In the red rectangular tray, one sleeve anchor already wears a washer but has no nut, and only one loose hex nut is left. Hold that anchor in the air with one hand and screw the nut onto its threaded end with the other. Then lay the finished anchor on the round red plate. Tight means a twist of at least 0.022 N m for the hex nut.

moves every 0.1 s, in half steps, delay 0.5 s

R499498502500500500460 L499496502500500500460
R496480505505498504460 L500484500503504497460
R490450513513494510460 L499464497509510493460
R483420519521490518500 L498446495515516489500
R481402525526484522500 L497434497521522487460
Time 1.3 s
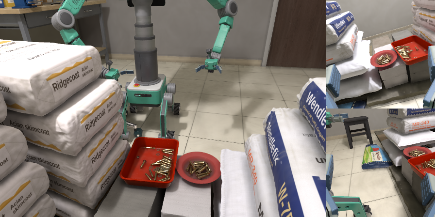C529 R443616562590507456456532416116e358536583 L559605554467507406406505534116e602534650

R479394528529482523460e443364461 L498428495524524484460
R479390528531484524460e456358466 L496422494524526484464
R479390530531484524460 L496420494524526484500
R479390530529482523466 L496420494524526484500
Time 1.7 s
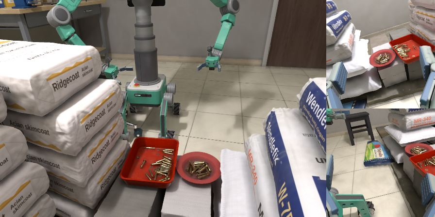C529 R441608564590517460456536417109e351526579 L559600553461514409408506540077e608527649

R481400529528484521500 L493428495521522485500e530402460
R484416523523488516500 L495440496518520488500e518422473
R485428520522490516500 L499448497515516489500e513430475
R486434518518490514500 L499452497513514490500e511428463
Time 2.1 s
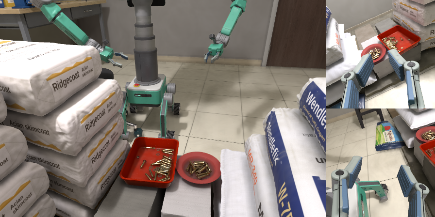C529 R438589568589537473458544421044e342504573 L559587552450532419417507555025e618511644

R489442515516490513500 L497458497509512493500
R492448514515492511500 L499464497509510493500
R492452514513492510500 L501468498509510493500
R492452514513492510500 L501466498507510494500
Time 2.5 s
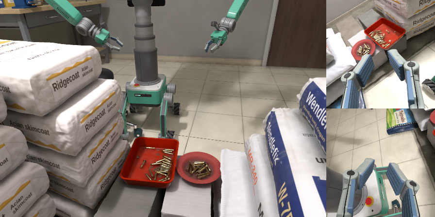C529 R434569574584554491458553426022e337472572 L558572551442550436428505569025e626486634

R491452516513492510500 L499466497509510495500
R492452514513494510500 L499466497509508493500e492448468
R490456513511494509500 L498470499509508493500
R493472510508496506500 L497478501503506497500
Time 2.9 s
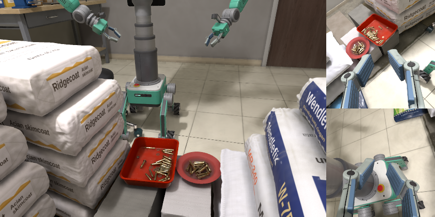C529 R432559576580560501458557430022e338460573 L558566550440557444433503574025e627476628

L497490501
hold
L497496501500500500500
R497498501
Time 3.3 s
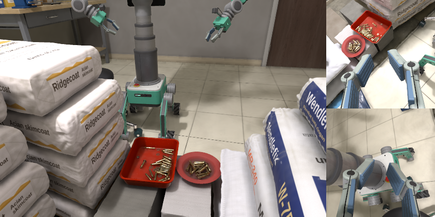C529 R430549579575565510457560433022e350440573 L558560550440563452438501579025e626464621

hold
hold
hold
R498496504 L498496504
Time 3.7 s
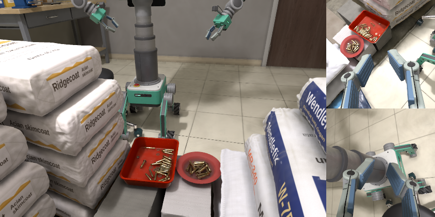C529 R430547579574566513457561434022e357433573 L558559550439564454440501580025e625460619

L498494504
hold
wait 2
B503502499
B510508496
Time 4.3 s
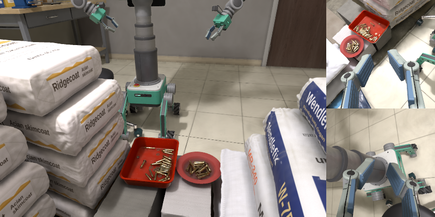C529 R430547580574566513457561434022e357433573 L558558550439564454440500580025e625459619

B521516491
B533525486
B543531482
B549536479
R506496500499500502500 B552538478
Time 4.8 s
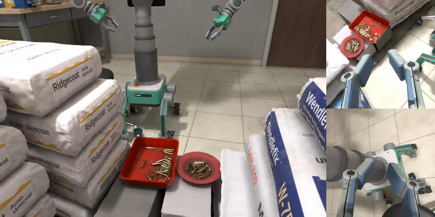C529 R430547579574566513457561434022e357433573 L558558550439564454440501580025e625459619

B552538478
B550535479
B544531481
B536525485
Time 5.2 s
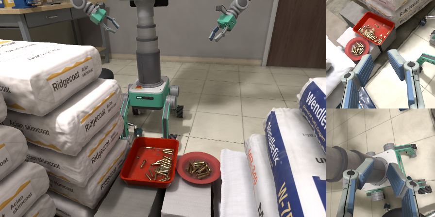C529 R434547568574566510455561435022e362433564 L561558533438565456443501582025e631459600

B525518489
B513510494
hold
R495498507
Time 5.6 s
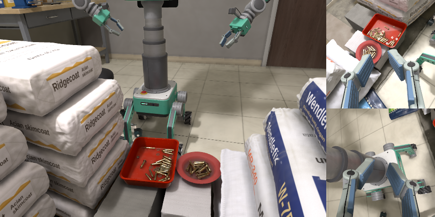C529 R443547546574567506450561438022e369433547 L567558503435564460448500586025e640459566

hold
hold
hold
hold
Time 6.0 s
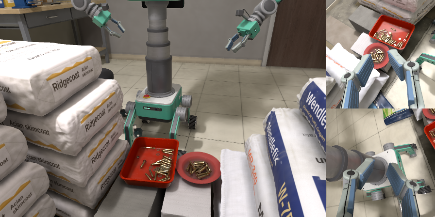C529 R446547534574567503448561440022e372433538 L569558487433564463451500587025e644459548

L501498503
hold
hold
hold
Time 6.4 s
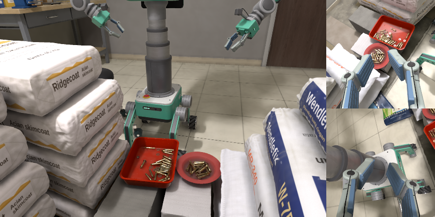C529 R444547535575567503448561440022e372433539 L568558488434565462451501587025e644459548

R499500502 L499500502
R499508502e503510497 L499508502e499512497
R499520502e503522499 L499518502e499522497
R498532504e504532500 L498530504e498534499
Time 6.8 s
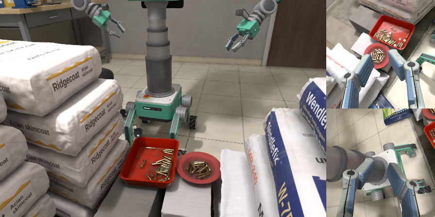C529 R445547535574567503448561440022e372433538 L568558488433564462451500587025e644459548

R499540502e504540500 L498538504e500542500
R499548502e502550496 L499548502e501552498
R499556502e496560494 L499554502e502560496
R499554502e496558494 L499554502e502558496
R499546502e502550496 L499546502e502550496
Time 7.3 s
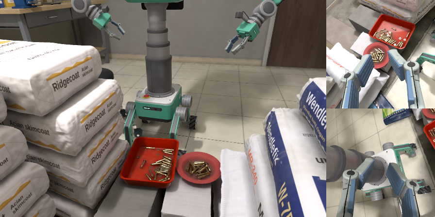C529 R445551535574567503448561440022e372437538 L568562488433564462451500587025e644463548

R498538504e504540500 L499538502e499542497
R498540504e504540500 L498538504e499542497
R499542502e503544499 L498540504e499544497
R499544502e503546497 L499542502e501546498
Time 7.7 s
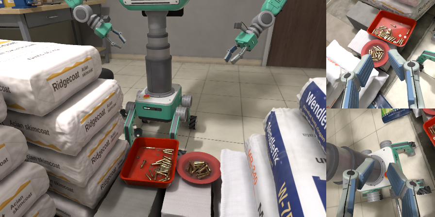C529 R445561535574567503448561440022e372446538 L568572488433564462451500587025e644472548

R499544502e502546496 L499542502e501548498
R499540502e503542499 L499540502e501544498
R499540502e503542499 L499538502e499544497
R499540502e503542499 L499540502e499544497
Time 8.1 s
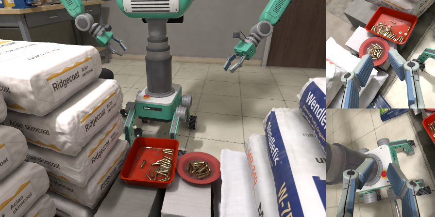C529 R445572535574567503448561440022e371458538 L568583488433564462451500587025e644484547

R499542502e503542499 L499540502e501544498
R499542502e503544499 L499542502e501546498
R499540502e504540500 L499538502e498542499
R499542502e503544499 L499542502e499546497
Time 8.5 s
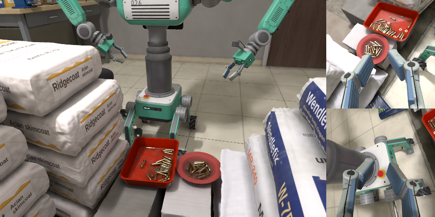C529 R445580535574567503448561440022e371465537 L568591488433564462451500587025e645491548

R499542502e503544499 L499542502e501546498
R499542502e503542499 L499540502e501546498
R499534502e508534501 L499532502e498538499
R499524502e509524504 L499524502e497528501
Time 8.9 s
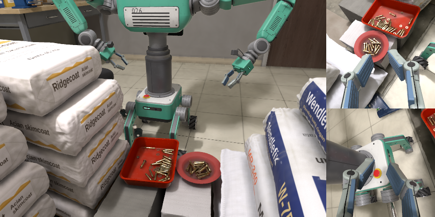C529 R445590535574567503448561440022e371476538 L568601488433564462451500587025e645502548

R499512502e507512503 L499512502
hold
hold
hold
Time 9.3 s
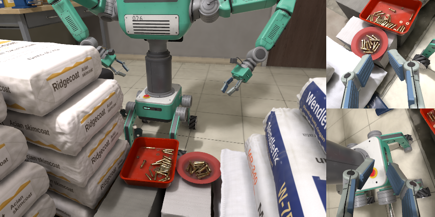C529 R445598535574567503448561440022e372484538 L568609488433564462451500587025e644511548

hold
hold
L469512491504494495500
L439528481511488489500
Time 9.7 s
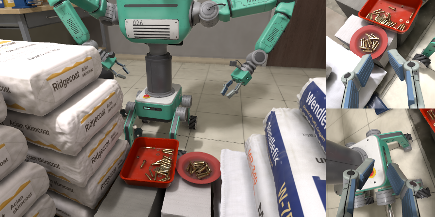C529 R445600535574567503448561440022e373486538 L568611488433564462451500587025e644512548

L414542472516486487500
L408546470518484484500
L404548470518482484500
L402546469518480484500
L403546468518480484500
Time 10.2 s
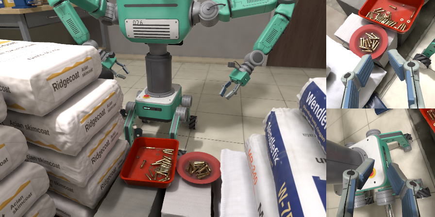C529 R445600535574567503448561440022e372486538 L565613487436566462449500586025e644514547

L403548468519482482500
L403548468519482482500
L400548469519482482500
L402546469518480484500e381608437
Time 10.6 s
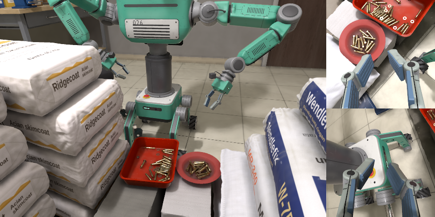C529 R445600535574567503448561440022e372486538 L546623480447577465439495579025e642536532

L402546469518482484500e374592444
L402546469518482484500e368574448
L400546469518482484500e362558450
L402548469518480484500e360546456
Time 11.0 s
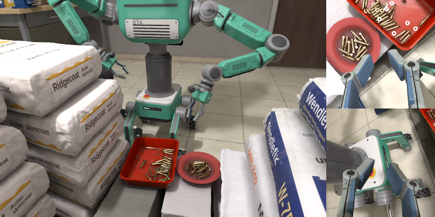C529 R445600535574567503448561440022e372486538 L523635472463588471427492568025e622572515

L403546468518482484500e358534461
L403546468518482484500e355522469
L404544470518482484500e353512477
L412540471515484485500e358502486
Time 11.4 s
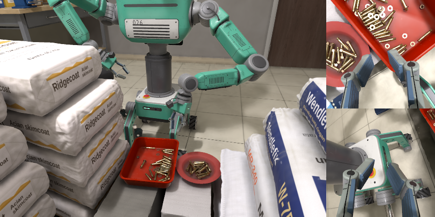C529 R445600535574567503448561440022e372486538 L503646465477595480418493557025e595588503

L421536475512486488500
L436530477510488491500
L451524483508490492500
L473512491504494495500
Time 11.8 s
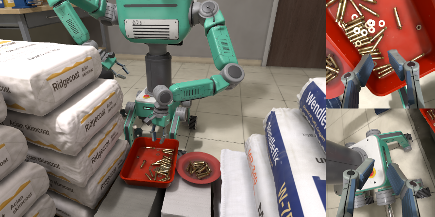C529 R445600535574567503448561440022e372486538 L483656458491599491411496545025e566593497

hold
hold
L503498499
hold
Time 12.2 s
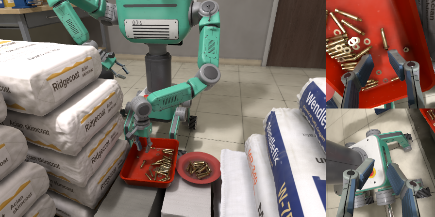C529 R445600535574567503448561440022e372486538 L470662454499600499407499537025e546592495

L502502501
L502520501
L502542501
L501558503
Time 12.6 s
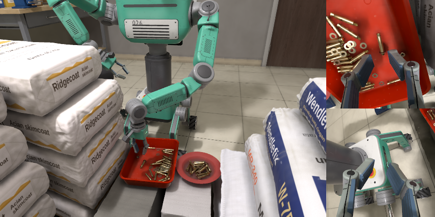C529 R445600535575567503448561440022e372486538 L468664453500600500407500536025e539591495

L501560503
L502554501
L502542501
L502522501
L502506501
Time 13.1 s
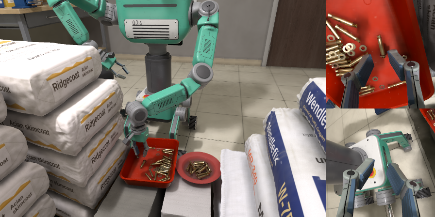C529 R445600535575567503448561440022e372486539 L468670453500600500407500536025e536592497

hold
hold
hold
hold
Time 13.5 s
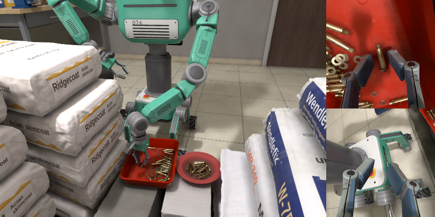C529 R445600535575567503448561440022e372486539 L468680453500600501407500536025e531592500

L502496501
L503496499
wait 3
L501500503
L501504503
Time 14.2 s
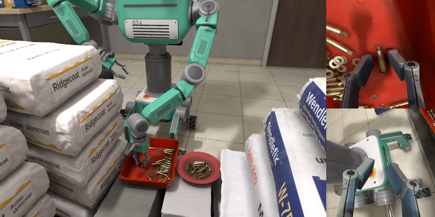C529 R445600535575567503448561440022e372486538 L468681453500600500407500536025e530592500

L501508503
L502506501
L502506501
L502506501
L502506501
L502506501
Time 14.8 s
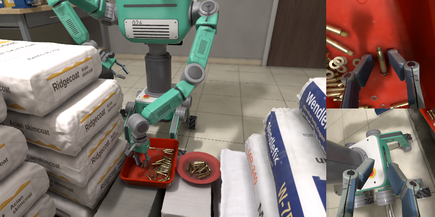C529 R445600535575567503448561440022e372486538 L468682453500600500407500536025e530592500

L502508501
L502496501
hold
hold
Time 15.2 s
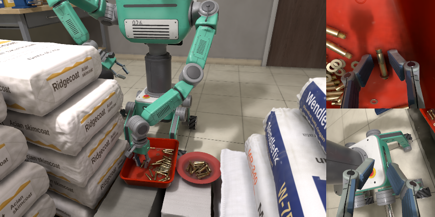C529 R445600535575567503448561440022e372486538 L468684453500600500407500536025e528592501

hold
hold
hold
hold
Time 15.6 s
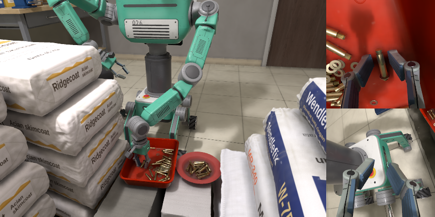C529 R445600535575567503448561440022e372486538 L469684453500600500407500536025e528592501

hold
hold
L502494501
hold
L502496501
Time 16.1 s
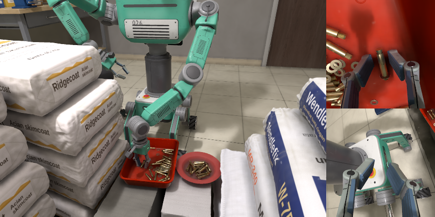C529 R445600535575567503448561440022e372486538 L469684453500600500407500536025e528592501

hold
hold
hold
hold
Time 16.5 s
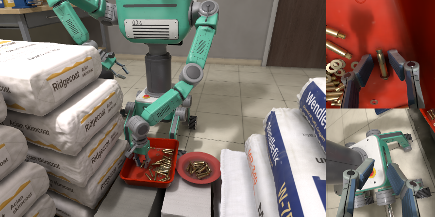C529 R445600535575567503448561440022e372486538 L469684453500600500407500536025e528592501

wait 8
L501494503500502500474
hold
L502496501
hold
hold
hold
hold
hold
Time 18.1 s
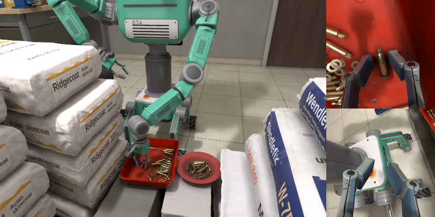C529 R445600535575567503448561440022e372486538 L468684454500600500407500537025e529592501

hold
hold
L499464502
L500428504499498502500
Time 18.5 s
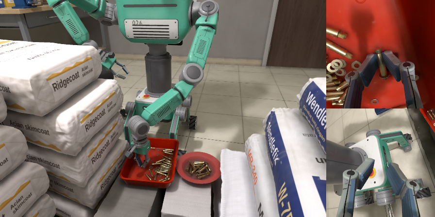C529 R445600535575567503448561440022e372486538 L469684453500600500407500537010e528592501

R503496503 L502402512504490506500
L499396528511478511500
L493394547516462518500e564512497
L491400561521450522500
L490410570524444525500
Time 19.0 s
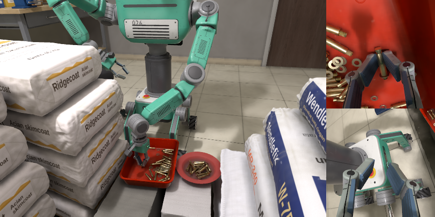C529 R445600535575567503448561440022e372486538 L468677454500600500407500536010e534592498

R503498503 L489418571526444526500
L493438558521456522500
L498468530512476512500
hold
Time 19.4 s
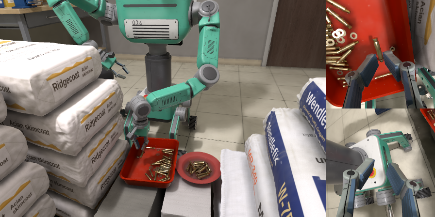C529 R445600535575567503448561440022e372486539 L467659460490599506402489518009e545593496

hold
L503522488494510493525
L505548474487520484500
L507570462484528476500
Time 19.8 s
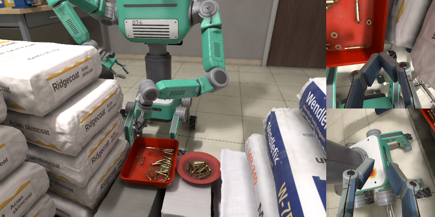C529 R445600535575567503448561440022e372486539 L465645472471595513405473482000e557599501

L507576457483532473500
L509582458482530475500
L507582462483528478500
L505576474487520484500
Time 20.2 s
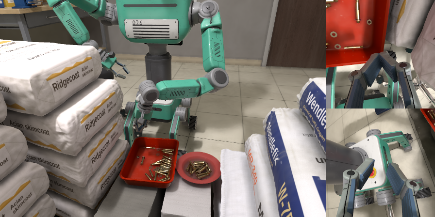C529 R445600535574567503448561440022e372486539 L466650470476596512403477488000e555598501

L502566486491512492500e452506516
L502556494
L502544501498502499500
L500524500
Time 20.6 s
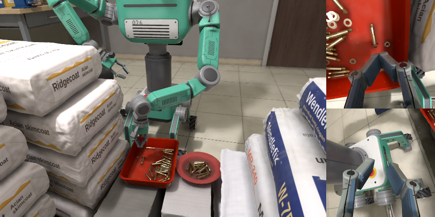C529 R445600535574567503448561440022e372486539 L467665463493600505401493508000e546595498

L499506502
hold
L501496503
hold
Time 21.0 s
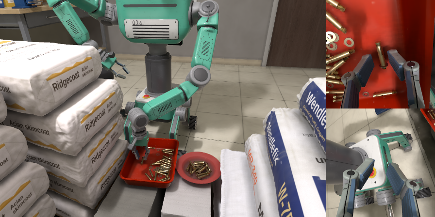C529 R445600535574567503448561440022e372486539 L468680459500600501401500516025e535595501

hold
L502504501500498500500
L504510502
L502510501
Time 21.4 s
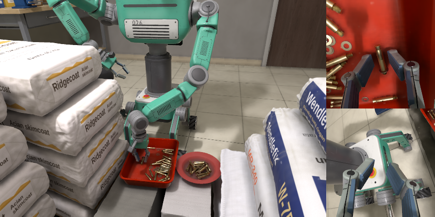C529 R445600535575567503448561440022e372486539 L468681459500600500401500516025e534595501

L502508501
hold
L502502501
hold
hold
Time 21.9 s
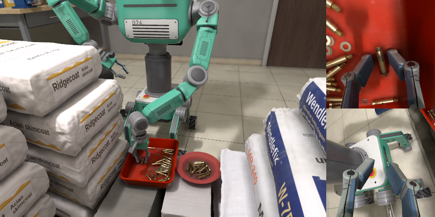C529 R445600535575567503448561440022e372486539 L468682460500600500401500515025e534595502

hold
L502494501499498502482
hold
L502496501500500500500
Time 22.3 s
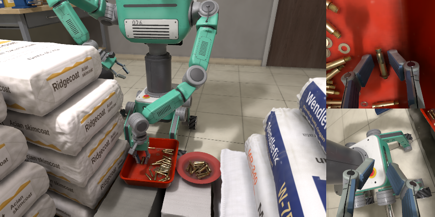C529 R445600535575567503448561440022e372486539 L468684459500600500401500515025e533595502

L499496502
hold
hold
hold
hold
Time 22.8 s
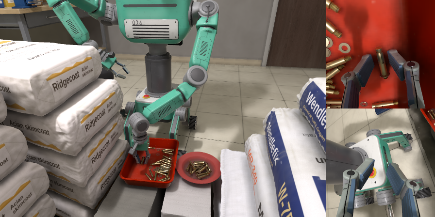C529 R445600535575567503448561440022e372486539 L468684459500600500401500515019e533596502

L502474501
L502450501
L500434500
L500438500
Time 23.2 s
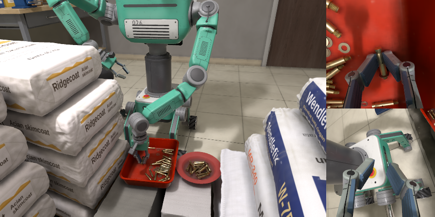C529 R445600535575567503448561440022e372486539 L468684460500600500401500515010e533595502

L500458500
hold
hold
hold
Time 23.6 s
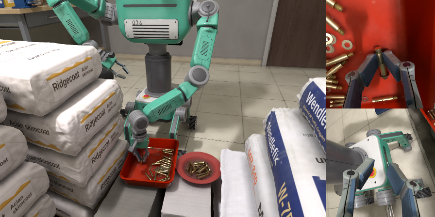C529 R445600535575567503448561440022e372486539 L468677460500600500401500515010e538595500

hold
hold
L501468507501496503500e513504501
L500440515504488506500
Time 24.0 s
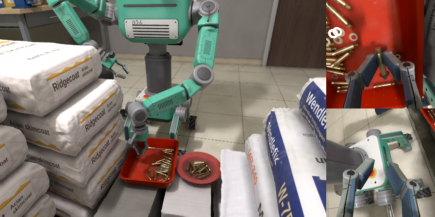C529 R445600535575567503448561440022e372486539 L468671460500600500401500515010e540594498

L497420533511474515500
L491418553516460524500
L491418563521452528500
L490420565522448529500
L490422565522448529500
L490424565522448531500e557520524
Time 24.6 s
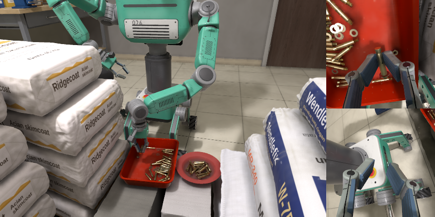C529 R445600535575567503448561440022e372486539 L468663462497600502401497509010e546595498

L490426565522450531500e562506513
L490426565524450532500e558508518
L489426567524450532500e552510522
L488426564522448531500e544516529
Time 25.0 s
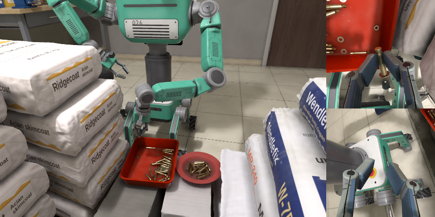C529 R445600535575567503448561440022e372486539 L465647474475596510406478474010e558600503

L489428563521450528500e538512527
L490432559521454528500e529516534
L491438553518460525500
L493448543515466521500
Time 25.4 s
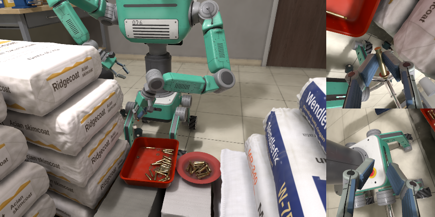C529 R445600535575567503448561440022e372486539 L463632487451587510428466439010e570603507

L495468526508480512500
hold
hold
L500498500
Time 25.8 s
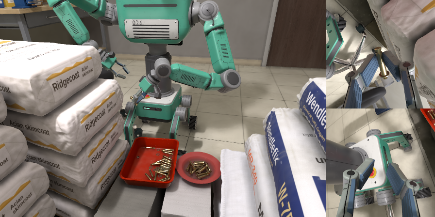C529 R445600535575567503448561440022e372486539 L461618499433574501460465415010e576606514

L500496500500500500500
hold
B500503500
B500512500
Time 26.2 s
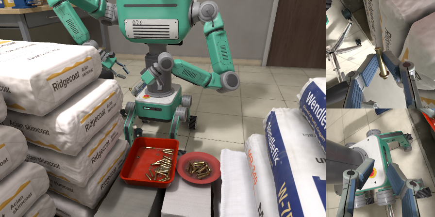C529 R445600535575567503448561440022e372486539 L460613504428569496474467409010e576609518

L502498501 B501525500
B502539501
L509498499501500503500 B502550501
B502559502
B502564502
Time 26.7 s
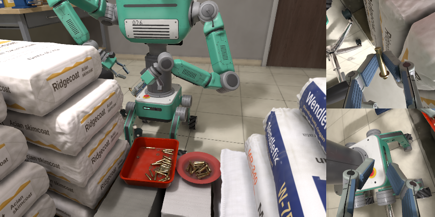C529 R446600535575566503448561440022e373486538 L461613503428570496473467409010e577609518

B502566502
B502565501
B502562501
B502556502
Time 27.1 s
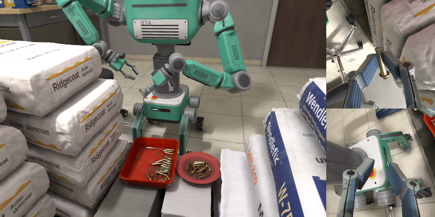C529 R465600529575567503448561440022e392486531 L480613497428569496474467409010e597608512

B501548502
B501537501
B501525501
B501512500
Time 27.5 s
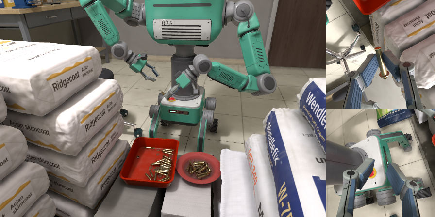C529 R488600521574567504448561439022e412486525 L503613490428569496474467409010e616609506

hold
hold
hold
hold
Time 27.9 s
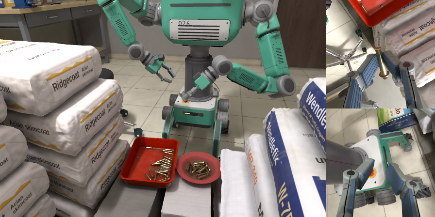C529 R506600515574567504449560439022e431486518 L521613484427569496475467409010e635609500

hold
R487520486496494509500 B500500500
R470544468493486517500
R459564454491480522500 L499498502
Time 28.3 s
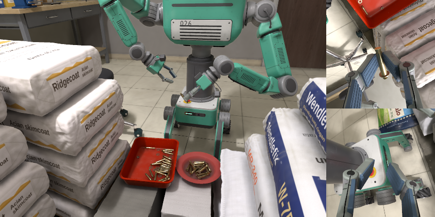C529 R507600515575566504449561439022e433486518 L522613484428569496475468409010e637609499

R455570448487476525500
R451576447486476529500
R450576444488476529500
R450576444488476529500
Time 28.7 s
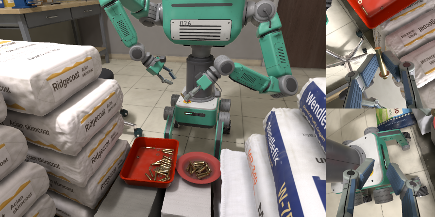C529 R505603513572570505448558437022e435486516 L522613483428569495475467409010e638609499

R448576443486474529500
R447576445486474529500
R448576443486476529500
R450576444486476529500
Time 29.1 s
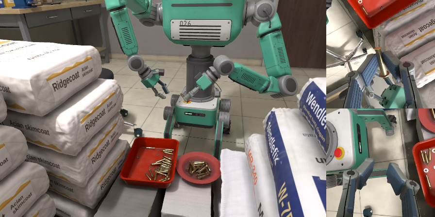C529 R496618502557581509451543424022e448490507 L522613483428569496475468409010e638609499

R448576443486476529500
R450574444488476529500
R452572445488476529500
R456566451486478527500
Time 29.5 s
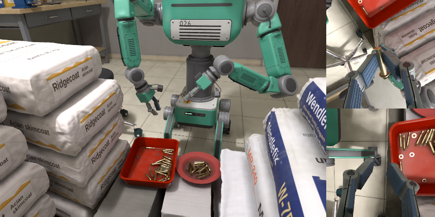C529 R485635490538592510459527413022e460500499 L522613483428569496475468409010e638609500

R460556457488482523500
R467546466490486518500
R475536472492488514500
R485520485494494508500
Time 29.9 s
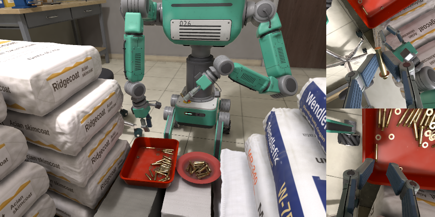C529 R475651478518598507472512405022e471513494 L522613483428569496475468409010e638609500

hold
hold
hold
R487526505
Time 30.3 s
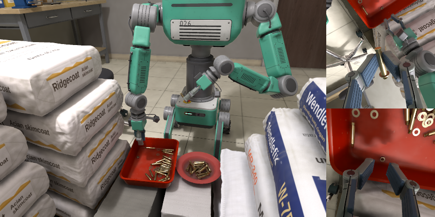C529 R467663469502600501484501401022e479528492 L522613483428569496475468409010e638609500

R477556508
R476574510
R485568505
R492556503
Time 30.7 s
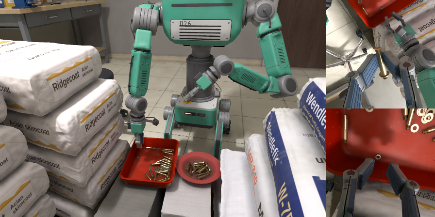C529 R466664468500600500485500401022e480529491 L522613483428569496475467409010e638609500

R497542503
R499524502
R500512500
hold
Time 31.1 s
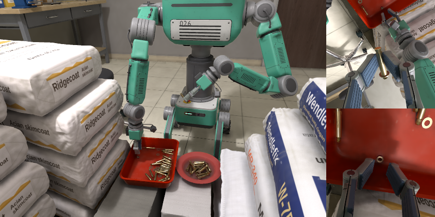C529 R462676469500600500485500401022e477539492 L522613483428569496475468409010e638609500

hold
R501498503500500500490
R501498503500500500490
R501498503500500500490
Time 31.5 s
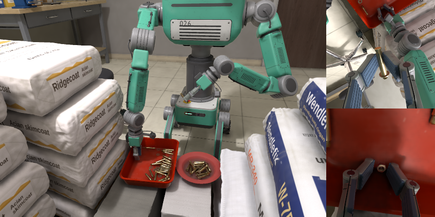C529 R462684469500600500485500401022e476549493 L522613483428569496475468409010e638609500

R500500500500500500483
hold
hold
hold
hold
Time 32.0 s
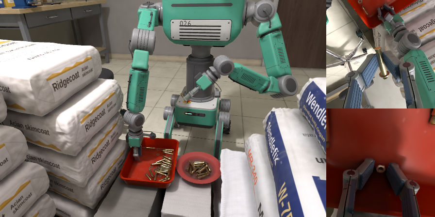C529 R462684469500600500485500401017e476550493 L522613483428569496475467409010e638609500

R499466502 L494494500497496501500
R501432503497498501500 L486492496494494504500
R501400503495492502500 L481492499491492505500
R508390508493482501500 L481494499491492505500
R515386515486466503500 L479492498491490505500
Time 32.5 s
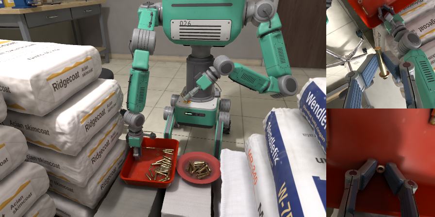C529 R462684469500600500485500401015e476550493 L522613484428569496475467409010e638609500

R524390521480450507500 L478492495490490504500
R529398523475442507500 L476492496490488504500
R530404521474440506500 L476492494490488504500
R532408522472438504500 L477490497489488506500
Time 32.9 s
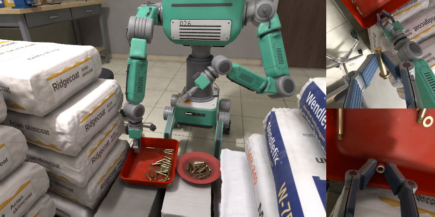C529 R462670470499600497489497401015e475537492 L519612483426567490479463409010e636610501

R534406523471438501500 L478490495489490506500
R536404524471440496500 L479492498491490505500
R537400526469440491500 L480492496491490505500
R538400527468442484500 L481492499491492505500
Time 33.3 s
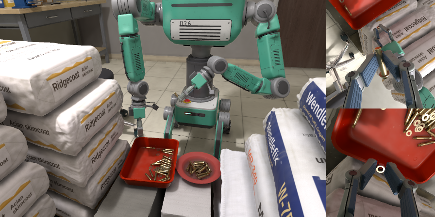C529 R467649474498598482523483404015e463514495 L515611482425563480487457411010e631612504

R540398528468444478500 L484492497491492505500
R540396528470446474500 L486492498494492504500
R540398528473446471500 L486494496494492504500
R539410525475452472500 L486494496494494504500
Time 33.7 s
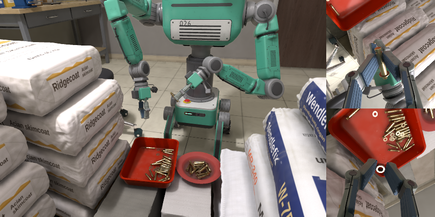C529 R474629478510593464560465428015e447499503 L510610481425559470496450413010e627614507

R538428518478458475500 L487494499494494504500
R537466505485472483500 L492494499495494502500
R534498493493486491500 L492496499495494502500
R524510490
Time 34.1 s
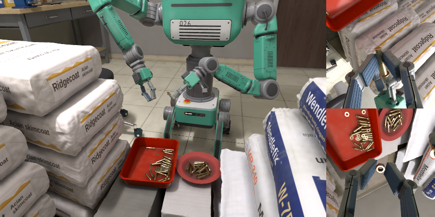C529 R484606485544578455574440469015e418492527 L506609480425554462503445416010e622616511

R510502496500498500500
hold
L502496501
R500500500
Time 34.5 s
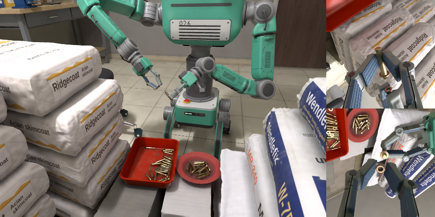C529 R490597486562566458570429491015e406499538 L504608479426552457507442418010e620617513

R505504498
R509508495
R511508494
R510506496
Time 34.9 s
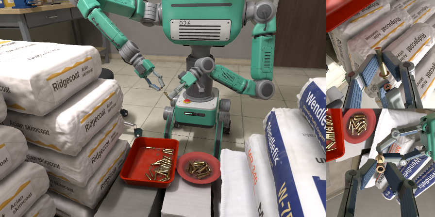C529 R492599485563566459570429493015e406502535 L503609479426551456508442419010e619618514

R508504497
R505502498
hold
R504498500
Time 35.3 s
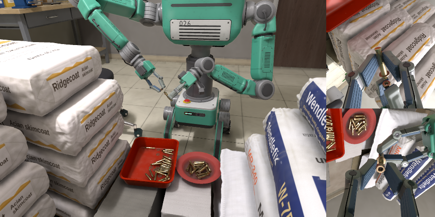C529 R493600484563566459570429492015e407503534 L503609479426551456508442419010e619618514

R504498500
R503500499
R503500499
hold
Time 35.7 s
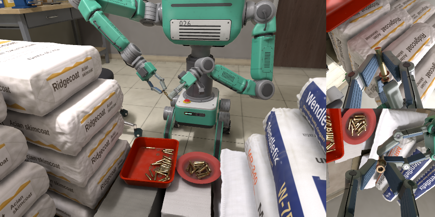C529 R494601484563566459570429492015e408504532 L503608479426551456508442419010e619617513

R503498499
R503498499503506497500
R503498499527530483500
R502498501551554467500
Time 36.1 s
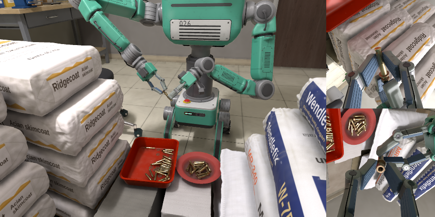C529 R495602483563566459570429492015e408504531 L503609479426551456507442419010e619617513

R504498502564568457500
R502498501567572455500
R503498499567572455500
R503498499567572455500
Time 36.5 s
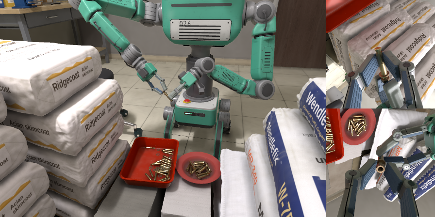C529 R495602483563566458565426482015e408505531 L504609479426551456508442419010e619617513

R503498499567572455500
R503498499567574455500
R503498499566574456500
R503498499566572456500
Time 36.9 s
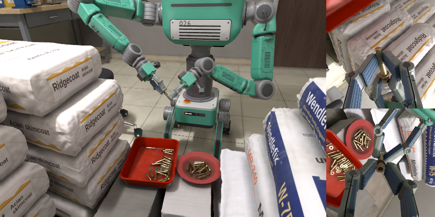C529 R495602483563566459526432432015e405508533 L503609479426551456507442419010e619617513

R503498499566572456500
R501500498565572454500
R500500500566574456500
R500500500566574456500
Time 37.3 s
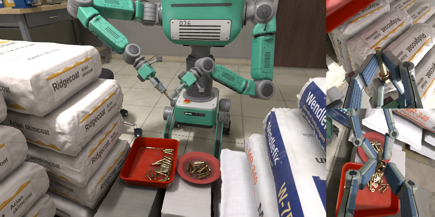C529 R495602483562566459461481410015e402514537 L504609479426551456507442419010e619617513

R503498499566572456500
R503500499567572455500
R501500498566572456500
R500500500566572456500
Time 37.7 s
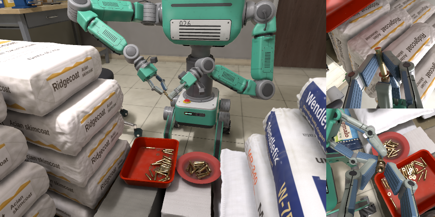C529 R495602483563566459428531438015e400518539 L504609479426551456507442419010e619617513

R502500501566572456500
R502500501569574455500
R502500501569572455500
R502500501566572456500
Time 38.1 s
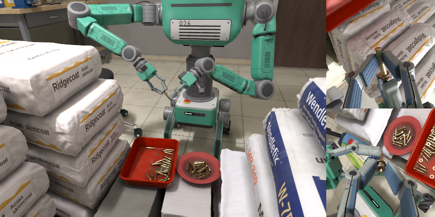C529 R495602483563566459431572511015e396529544 L504609479426551456508442419010e619617513

R502500501566572456500
R502498501563568459500
R499496502541544474500
R497494503515518489500
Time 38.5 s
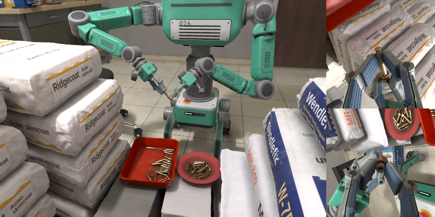C529 R495602483563566459477566571015e394538549 L504609479426551456508442419010e619617513

hold
hold
hold
R500496500499500502510
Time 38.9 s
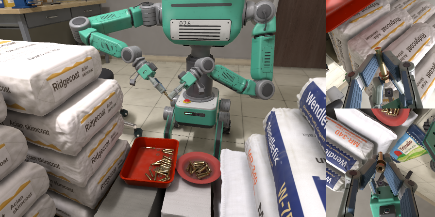C529 R495602483563566459525533591015e394543551 L503609479426551456508442419010e619617513

R499496502499500502506
hold
hold
R502498501485484511500
R503498499458456528500
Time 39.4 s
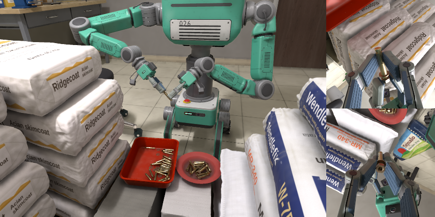C529 R494602483563566459529530591015e393544552 L503608479426551456507442419010e619617513

R503496499436434543500
R502496501430426547500
R504498502430424548500
R504498502430426548500
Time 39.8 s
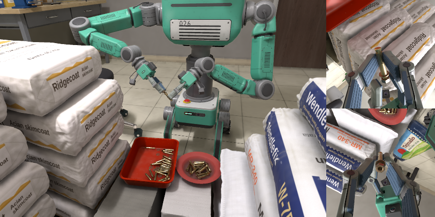C529 R494602483562566459525533591021e393544552 L503608479426551456508442419010e619617513

R504498502430426548500
R502496501430426547500
R502496501430426547500
R502498501430426548500
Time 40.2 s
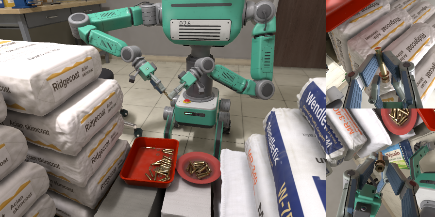C529 R494601483563566459475567570021e394539550 L503608479426551456508442419010e619617514

R502498501430426548500
R502496501431426549500
R502496501431426549500
R502498501430426547500
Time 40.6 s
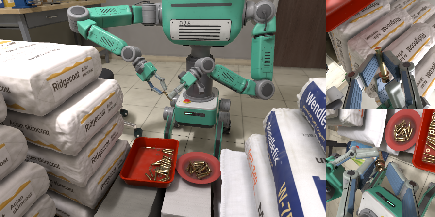C529 R494602483563566458427568497021e396528545 L503609479426551456508442419010e619617514

R502498501430426547500
R502498501430426547500
R504496502430426548500
R502498501431426549500
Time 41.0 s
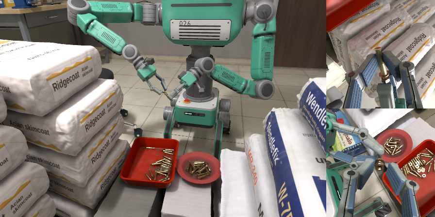C529 R494602483562566458426531440021e398522542 L503609479426551456508442419010e619618514

R502496501432426547500
R503496499430426547500
R502498501430426547500
R502498501430428547500
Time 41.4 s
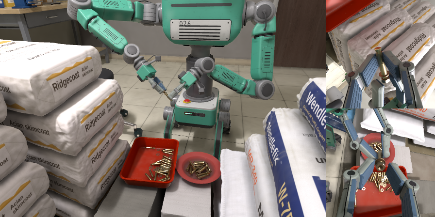C529 R494602483563566458476465410021e401514537 L503609479426551456508442419010e619618514

R502496501430428547500
R502496501430426547500
R502498501430426548500
R502498501430426548500
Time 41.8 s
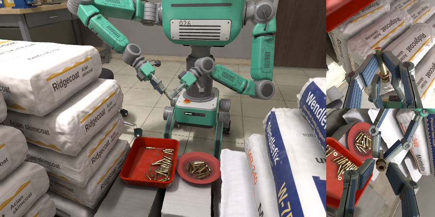C529 R494602483563566458529430435021e404510535 L503608479426551456508442419010e619617513

R504496502432426547500
R502496501432428547500
R502498501430428547500
R502498501430426547500
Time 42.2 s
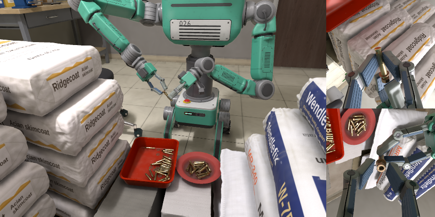C529 R494602483563566458575434509021e408505531 L503608479426551456508442419010e619617514

R502496501430426548500
R502496501430426548500
R504498502430426547500
R503498499430428547500
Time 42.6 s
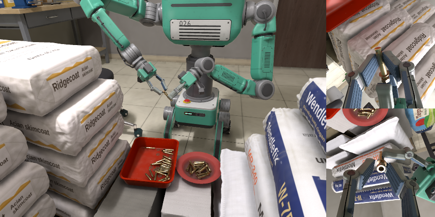C529 R494602483563566459568480571021e415498526 L503608479426551456508442419010e619617514

R502498501445444538500
R502496501472470521500
hold
hold
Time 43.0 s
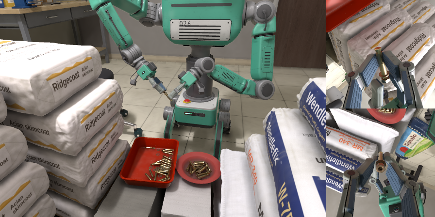C529 R494602483563566459519538590021e429488519 L503608479426551456508442419010e619617514

hold
hold
hold
R504496502
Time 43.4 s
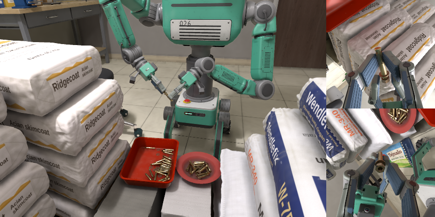C529 R494602483562566459488561579021e438485515 L504609479426551456508442419010e619618514

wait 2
R502498501
hold
R502498501500500500488
hold
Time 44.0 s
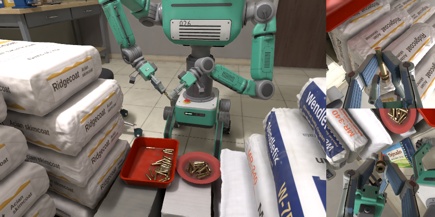C529 R495602483562566459488560579021e439484515 L503608479426551456508442419010e619617513

hold
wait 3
R502496501503504497500
R502496501527530481495
R502496501552556464500
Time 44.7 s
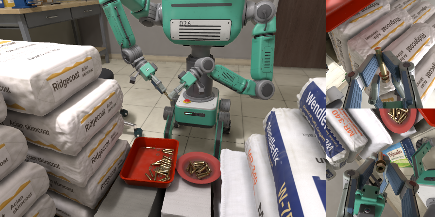C529 R495602483563566459488560579014e439485515 L503608479426551456508442419010e619618514

R501498503567572455500
R500498500570574453500e419546537
R502496501570574453500
R500496500568574453500
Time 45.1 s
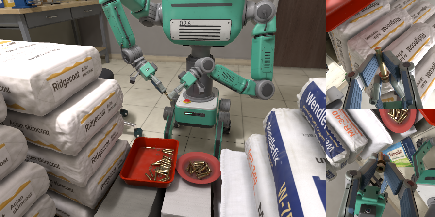C529 R495602483563566459492558581014e438485515 L503608479426551456508442419010e619617514

R502496501568574453500
R502498501570574453500
R502496501570574453500
R502496501568576453500
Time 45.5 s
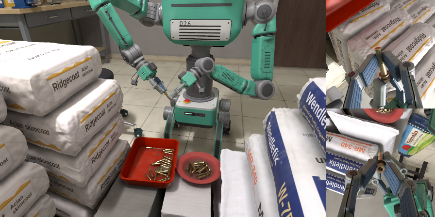C529 R495602483563567459547510588013e425491521 L504609479426551456508442419010e619618514

R502498501568576453500
R502498501570574453500
R500498500570572453500
R500496500567574455500
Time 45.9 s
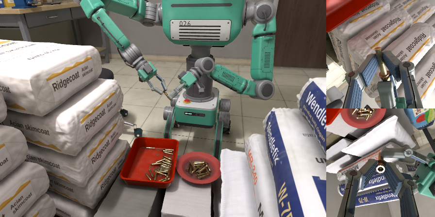C529 R495602483563566459578448535013e411501529 L503608479426551456508442419010e619618513

R502496501567574455500
R502496501570574453500
R502498501570574453500
R500498500570574453500
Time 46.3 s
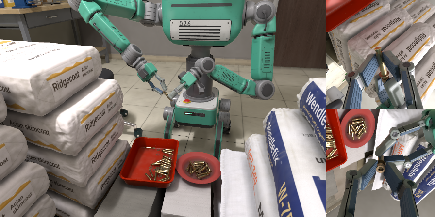C529 R495602483563566459555425464013e407507532 L503608479426551456508442419010e619618513

R502498501568574453500
R502496501568574453500
R502496501570574453500
R502496501570574453500
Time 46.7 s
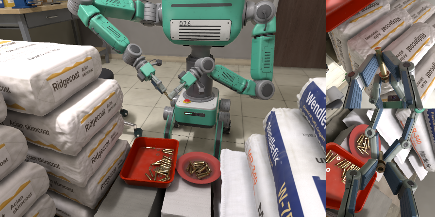C529 R495602483563566459499448415013e404512535 L503608479426551456508442419010e619618513

R502498501568574453500
R500498500567576455500
R500498500569574455500
R502496501570574453500
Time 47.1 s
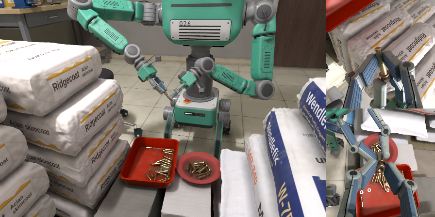C529 R495602483563566459444502417013e400517538 L503608479426551456508442419010e619618513

R502496501568574453500
R502498501568574453500
R502498501570574453500
R502496501570574453500
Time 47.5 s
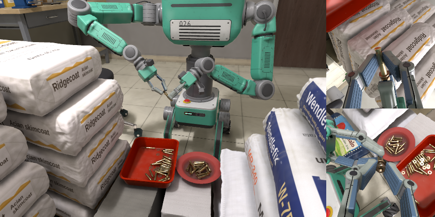C529 R495602483562566458422549462013e398523541 L503609479426551456508442419010e619618513

R502496501570574453500
R502498501570576453500
R502498501570576453500
R502496501564570457500
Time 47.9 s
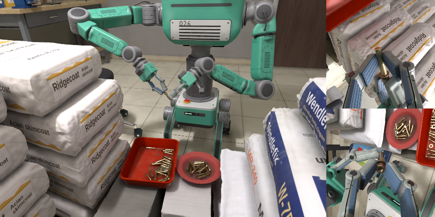C529 R495602483563566459448575541013e395535547 L503609479426551456508442419010e619618513

R502496501542544472500
R502496501516518487500
hold
hold
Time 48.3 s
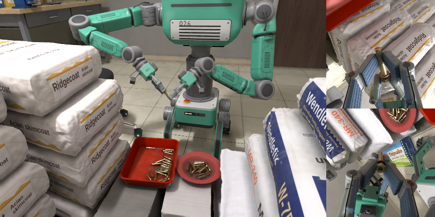C529 R495602483563566459497554584013e394541550 L503608479426551456508442419010e619618513

R502496501499500502510
R502496501499500502507
hold
hold
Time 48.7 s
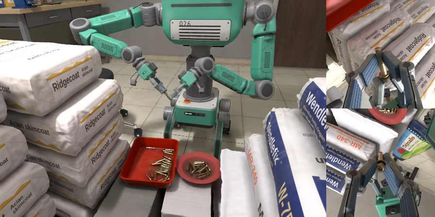C529 R495602483563566459528530591013e394545552 L503608479426551456508442419010e619618513

hold
hold
R502498501495496502500
R502498501473470519500
R502498501446442536500
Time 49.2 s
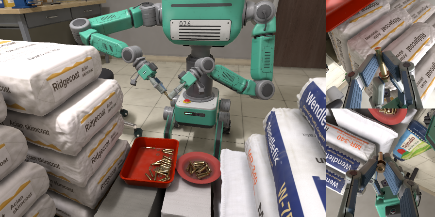C529 R495602483562566459528530591016e394545551 L503608479426551456508442419010e619618513

R502496501430428547500
R502498501428424548500
R502496501430424548500
R502496501429424550500
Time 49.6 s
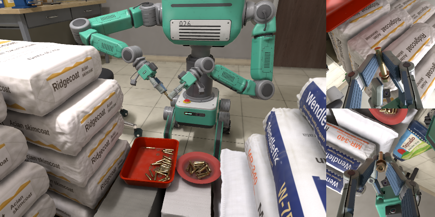C529 R495602483563566459525533591021e394544551 L503609479426551456508442419010e619618513

R501496503429424550500
R502498501430424548500
R502498501428424548500
R502498501428426548500
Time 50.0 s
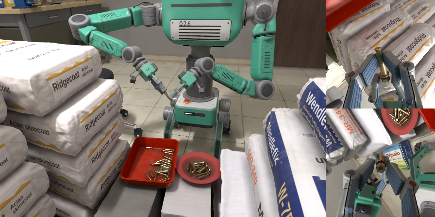C529 R495602483563566459474568569021e394539549 L503608479426551456508442419010e619618513

R501496503430426548500
R502496501430424548500
R502498501430424548500
R502498501430424548500
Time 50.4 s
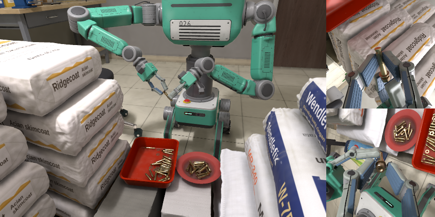C529 R495602483562566459428570504021e396530544 L503608479426551456508442419010e619618513

R502498501430426548500
R502496501430426548500
R502498501430426548500
R502496501430424548500
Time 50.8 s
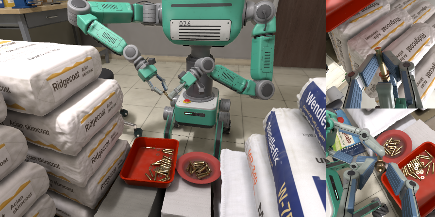C529 R495602483563566458431521430021e399519539 L503608479426551456508442419010e619618513

R502498501430424548500
R502496501430424548500
R502498501430426548500
R502496501430426548500
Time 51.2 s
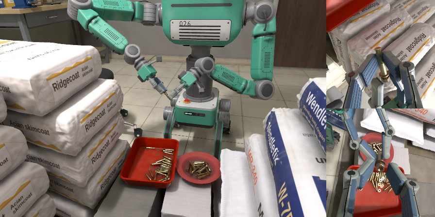C529 R495602483562566458480462410021e402514536 L503609479426551456508442419010e619618513

R502496501430426547500
R502496501430424548500
R502498501430424548500
R502496501430426548500
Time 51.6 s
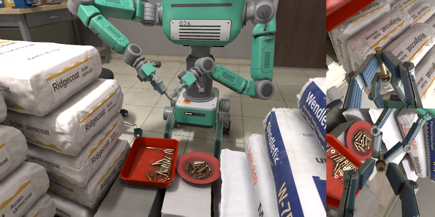C529 R495602483563566458534429439021e405510534 L503609479426551456508442419010e619618513

R502496501430426548500
R502496501430424548500
R502498501430424548500
R502498501429426546500
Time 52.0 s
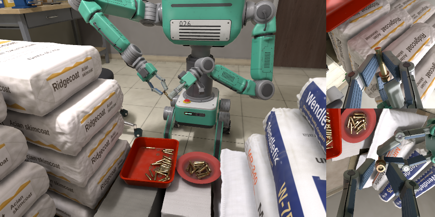C529 R495602483563566459574433507021e409505531 L503609479426551456508442419010e619618513

R504498502430426547500
R504496502430426548500
R502496501429426550500
R501498503430424548500
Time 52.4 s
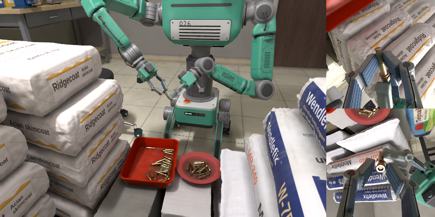C529 R495602483563566459568480571021e416497526 L503608479426551456508442419010e619618513

R502498501430424548500e578478470
R502498501434430544500
R502496501455456529500
R502496501482482512500
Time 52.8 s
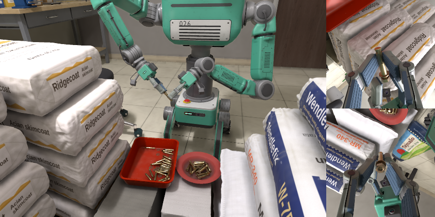C529 R495602483563566459511545589021e435486517 L503608479426551456508442419010e619618513

hold
R500498500
R500498500500500500488
hold
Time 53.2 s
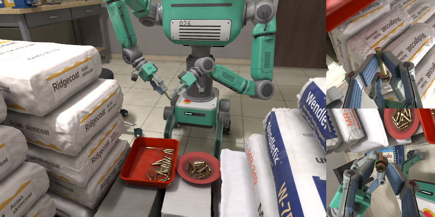C529 R495602483562566459459573555021e447483512 L503608479426551456508442419010e619618513

hold
hold
R501498503505506498500
R501498503527530481500
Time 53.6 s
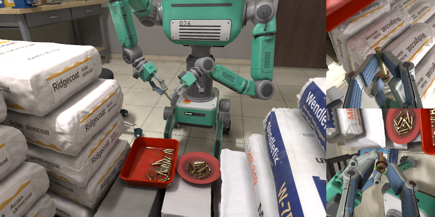C529 R495602483562566459451574545021e449482512 L503608479426551456508442419010e619618513

R501498503554558464500
R502498501570572453500
R502496501570576452500
R502496501570576452500e412538534
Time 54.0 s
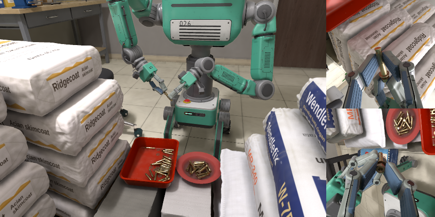C529 R495602483563566459451575545013e449482512 L503608479426551456508442419010e619618513

R502496501570576452500
R502496501570576452500
R502496501570576452500
R502496501570576452500
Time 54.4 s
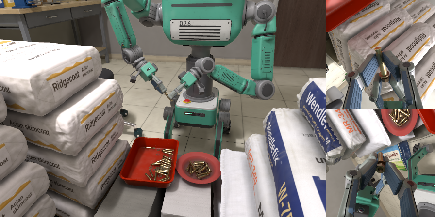C529 R495602483562566459487561578013e439485515 L504609479426551456508442419010e619618514

R502496501570576452500
R502496501568576453500
R502496501568576453500
R503498499570576453500
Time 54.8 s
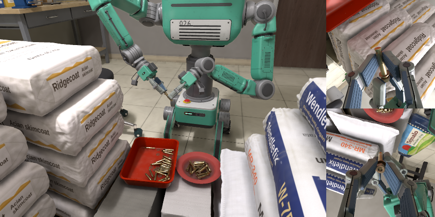C529 R495602483562567459553502585013e420495524 L504608479426551456508442419010e619617513

R501498498570574452500
R500496500570576452500
R500496500570576453500
R502496501570576453500
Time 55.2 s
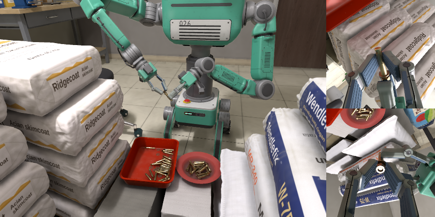C529 R495602483563566459578447534013e411502529 L503608479426551456508442419010e619617513

R502498501570576453500
R500498500570576453500
R500498500570574453500
R500498500570576453500
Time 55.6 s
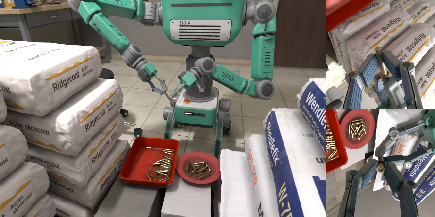C529 R495602483563566459553425461013e406508532 L503608479426551456508442419010e619617514

R500498500570576453500
R502498501570576453500
R502496501570576453500
R502496501570576453500
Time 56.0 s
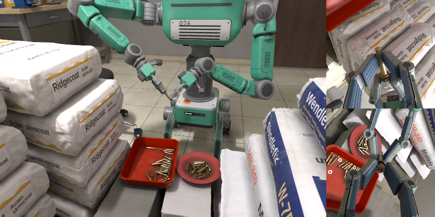C529 R495602483563566459496450414013e403513535 L503609479426551456508442419010e619617514

R502498501570576452500
R502498501570576452500
R502498501570576453500
R502496501570576453500
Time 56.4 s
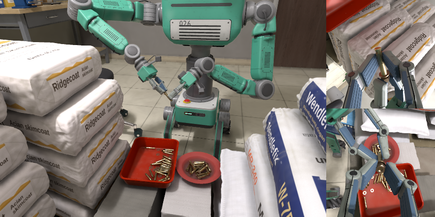C529 R495602483562566459441506420013e400518538 L503609479426551456507442419010e619617513

R501498503570576453500
R502498501570576453500
R502498501570576453500
R502496501570576452500
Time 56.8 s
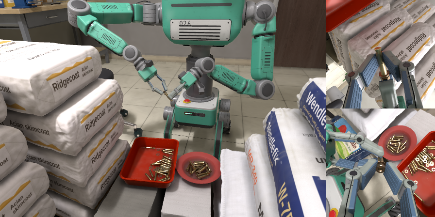C529 R495602483563566459422559477013e397527543 L503609479426551456507442419010e619617513

R502496501570576452500
R502496501570576453500
R502498501564570456500
R502498501542546472500
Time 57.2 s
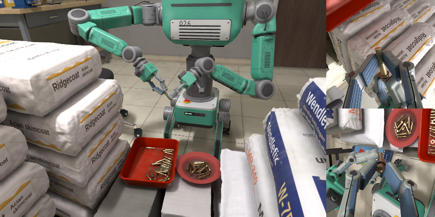C529 R495602483562567459446575540013e395535547 L503608479426551457507442419010e619617513

R502496501518520488500
hold
hold
R502498501497500501510
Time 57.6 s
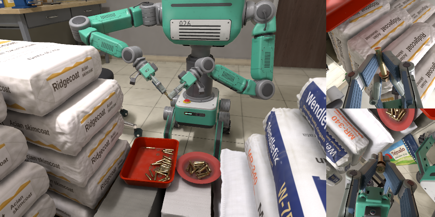C529 R495602483562567459505549587013e394543550 L503608479426551456508442419010e619617513

R502498501497500501507
hold
R502496501
hold
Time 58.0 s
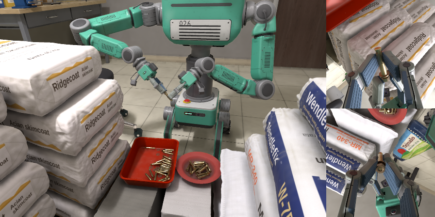C529 R495602483563567459529529591013e394546551 L503608479426551456508442419010e619617513

R502496501500500500500
R502498501495494502500
R502498501473470519500
R502498501446442536500
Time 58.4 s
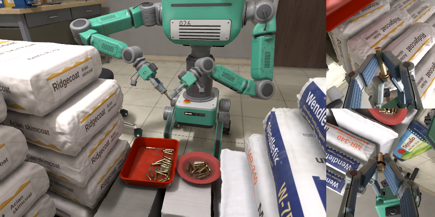C529 R495602483562566459528530591018e394546552 L504609479426551456508442419010e619617513

R502496501430428547500
R502496501427424549500
R502496501429424550500
R502496501430424548500
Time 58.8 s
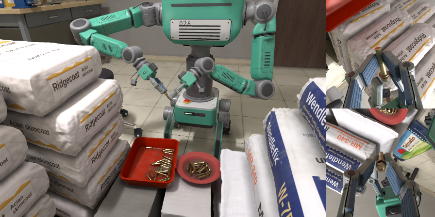C529 R495602483563566459525533591021e394545551 L503609479426551456508442419010e619617514

R502498501430424548500
R502498501430424548500
R502498501430426548500
R501496503428426548500
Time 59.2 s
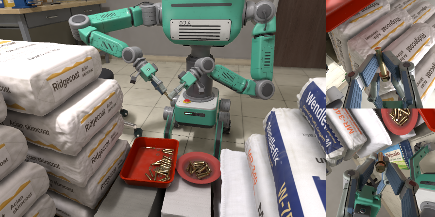C529 R495602483563566459467571562021e395537548 L503608479426551456508442419010e619617514

R501496503428424548500
R502496501430424548500
R503498499430424548500
R502498501430426548500
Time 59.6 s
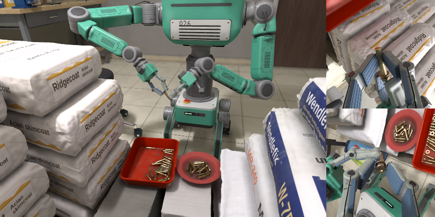C529 R495602483562566459428570504021e396530544 L503609479426551456508442419010e619617514

R502498501430426548500
R502496501430426548500
R502496501430424548500
R502496501430424548500
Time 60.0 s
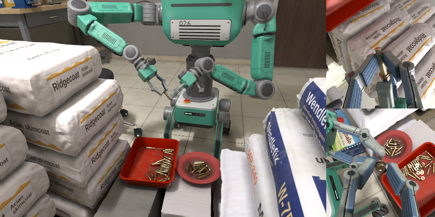C529 R495602483562566458428528437021e398522540 L503609479426551456508442419010e619617514

R502496501430424548500
R502498501430426548500
R502498501430426548500
R502496501430426548500
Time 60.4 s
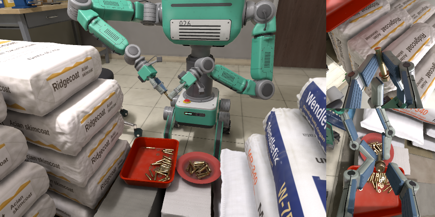C529 R495602483563566458480462410021e402514536 L503609479426551456508442419010e619617514

R502496501430424548500
R502496501430424548500
R502498501430426547500
R502498501430426547500
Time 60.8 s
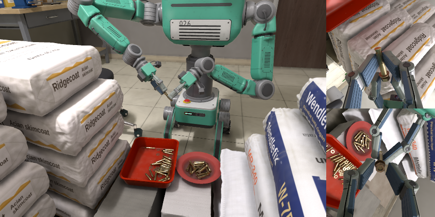C529 R495602483563566458541427446021e406509532 L503609479426551456508442419010e619617514

R502498501430426548500
R502496501428424548500
R502496501430424548500
R502498501430426548500
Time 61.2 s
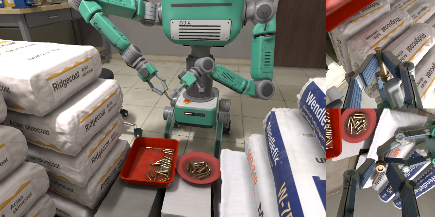C529 R495602483563566459576438516021e410503529 L503609479426551456508442419010e619617514

R502496501430426548500
R502496501430426548500
R502498501430424548500e580464464
R504498502430424548500
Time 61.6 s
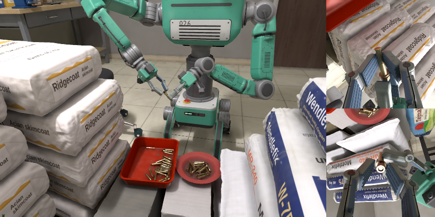C529 R495602483563566459568480571021e416498526 L503608479426551456508442419010e619617514

R502496501428426548500
R501496503433430545500
R502498501457454530500
hold
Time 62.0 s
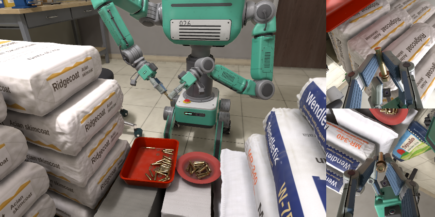C529 R495602483562566459511545589021e435486516 L503608479426551456508442419010e619617514

R500498500497498501500
hold
R501498503500500500488
hold
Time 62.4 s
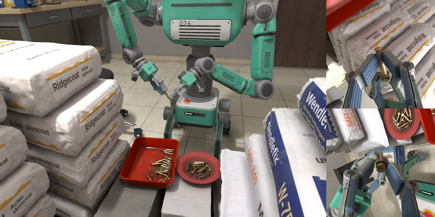C529 R495602483562566459459573555021e448483512 L503609479426551456508442419010e619617514

hold
hold
hold
hold
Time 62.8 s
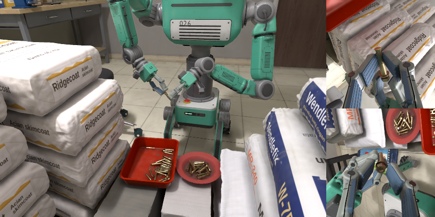C529 R495602483562566459451574545021e450482511 L504608479426551456508442419010e619617514

R500496500503506497500
R502496501527530481500
R502498501554558464500e430518522
R500498500568574453500
R499496502570576452500
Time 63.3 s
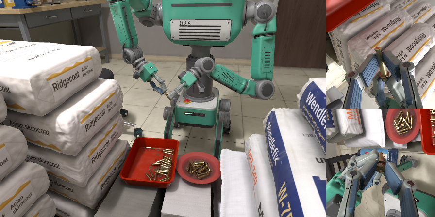C529 R495602483562567459451574546013e450482511 L503609479426551456508442419010e619617513

R499496502570576452500
R502496501570576452500
R502498501570576452500
R502498501570576453500
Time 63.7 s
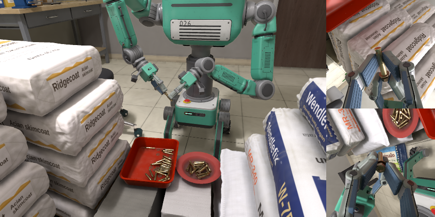C529 R495602483562567459487561578013e439485515 L504609479426551456508442419010e619618513

R500496500570576453500
R502496501570576453500
R502498501570576452500
R502498501568576453500
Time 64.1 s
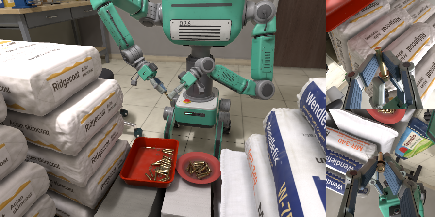C529 R495602483563566459547510588013e423493522 L504608479426551456508442419010e619618513

R502498501570576453500
R502496501570576453500
R502496501570576452500
R502498501570576453500
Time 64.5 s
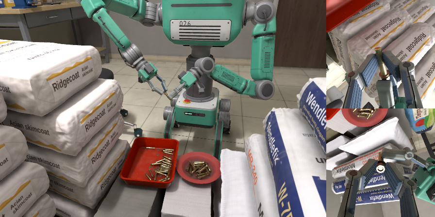C529 R495602483563566459576459550013e415499526 L503608479426551456508442419010e619618513

R500498500570576453500
R502496501570576453500
R502498501570576452500
R502496501570576452500
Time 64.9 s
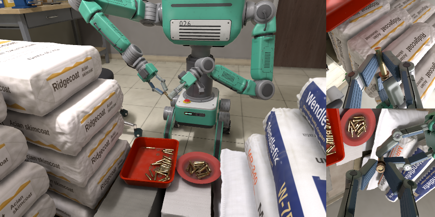C529 R495602483563566459559425470013e407507531 L503608479426551456508442419010e619618513

R500498500570574453500
R500496500570574453500
R502498501568576453500
R502498501570578453500
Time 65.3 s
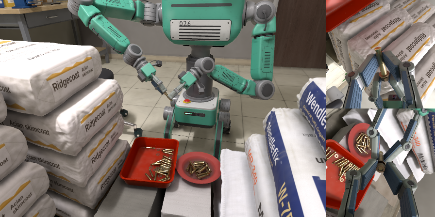C529 R495602483562566458512440421013e405511533 L503608479426551456508442419010e619618513

R502498501570576453500
R500496500570576453500
R500496500570576453500
R502498501570576453500
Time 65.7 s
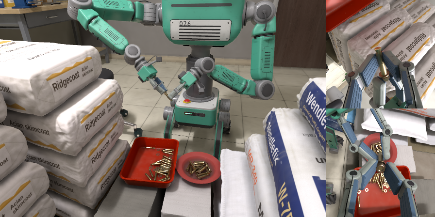C529 R495602483563566459446499416013e401517537 L503608479426551456508442419010e619618513

R502498501570576453500
R502498501570576453500
R502496501570576452500
R502496501570576452500
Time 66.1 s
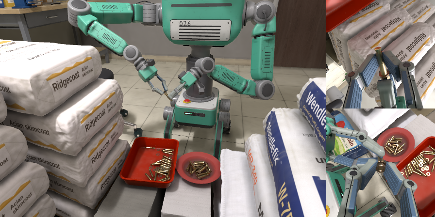C529 R495602483562566459422548459013e398523540 L503608479426551456508442419010e619618513

R502496501570576453500
R502498501570576453500
R502498501570576452500
R502498501564572456500
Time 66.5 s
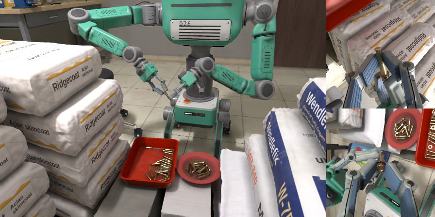C529 R495602483562567459441574531013e395533545 L503609479426551456508442419010e619618513

R500496500542546472500
hold
R502496501503504499500
R502498501
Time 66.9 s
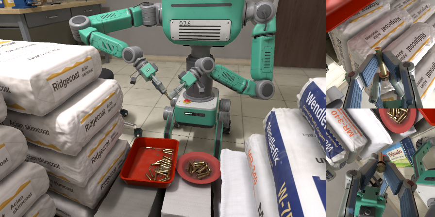C529 R495602483563566459505549587013e394544550 L503608479426551456507442419010e619618513

hold
R502498501498500499510
R502496501498500499507
hold
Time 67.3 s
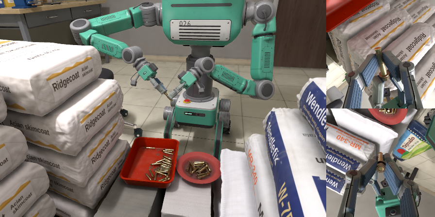C529 R495602483563566459528530591013e394546551 L503608479426551456508442419010e619618513

hold
hold
hold
R502498501496494505500
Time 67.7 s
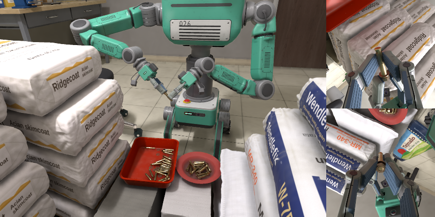C529 R495603483563566459528530591013e394546551 L503609479426551456507442419010e619618513

R502498501472470521500
R502496501445442538500
R502496501430426547500
R502496501427422549500
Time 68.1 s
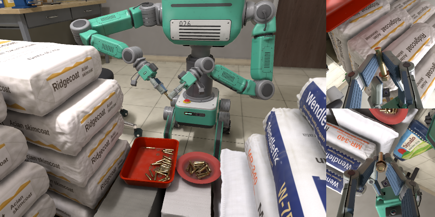C529 R495602482563566459528530591021e394546551 L503609479426551456508442419010e619618513

R502498501427422549500
R501496503427422549500
R502496501426422551500
R502496501426422551500
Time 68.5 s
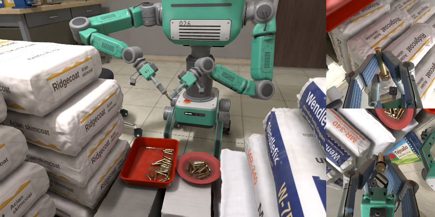C529 R495602482562566459497555583021e394544550 L503608479426551456508442419010e619618513

R502498501427422549500
R502498501427422549500
R502498501427422549500
R502496501427422549500
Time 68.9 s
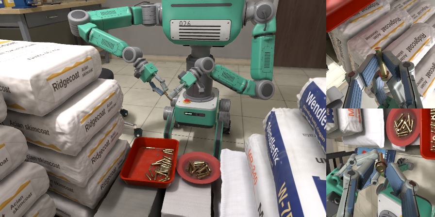C529 R495602483562566459440575529021e395535546 L503609479426551456508442419010e619618513

R502496501427422549500
R502498501427422549500
R501498503429424550500
R501498503429424550500
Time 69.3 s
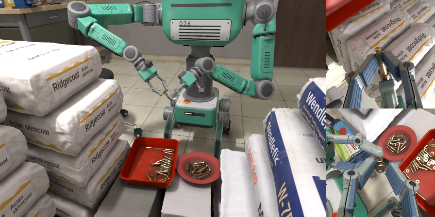C529 R495602482562566458424538447021e398524540 L503609479426551456508442419010e619618513

R502496501427424549500
R502498501427422549500
R502498501427422549500
R502496501427422549500
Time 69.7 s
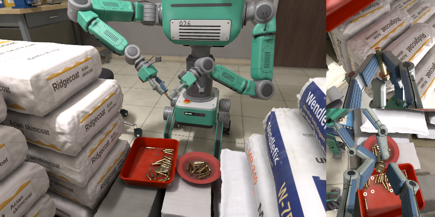C529 R495603482563566458457484411021e401518537 L503609479426551456508442419010e619618513

R502496501427424549500
R502496501427424549500
R502498501429424550500
R502496501429422550500
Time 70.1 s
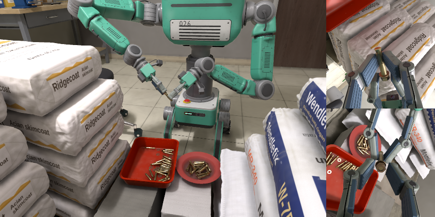C529 R495603483563566458527431433021e405511533 L503609479426551456508442419010e619618513

R502496501427422549500
R502496501427422549500
R502498501427424549500
R503496499427424549500
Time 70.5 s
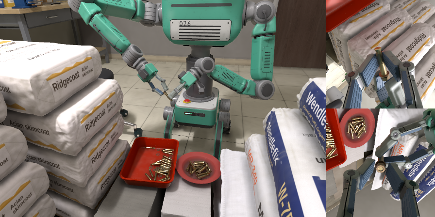C529 R495603483563566458569428491021e407507531 L503608479426551456508442419010e619618513

R502498501427424549500
R502498501433428545500
R502496501457454530500
R502496501484482513500
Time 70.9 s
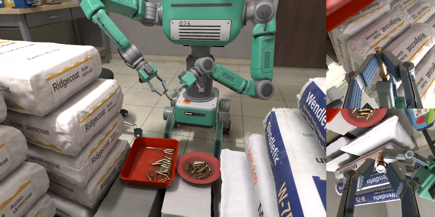C529 R495602483563566459573469561021e413501527 L503609479426551456508442419010e619618513

hold
hold
R501498503500500500488
hold
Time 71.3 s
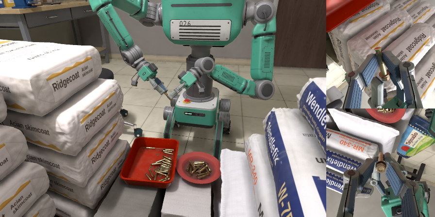C529 R495602482563566459532527591021e425492520 L504608479426551456508442419010e619618513

hold
hold
hold
hold
R502498501515518489500
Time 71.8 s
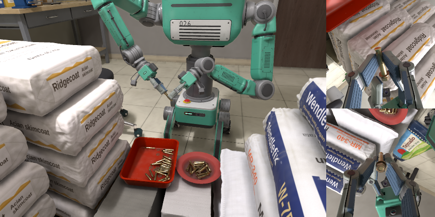C529 R495602483563566459528530591021e428490519 L503609479426551456508442419010e619618513

R502498501543548470500
R502496501564570456500
R502496501572576452500
R502496501573576451500
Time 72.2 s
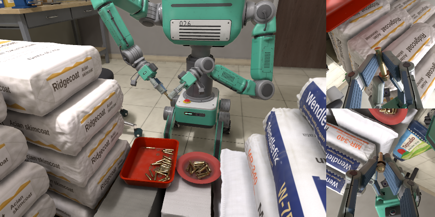C529 R495602483563566459528530591013e428490519 L503609479426551456508442419010e619618513

R503498499571578450500
R502498501571580450500
R502496501572578452500
R502496501572578452500
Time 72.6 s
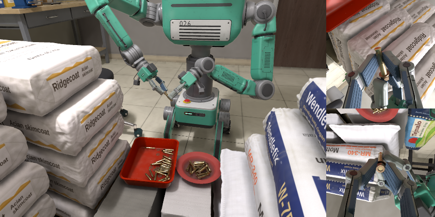C529 R495602483562566459565484574013e418496524 L503608479426551456508442419010e619618513

R503498499570578452500
R502498501571578450500
R500498500571578450500
R500498500573578451500
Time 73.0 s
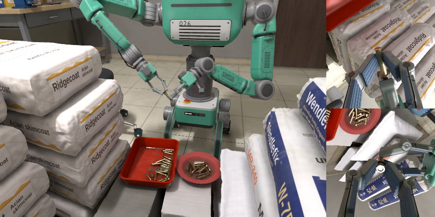C529 R495602483563566459577439519013e411503528 L503609479426551456508442419010e619618513

R503498499572576452500
R502496501572578452500
R502496501570578452500
R502498501570578452500
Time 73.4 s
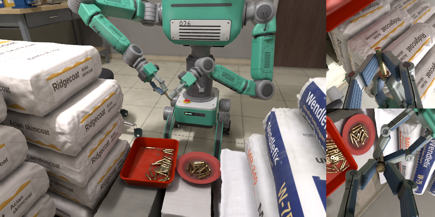C529 R495602483563566458542426447013e406509532 L503609479426551456508442419010e619618513

R502498501571578450500
R502498501573578451500
R502498501572578452500
R502498501572578452500
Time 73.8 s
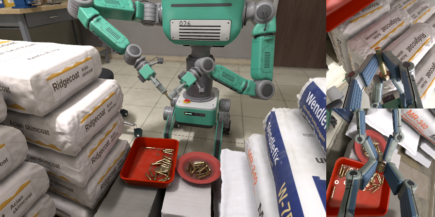C529 R495602483562566459479463409013e403513535 L503608479426551456508442419010e619618513

R502498501570578452500
R502498501570578452500
R502498501570578452500
R502498501573578451500
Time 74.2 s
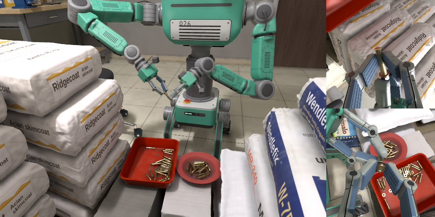C529 R496602482562566459427531439013e399522539 L503609479426551456507442419010e619618513

R502498501573578451500
R502496501573578451500
R502498501573578451500
R502498501570578452500
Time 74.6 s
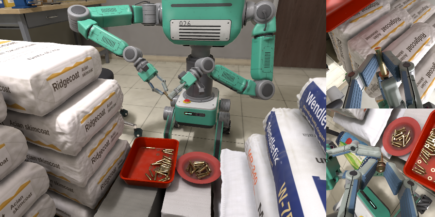C529 R496603482562567459427568500013e396530543 L504609479426551456507442419010e619618513

R503498499572578452500
R502496501558562461500
R502496501530532480500
R502498501507510494500
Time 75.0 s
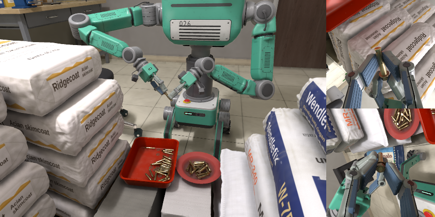C529 R495602483563567459472568568013e395539548 L503608479426551456507442419010e619618513

hold
hold
hold
R502496501499500502510
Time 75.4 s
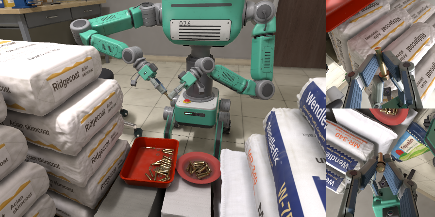C529 R495603483563566459528530591013e394547551 L503608479426551456507442419010e619618513

R502496501499500502507
hold
hold
hold
hold
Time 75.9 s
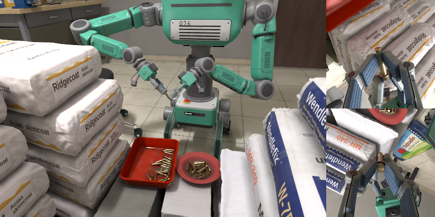C529 R495603483563566459528530591013e394547551 L503609479426551456507442419010e619618513

R502498501485484511500
R502498501457454530500
R502496501435432542500
R502496501428422548500
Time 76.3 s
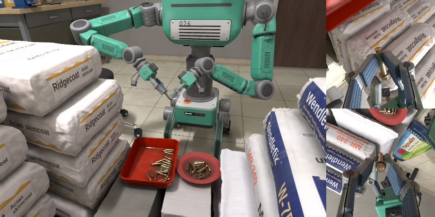C529 R495603482562566459528530591022e394547551 L503608479426551456508442419010e619618513

R502498501427422549500
R502496501426422551500
R502496501427422549500
R502496501427422549500
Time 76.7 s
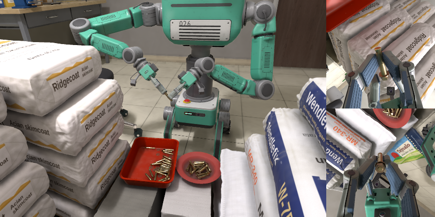C529 R496603482562567459504550587021e394545550 L503608479426551456508442419010e619618513

R500498500427422549500
R501498503427422549500
R502498501427422549500
R504498502427422549500
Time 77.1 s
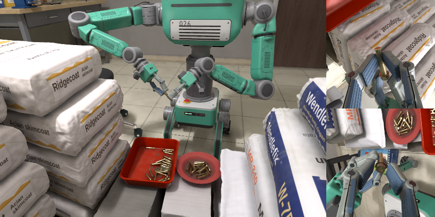C529 R496603482562566459445575537021e395537547 L503609479426551456508442419010e619618513

R502496501427424549500
R502496501427424549500
R502496501427422549500
R502498501427422549500
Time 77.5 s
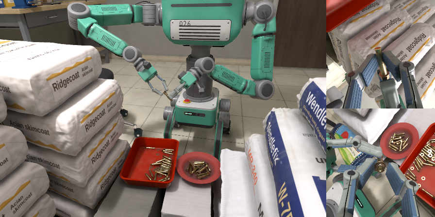C529 R496603482563566459423545455021e398525541 L503609479426551456508442419010e619618513

R502498501427422549500
R502498501427424549500
R502496501427424549500
R502496501427424549500
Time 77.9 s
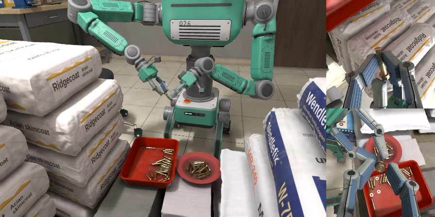C529 R496603482562566458450492414021e400519538 L503609479426551456508442419010e619618513

R502496501427422549500
R502498501427422549500
R502498501427424549500
R502496501427424549500
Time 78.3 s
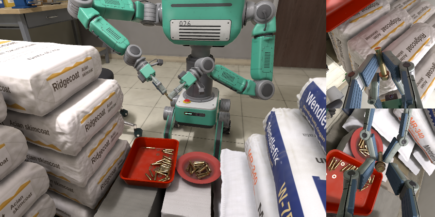C529 R496603482563566458519435427021e404512534 L503609479426551456508442419010e619618513

R502496501427424549500
R502496501427424549500
R502498501429422550500
R502498501429422550500
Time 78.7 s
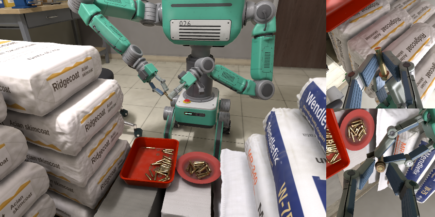C529 R496603482563565458565426482021e407508532 L503608479426551456508442419010e619618513

R502496501427424549500
R502496501427424549500
R502496501442440539500
R502498501470468520500
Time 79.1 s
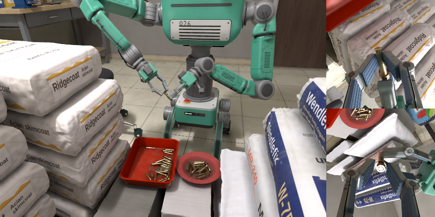C529 R496603482563566459573469561021e414500526 L503609479426551456508442419010e619618513

hold
hold
R502496501
R502496501500500500488
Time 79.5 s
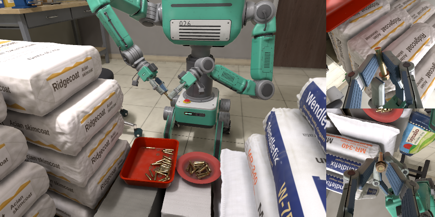C529 R496602482563566459532526591021e426491520 L504608479426551456508442419010e619618513

hold
hold
hold
hold
hold
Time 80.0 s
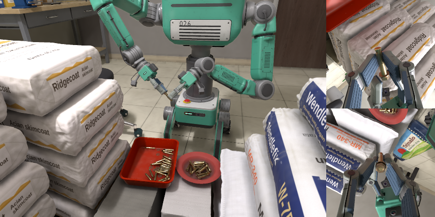C529 R496603482563566459528530591021e427491519 L503609479426551456508442419010e619618513

R502498501515516491500
R502498501542544472500
R502496501563568459500
R502496501570574453500
R502496501570574453500
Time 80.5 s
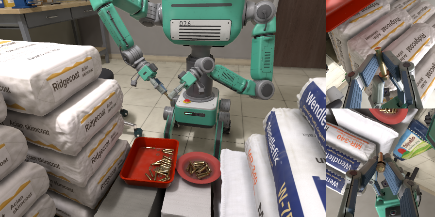C529 R496603482563566459528530591013e427491520 L503608479426551456508442419010e619618513

R502498501570574452500
R502498501570576453500
R502496501568576453500
R502496501568574453500
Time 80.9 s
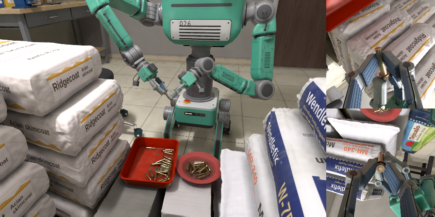C529 R496603482562566459560493580013e418497524 L503609479426551456508442419010e619618513

R502498501568574453500
R502498501570574453500
R502496501570576453500
R502496501570576453500
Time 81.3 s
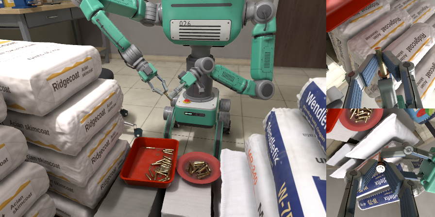C529 R496603482563566459578441523013e410504529 L503609479426551456508442419010e619618513

R502498501568574453500
R502498501568574453500
R500498500570574453500
R502496501570574453500
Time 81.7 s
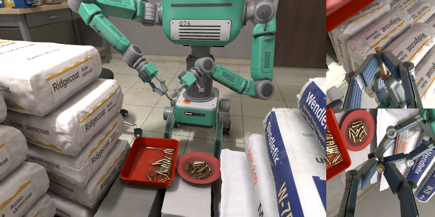C529 R496603482563566459553425461013e407508531 L503609479426551456508442419010e619618513

R502496501570576453500
R502498501568576453500
R502498501568576453500
R500498500570574453500
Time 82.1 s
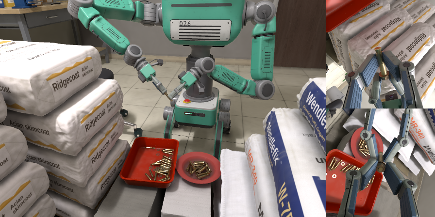C529 R496603482563566458496449414013e403514534 L503609479426551456507442419010e619618513

R500496500570574453500
R502496501554560464500
R502498501527532481500
hold
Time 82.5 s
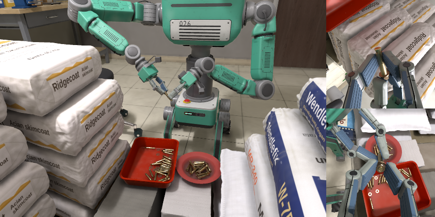C529 R496603482562566458436513424013e399522539 L504609479426551456507442419010e619618513

hold
hold
R502496501509510495500
R502496501518520488500
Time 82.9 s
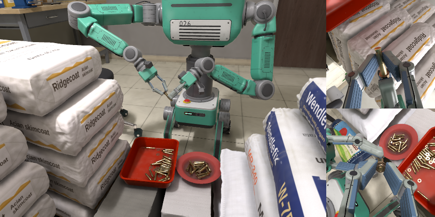C529 R496603482562567459422557474013e397528542 L503608479426551456508442419010e619618513

R502498501524526484500
R502498501524526484500
R502498501524528484500
R500496500525528482500
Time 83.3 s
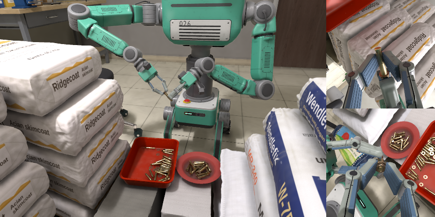C529 R496603482562566459422558476013e397528542 L503609479426551456508442419010e619618513

R500496500525528482500
R502496501524528484500
R502498501524528484500
R502498501525526482500
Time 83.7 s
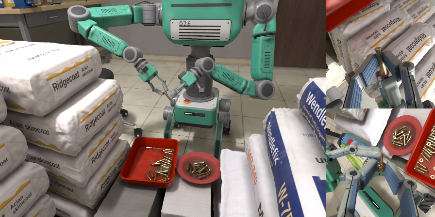C529 R496603482562566459427569500013e396532544 L504609479426551456508442419010e619618513

R502498501524526484500
R502496501521524485500
R502496501521524487500
R502496501521522487500
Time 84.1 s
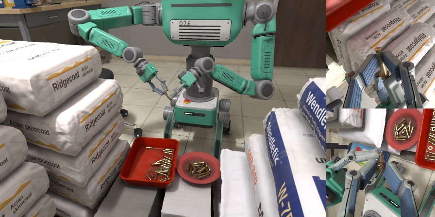C529 R496603482562566459437574524013e395535546 L503608479426551456508442419010e619618513

R502498501518520488500
R502498501515518489500
R502496501509512493500
R502496501
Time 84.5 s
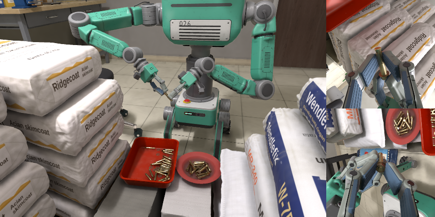C529 R496603482563566459454574549013e395539547 L503608479426551456507442419010e619618513

hold
hold
hold
hold
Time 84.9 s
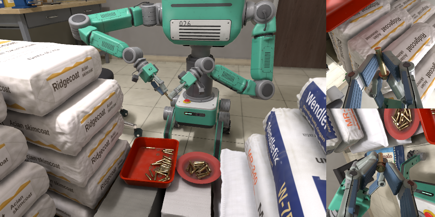C529 R496603482562566459468570564013e395540548 L503609479426551457507442419010e619618513

L500498500
hold
hold
L502498501500500500508
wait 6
L500498500500498500490
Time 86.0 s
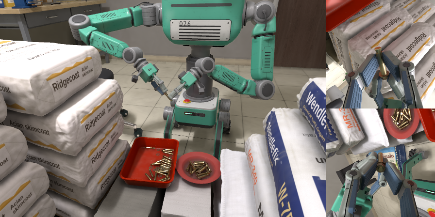C529 R496603482562566459468570564013e395541548 L504609479426551457507442419010e619618513

hold
R502496501
hold
hold
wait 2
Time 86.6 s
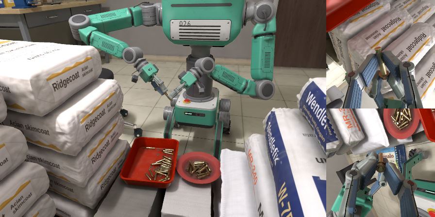C529 R496603482562566459468570564013e395541548 L503609479426551457508442419010e619618513

hold
R502496501501502498500
R502496501503504497500
R502496501506506496500
R502496501509508495500
R502496501509510493500
R502496501509512493500
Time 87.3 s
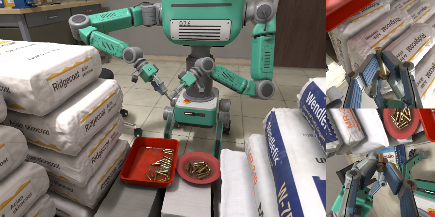C529 R496603482562567459468570564013e395540548 L503609479426551456508442419009e619618513

R502496501508510492500
R502496501507508494500
R502496501506506496500
hold
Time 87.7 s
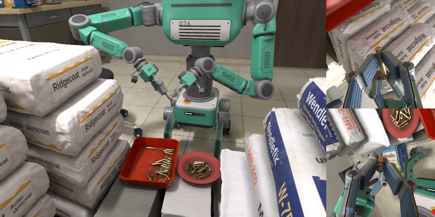C529 R496603482562567459472568568013e395541548 L503609479426551457508442419009e619618513

hold
L500498500500500500506
hold
hold
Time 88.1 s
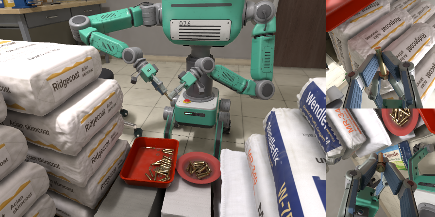C529 R496603482563566459480565573013e395542549 L503609479426551457508442419009e619618513

hold
hold
hold
R504496502500500500512
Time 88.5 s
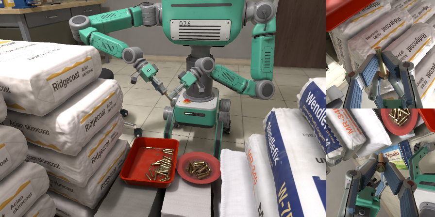C529 R496603482562566459481564575013e395542549 L503608479426551457507443418009e619617513

hold
hold
hold
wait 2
R490488509
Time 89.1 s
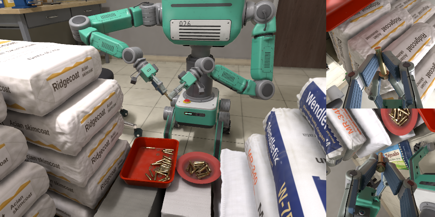C529 R496603482562567459481564575013e395542549 L503609479426551457507442419009e619618513

R474468520
R457452536 L506506496503496497500
R448450552 L513522484510490491500
R448454561 L522542468517484485500
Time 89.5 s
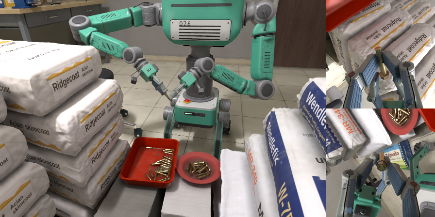C529 R496603482563566459481564575026e395542549 L503609479426551457507442419009e619618513

R454464563500500500500 L529558456526478480500
R463472556 L533568447532472475500
R472480547 L538576442536470472500
R482486532 L541580439537468470500
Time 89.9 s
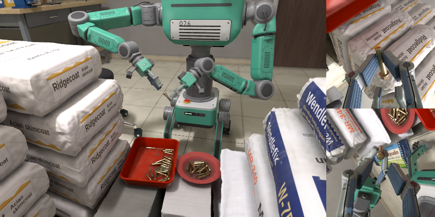C529 R489596487562566459481564575026e392537556 L504610478427553456508444418009e619618513

R493492517 L541582439537468470500
L541580439537468470500
L540580441536468472500
L540578441534468471500
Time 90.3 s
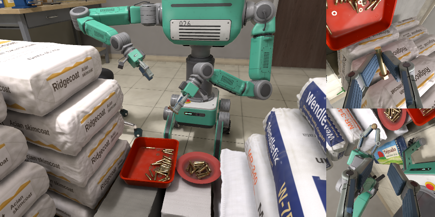C529 R479589500562566458482564574026e387533580 L511625467447574459516461409009e614617512

L539580443534468471500
L537580444534470471500
L536582446532472475500
L530578454526476479500
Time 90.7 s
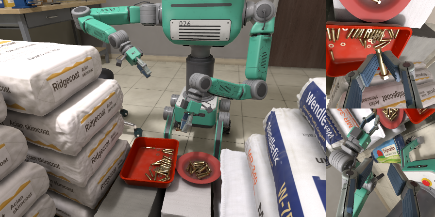C529 R478589502562566459481564575026e387533584 L519642454472592472532481407009e606615508

L525574467520482484500
L514564482511490489500
L507554494
L503536499500498500500
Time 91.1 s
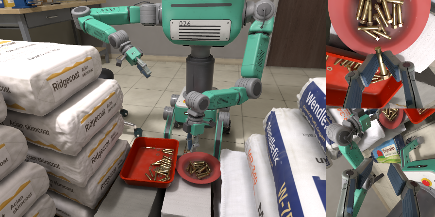C529 R478589502562566459481564575026e387533584 L526658444494599490547494412009e598610502

L502516501
hold
hold
hold
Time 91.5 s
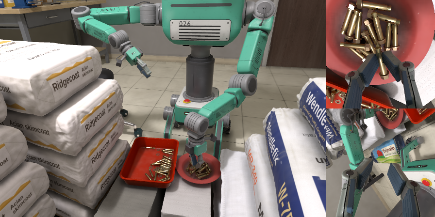C529 R478589502562566459481564575026e387533583 L530674438505600503556500417009e587601493

L500498500500502500500
L496498498500504500500e497488488
L492500499e494484484
L494502498e490484487
L496504500e488488493
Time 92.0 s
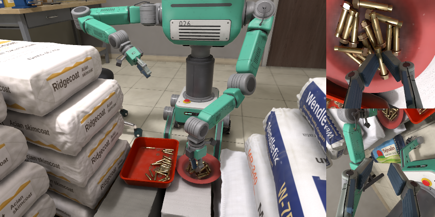C529 R478589502562566459481564575026e387533583 L530677438504600503557500418009e587601493

L498504499
L500506500
L502508501
L502506501
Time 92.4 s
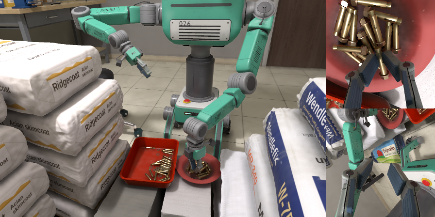C529 R478589502562566459481564575026e387533583 L528678437505600503555500417009e586599491

L502496501
hold
hold
hold
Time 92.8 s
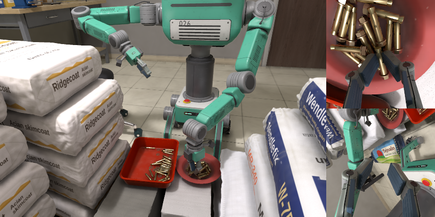C529 R478589502562566459481564575026e387533583 L528679437504600503555500417009e585598491

hold
hold
L501496503500500500510
L501496503500500500509
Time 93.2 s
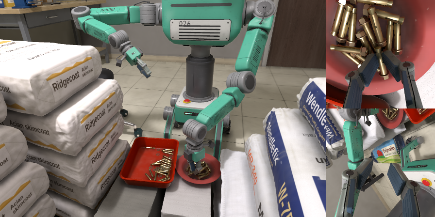C529 R478589502562566459481564575026e387533583 L528679437504600503555500417009e585598491

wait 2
L500492500497502501500
L501472498495508502500
L504448502490516502500
L507426514484522502500
L512416527480524502500
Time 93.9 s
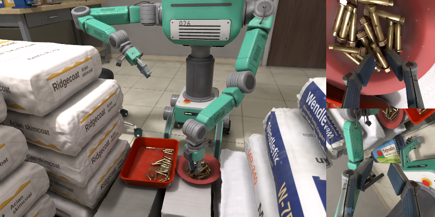C529 R478589502562566459481564575026e387533583 L528679437505600503555500417020e585598491

L521412544474522504500
L530416558469520506500e583546546
L530426563469518506500e571542554
L524438556474514504500e553530544
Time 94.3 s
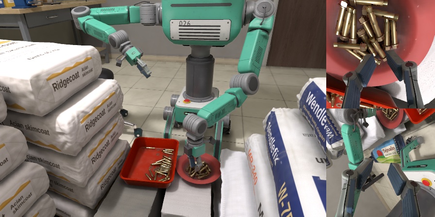C529 R478589502562566459481564575026e387533583 L528670438503600496547495412019e593603492

L515462532484508502500e529514523
L507484514
hold
hold
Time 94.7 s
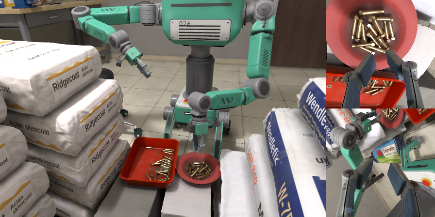C529 R478589502562566459481564575026e387533583 L533655447498597478535480409019e606609498

hold
hold
hold
hold
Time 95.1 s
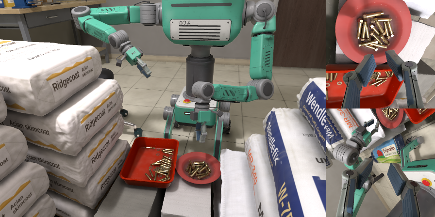C529 R478589502562566459481564575026e387533583 L535649453495595469531471409019e613613504

hold
hold
hold
hold
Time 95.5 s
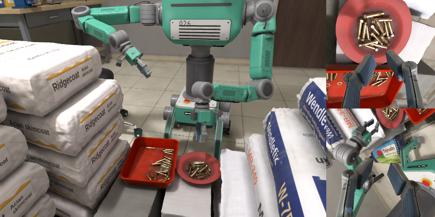C529 R478589502562566459481564575026e387533583 L535649453496595469531472409019e613613504

hold
hold
hold
hold
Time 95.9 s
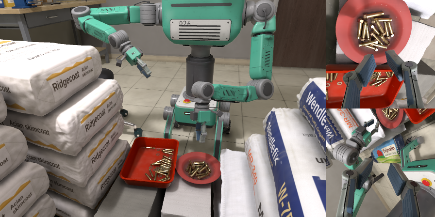C529 R478589502562566459481564575026e387533583 L535649453496595469531472409019e613613504

done
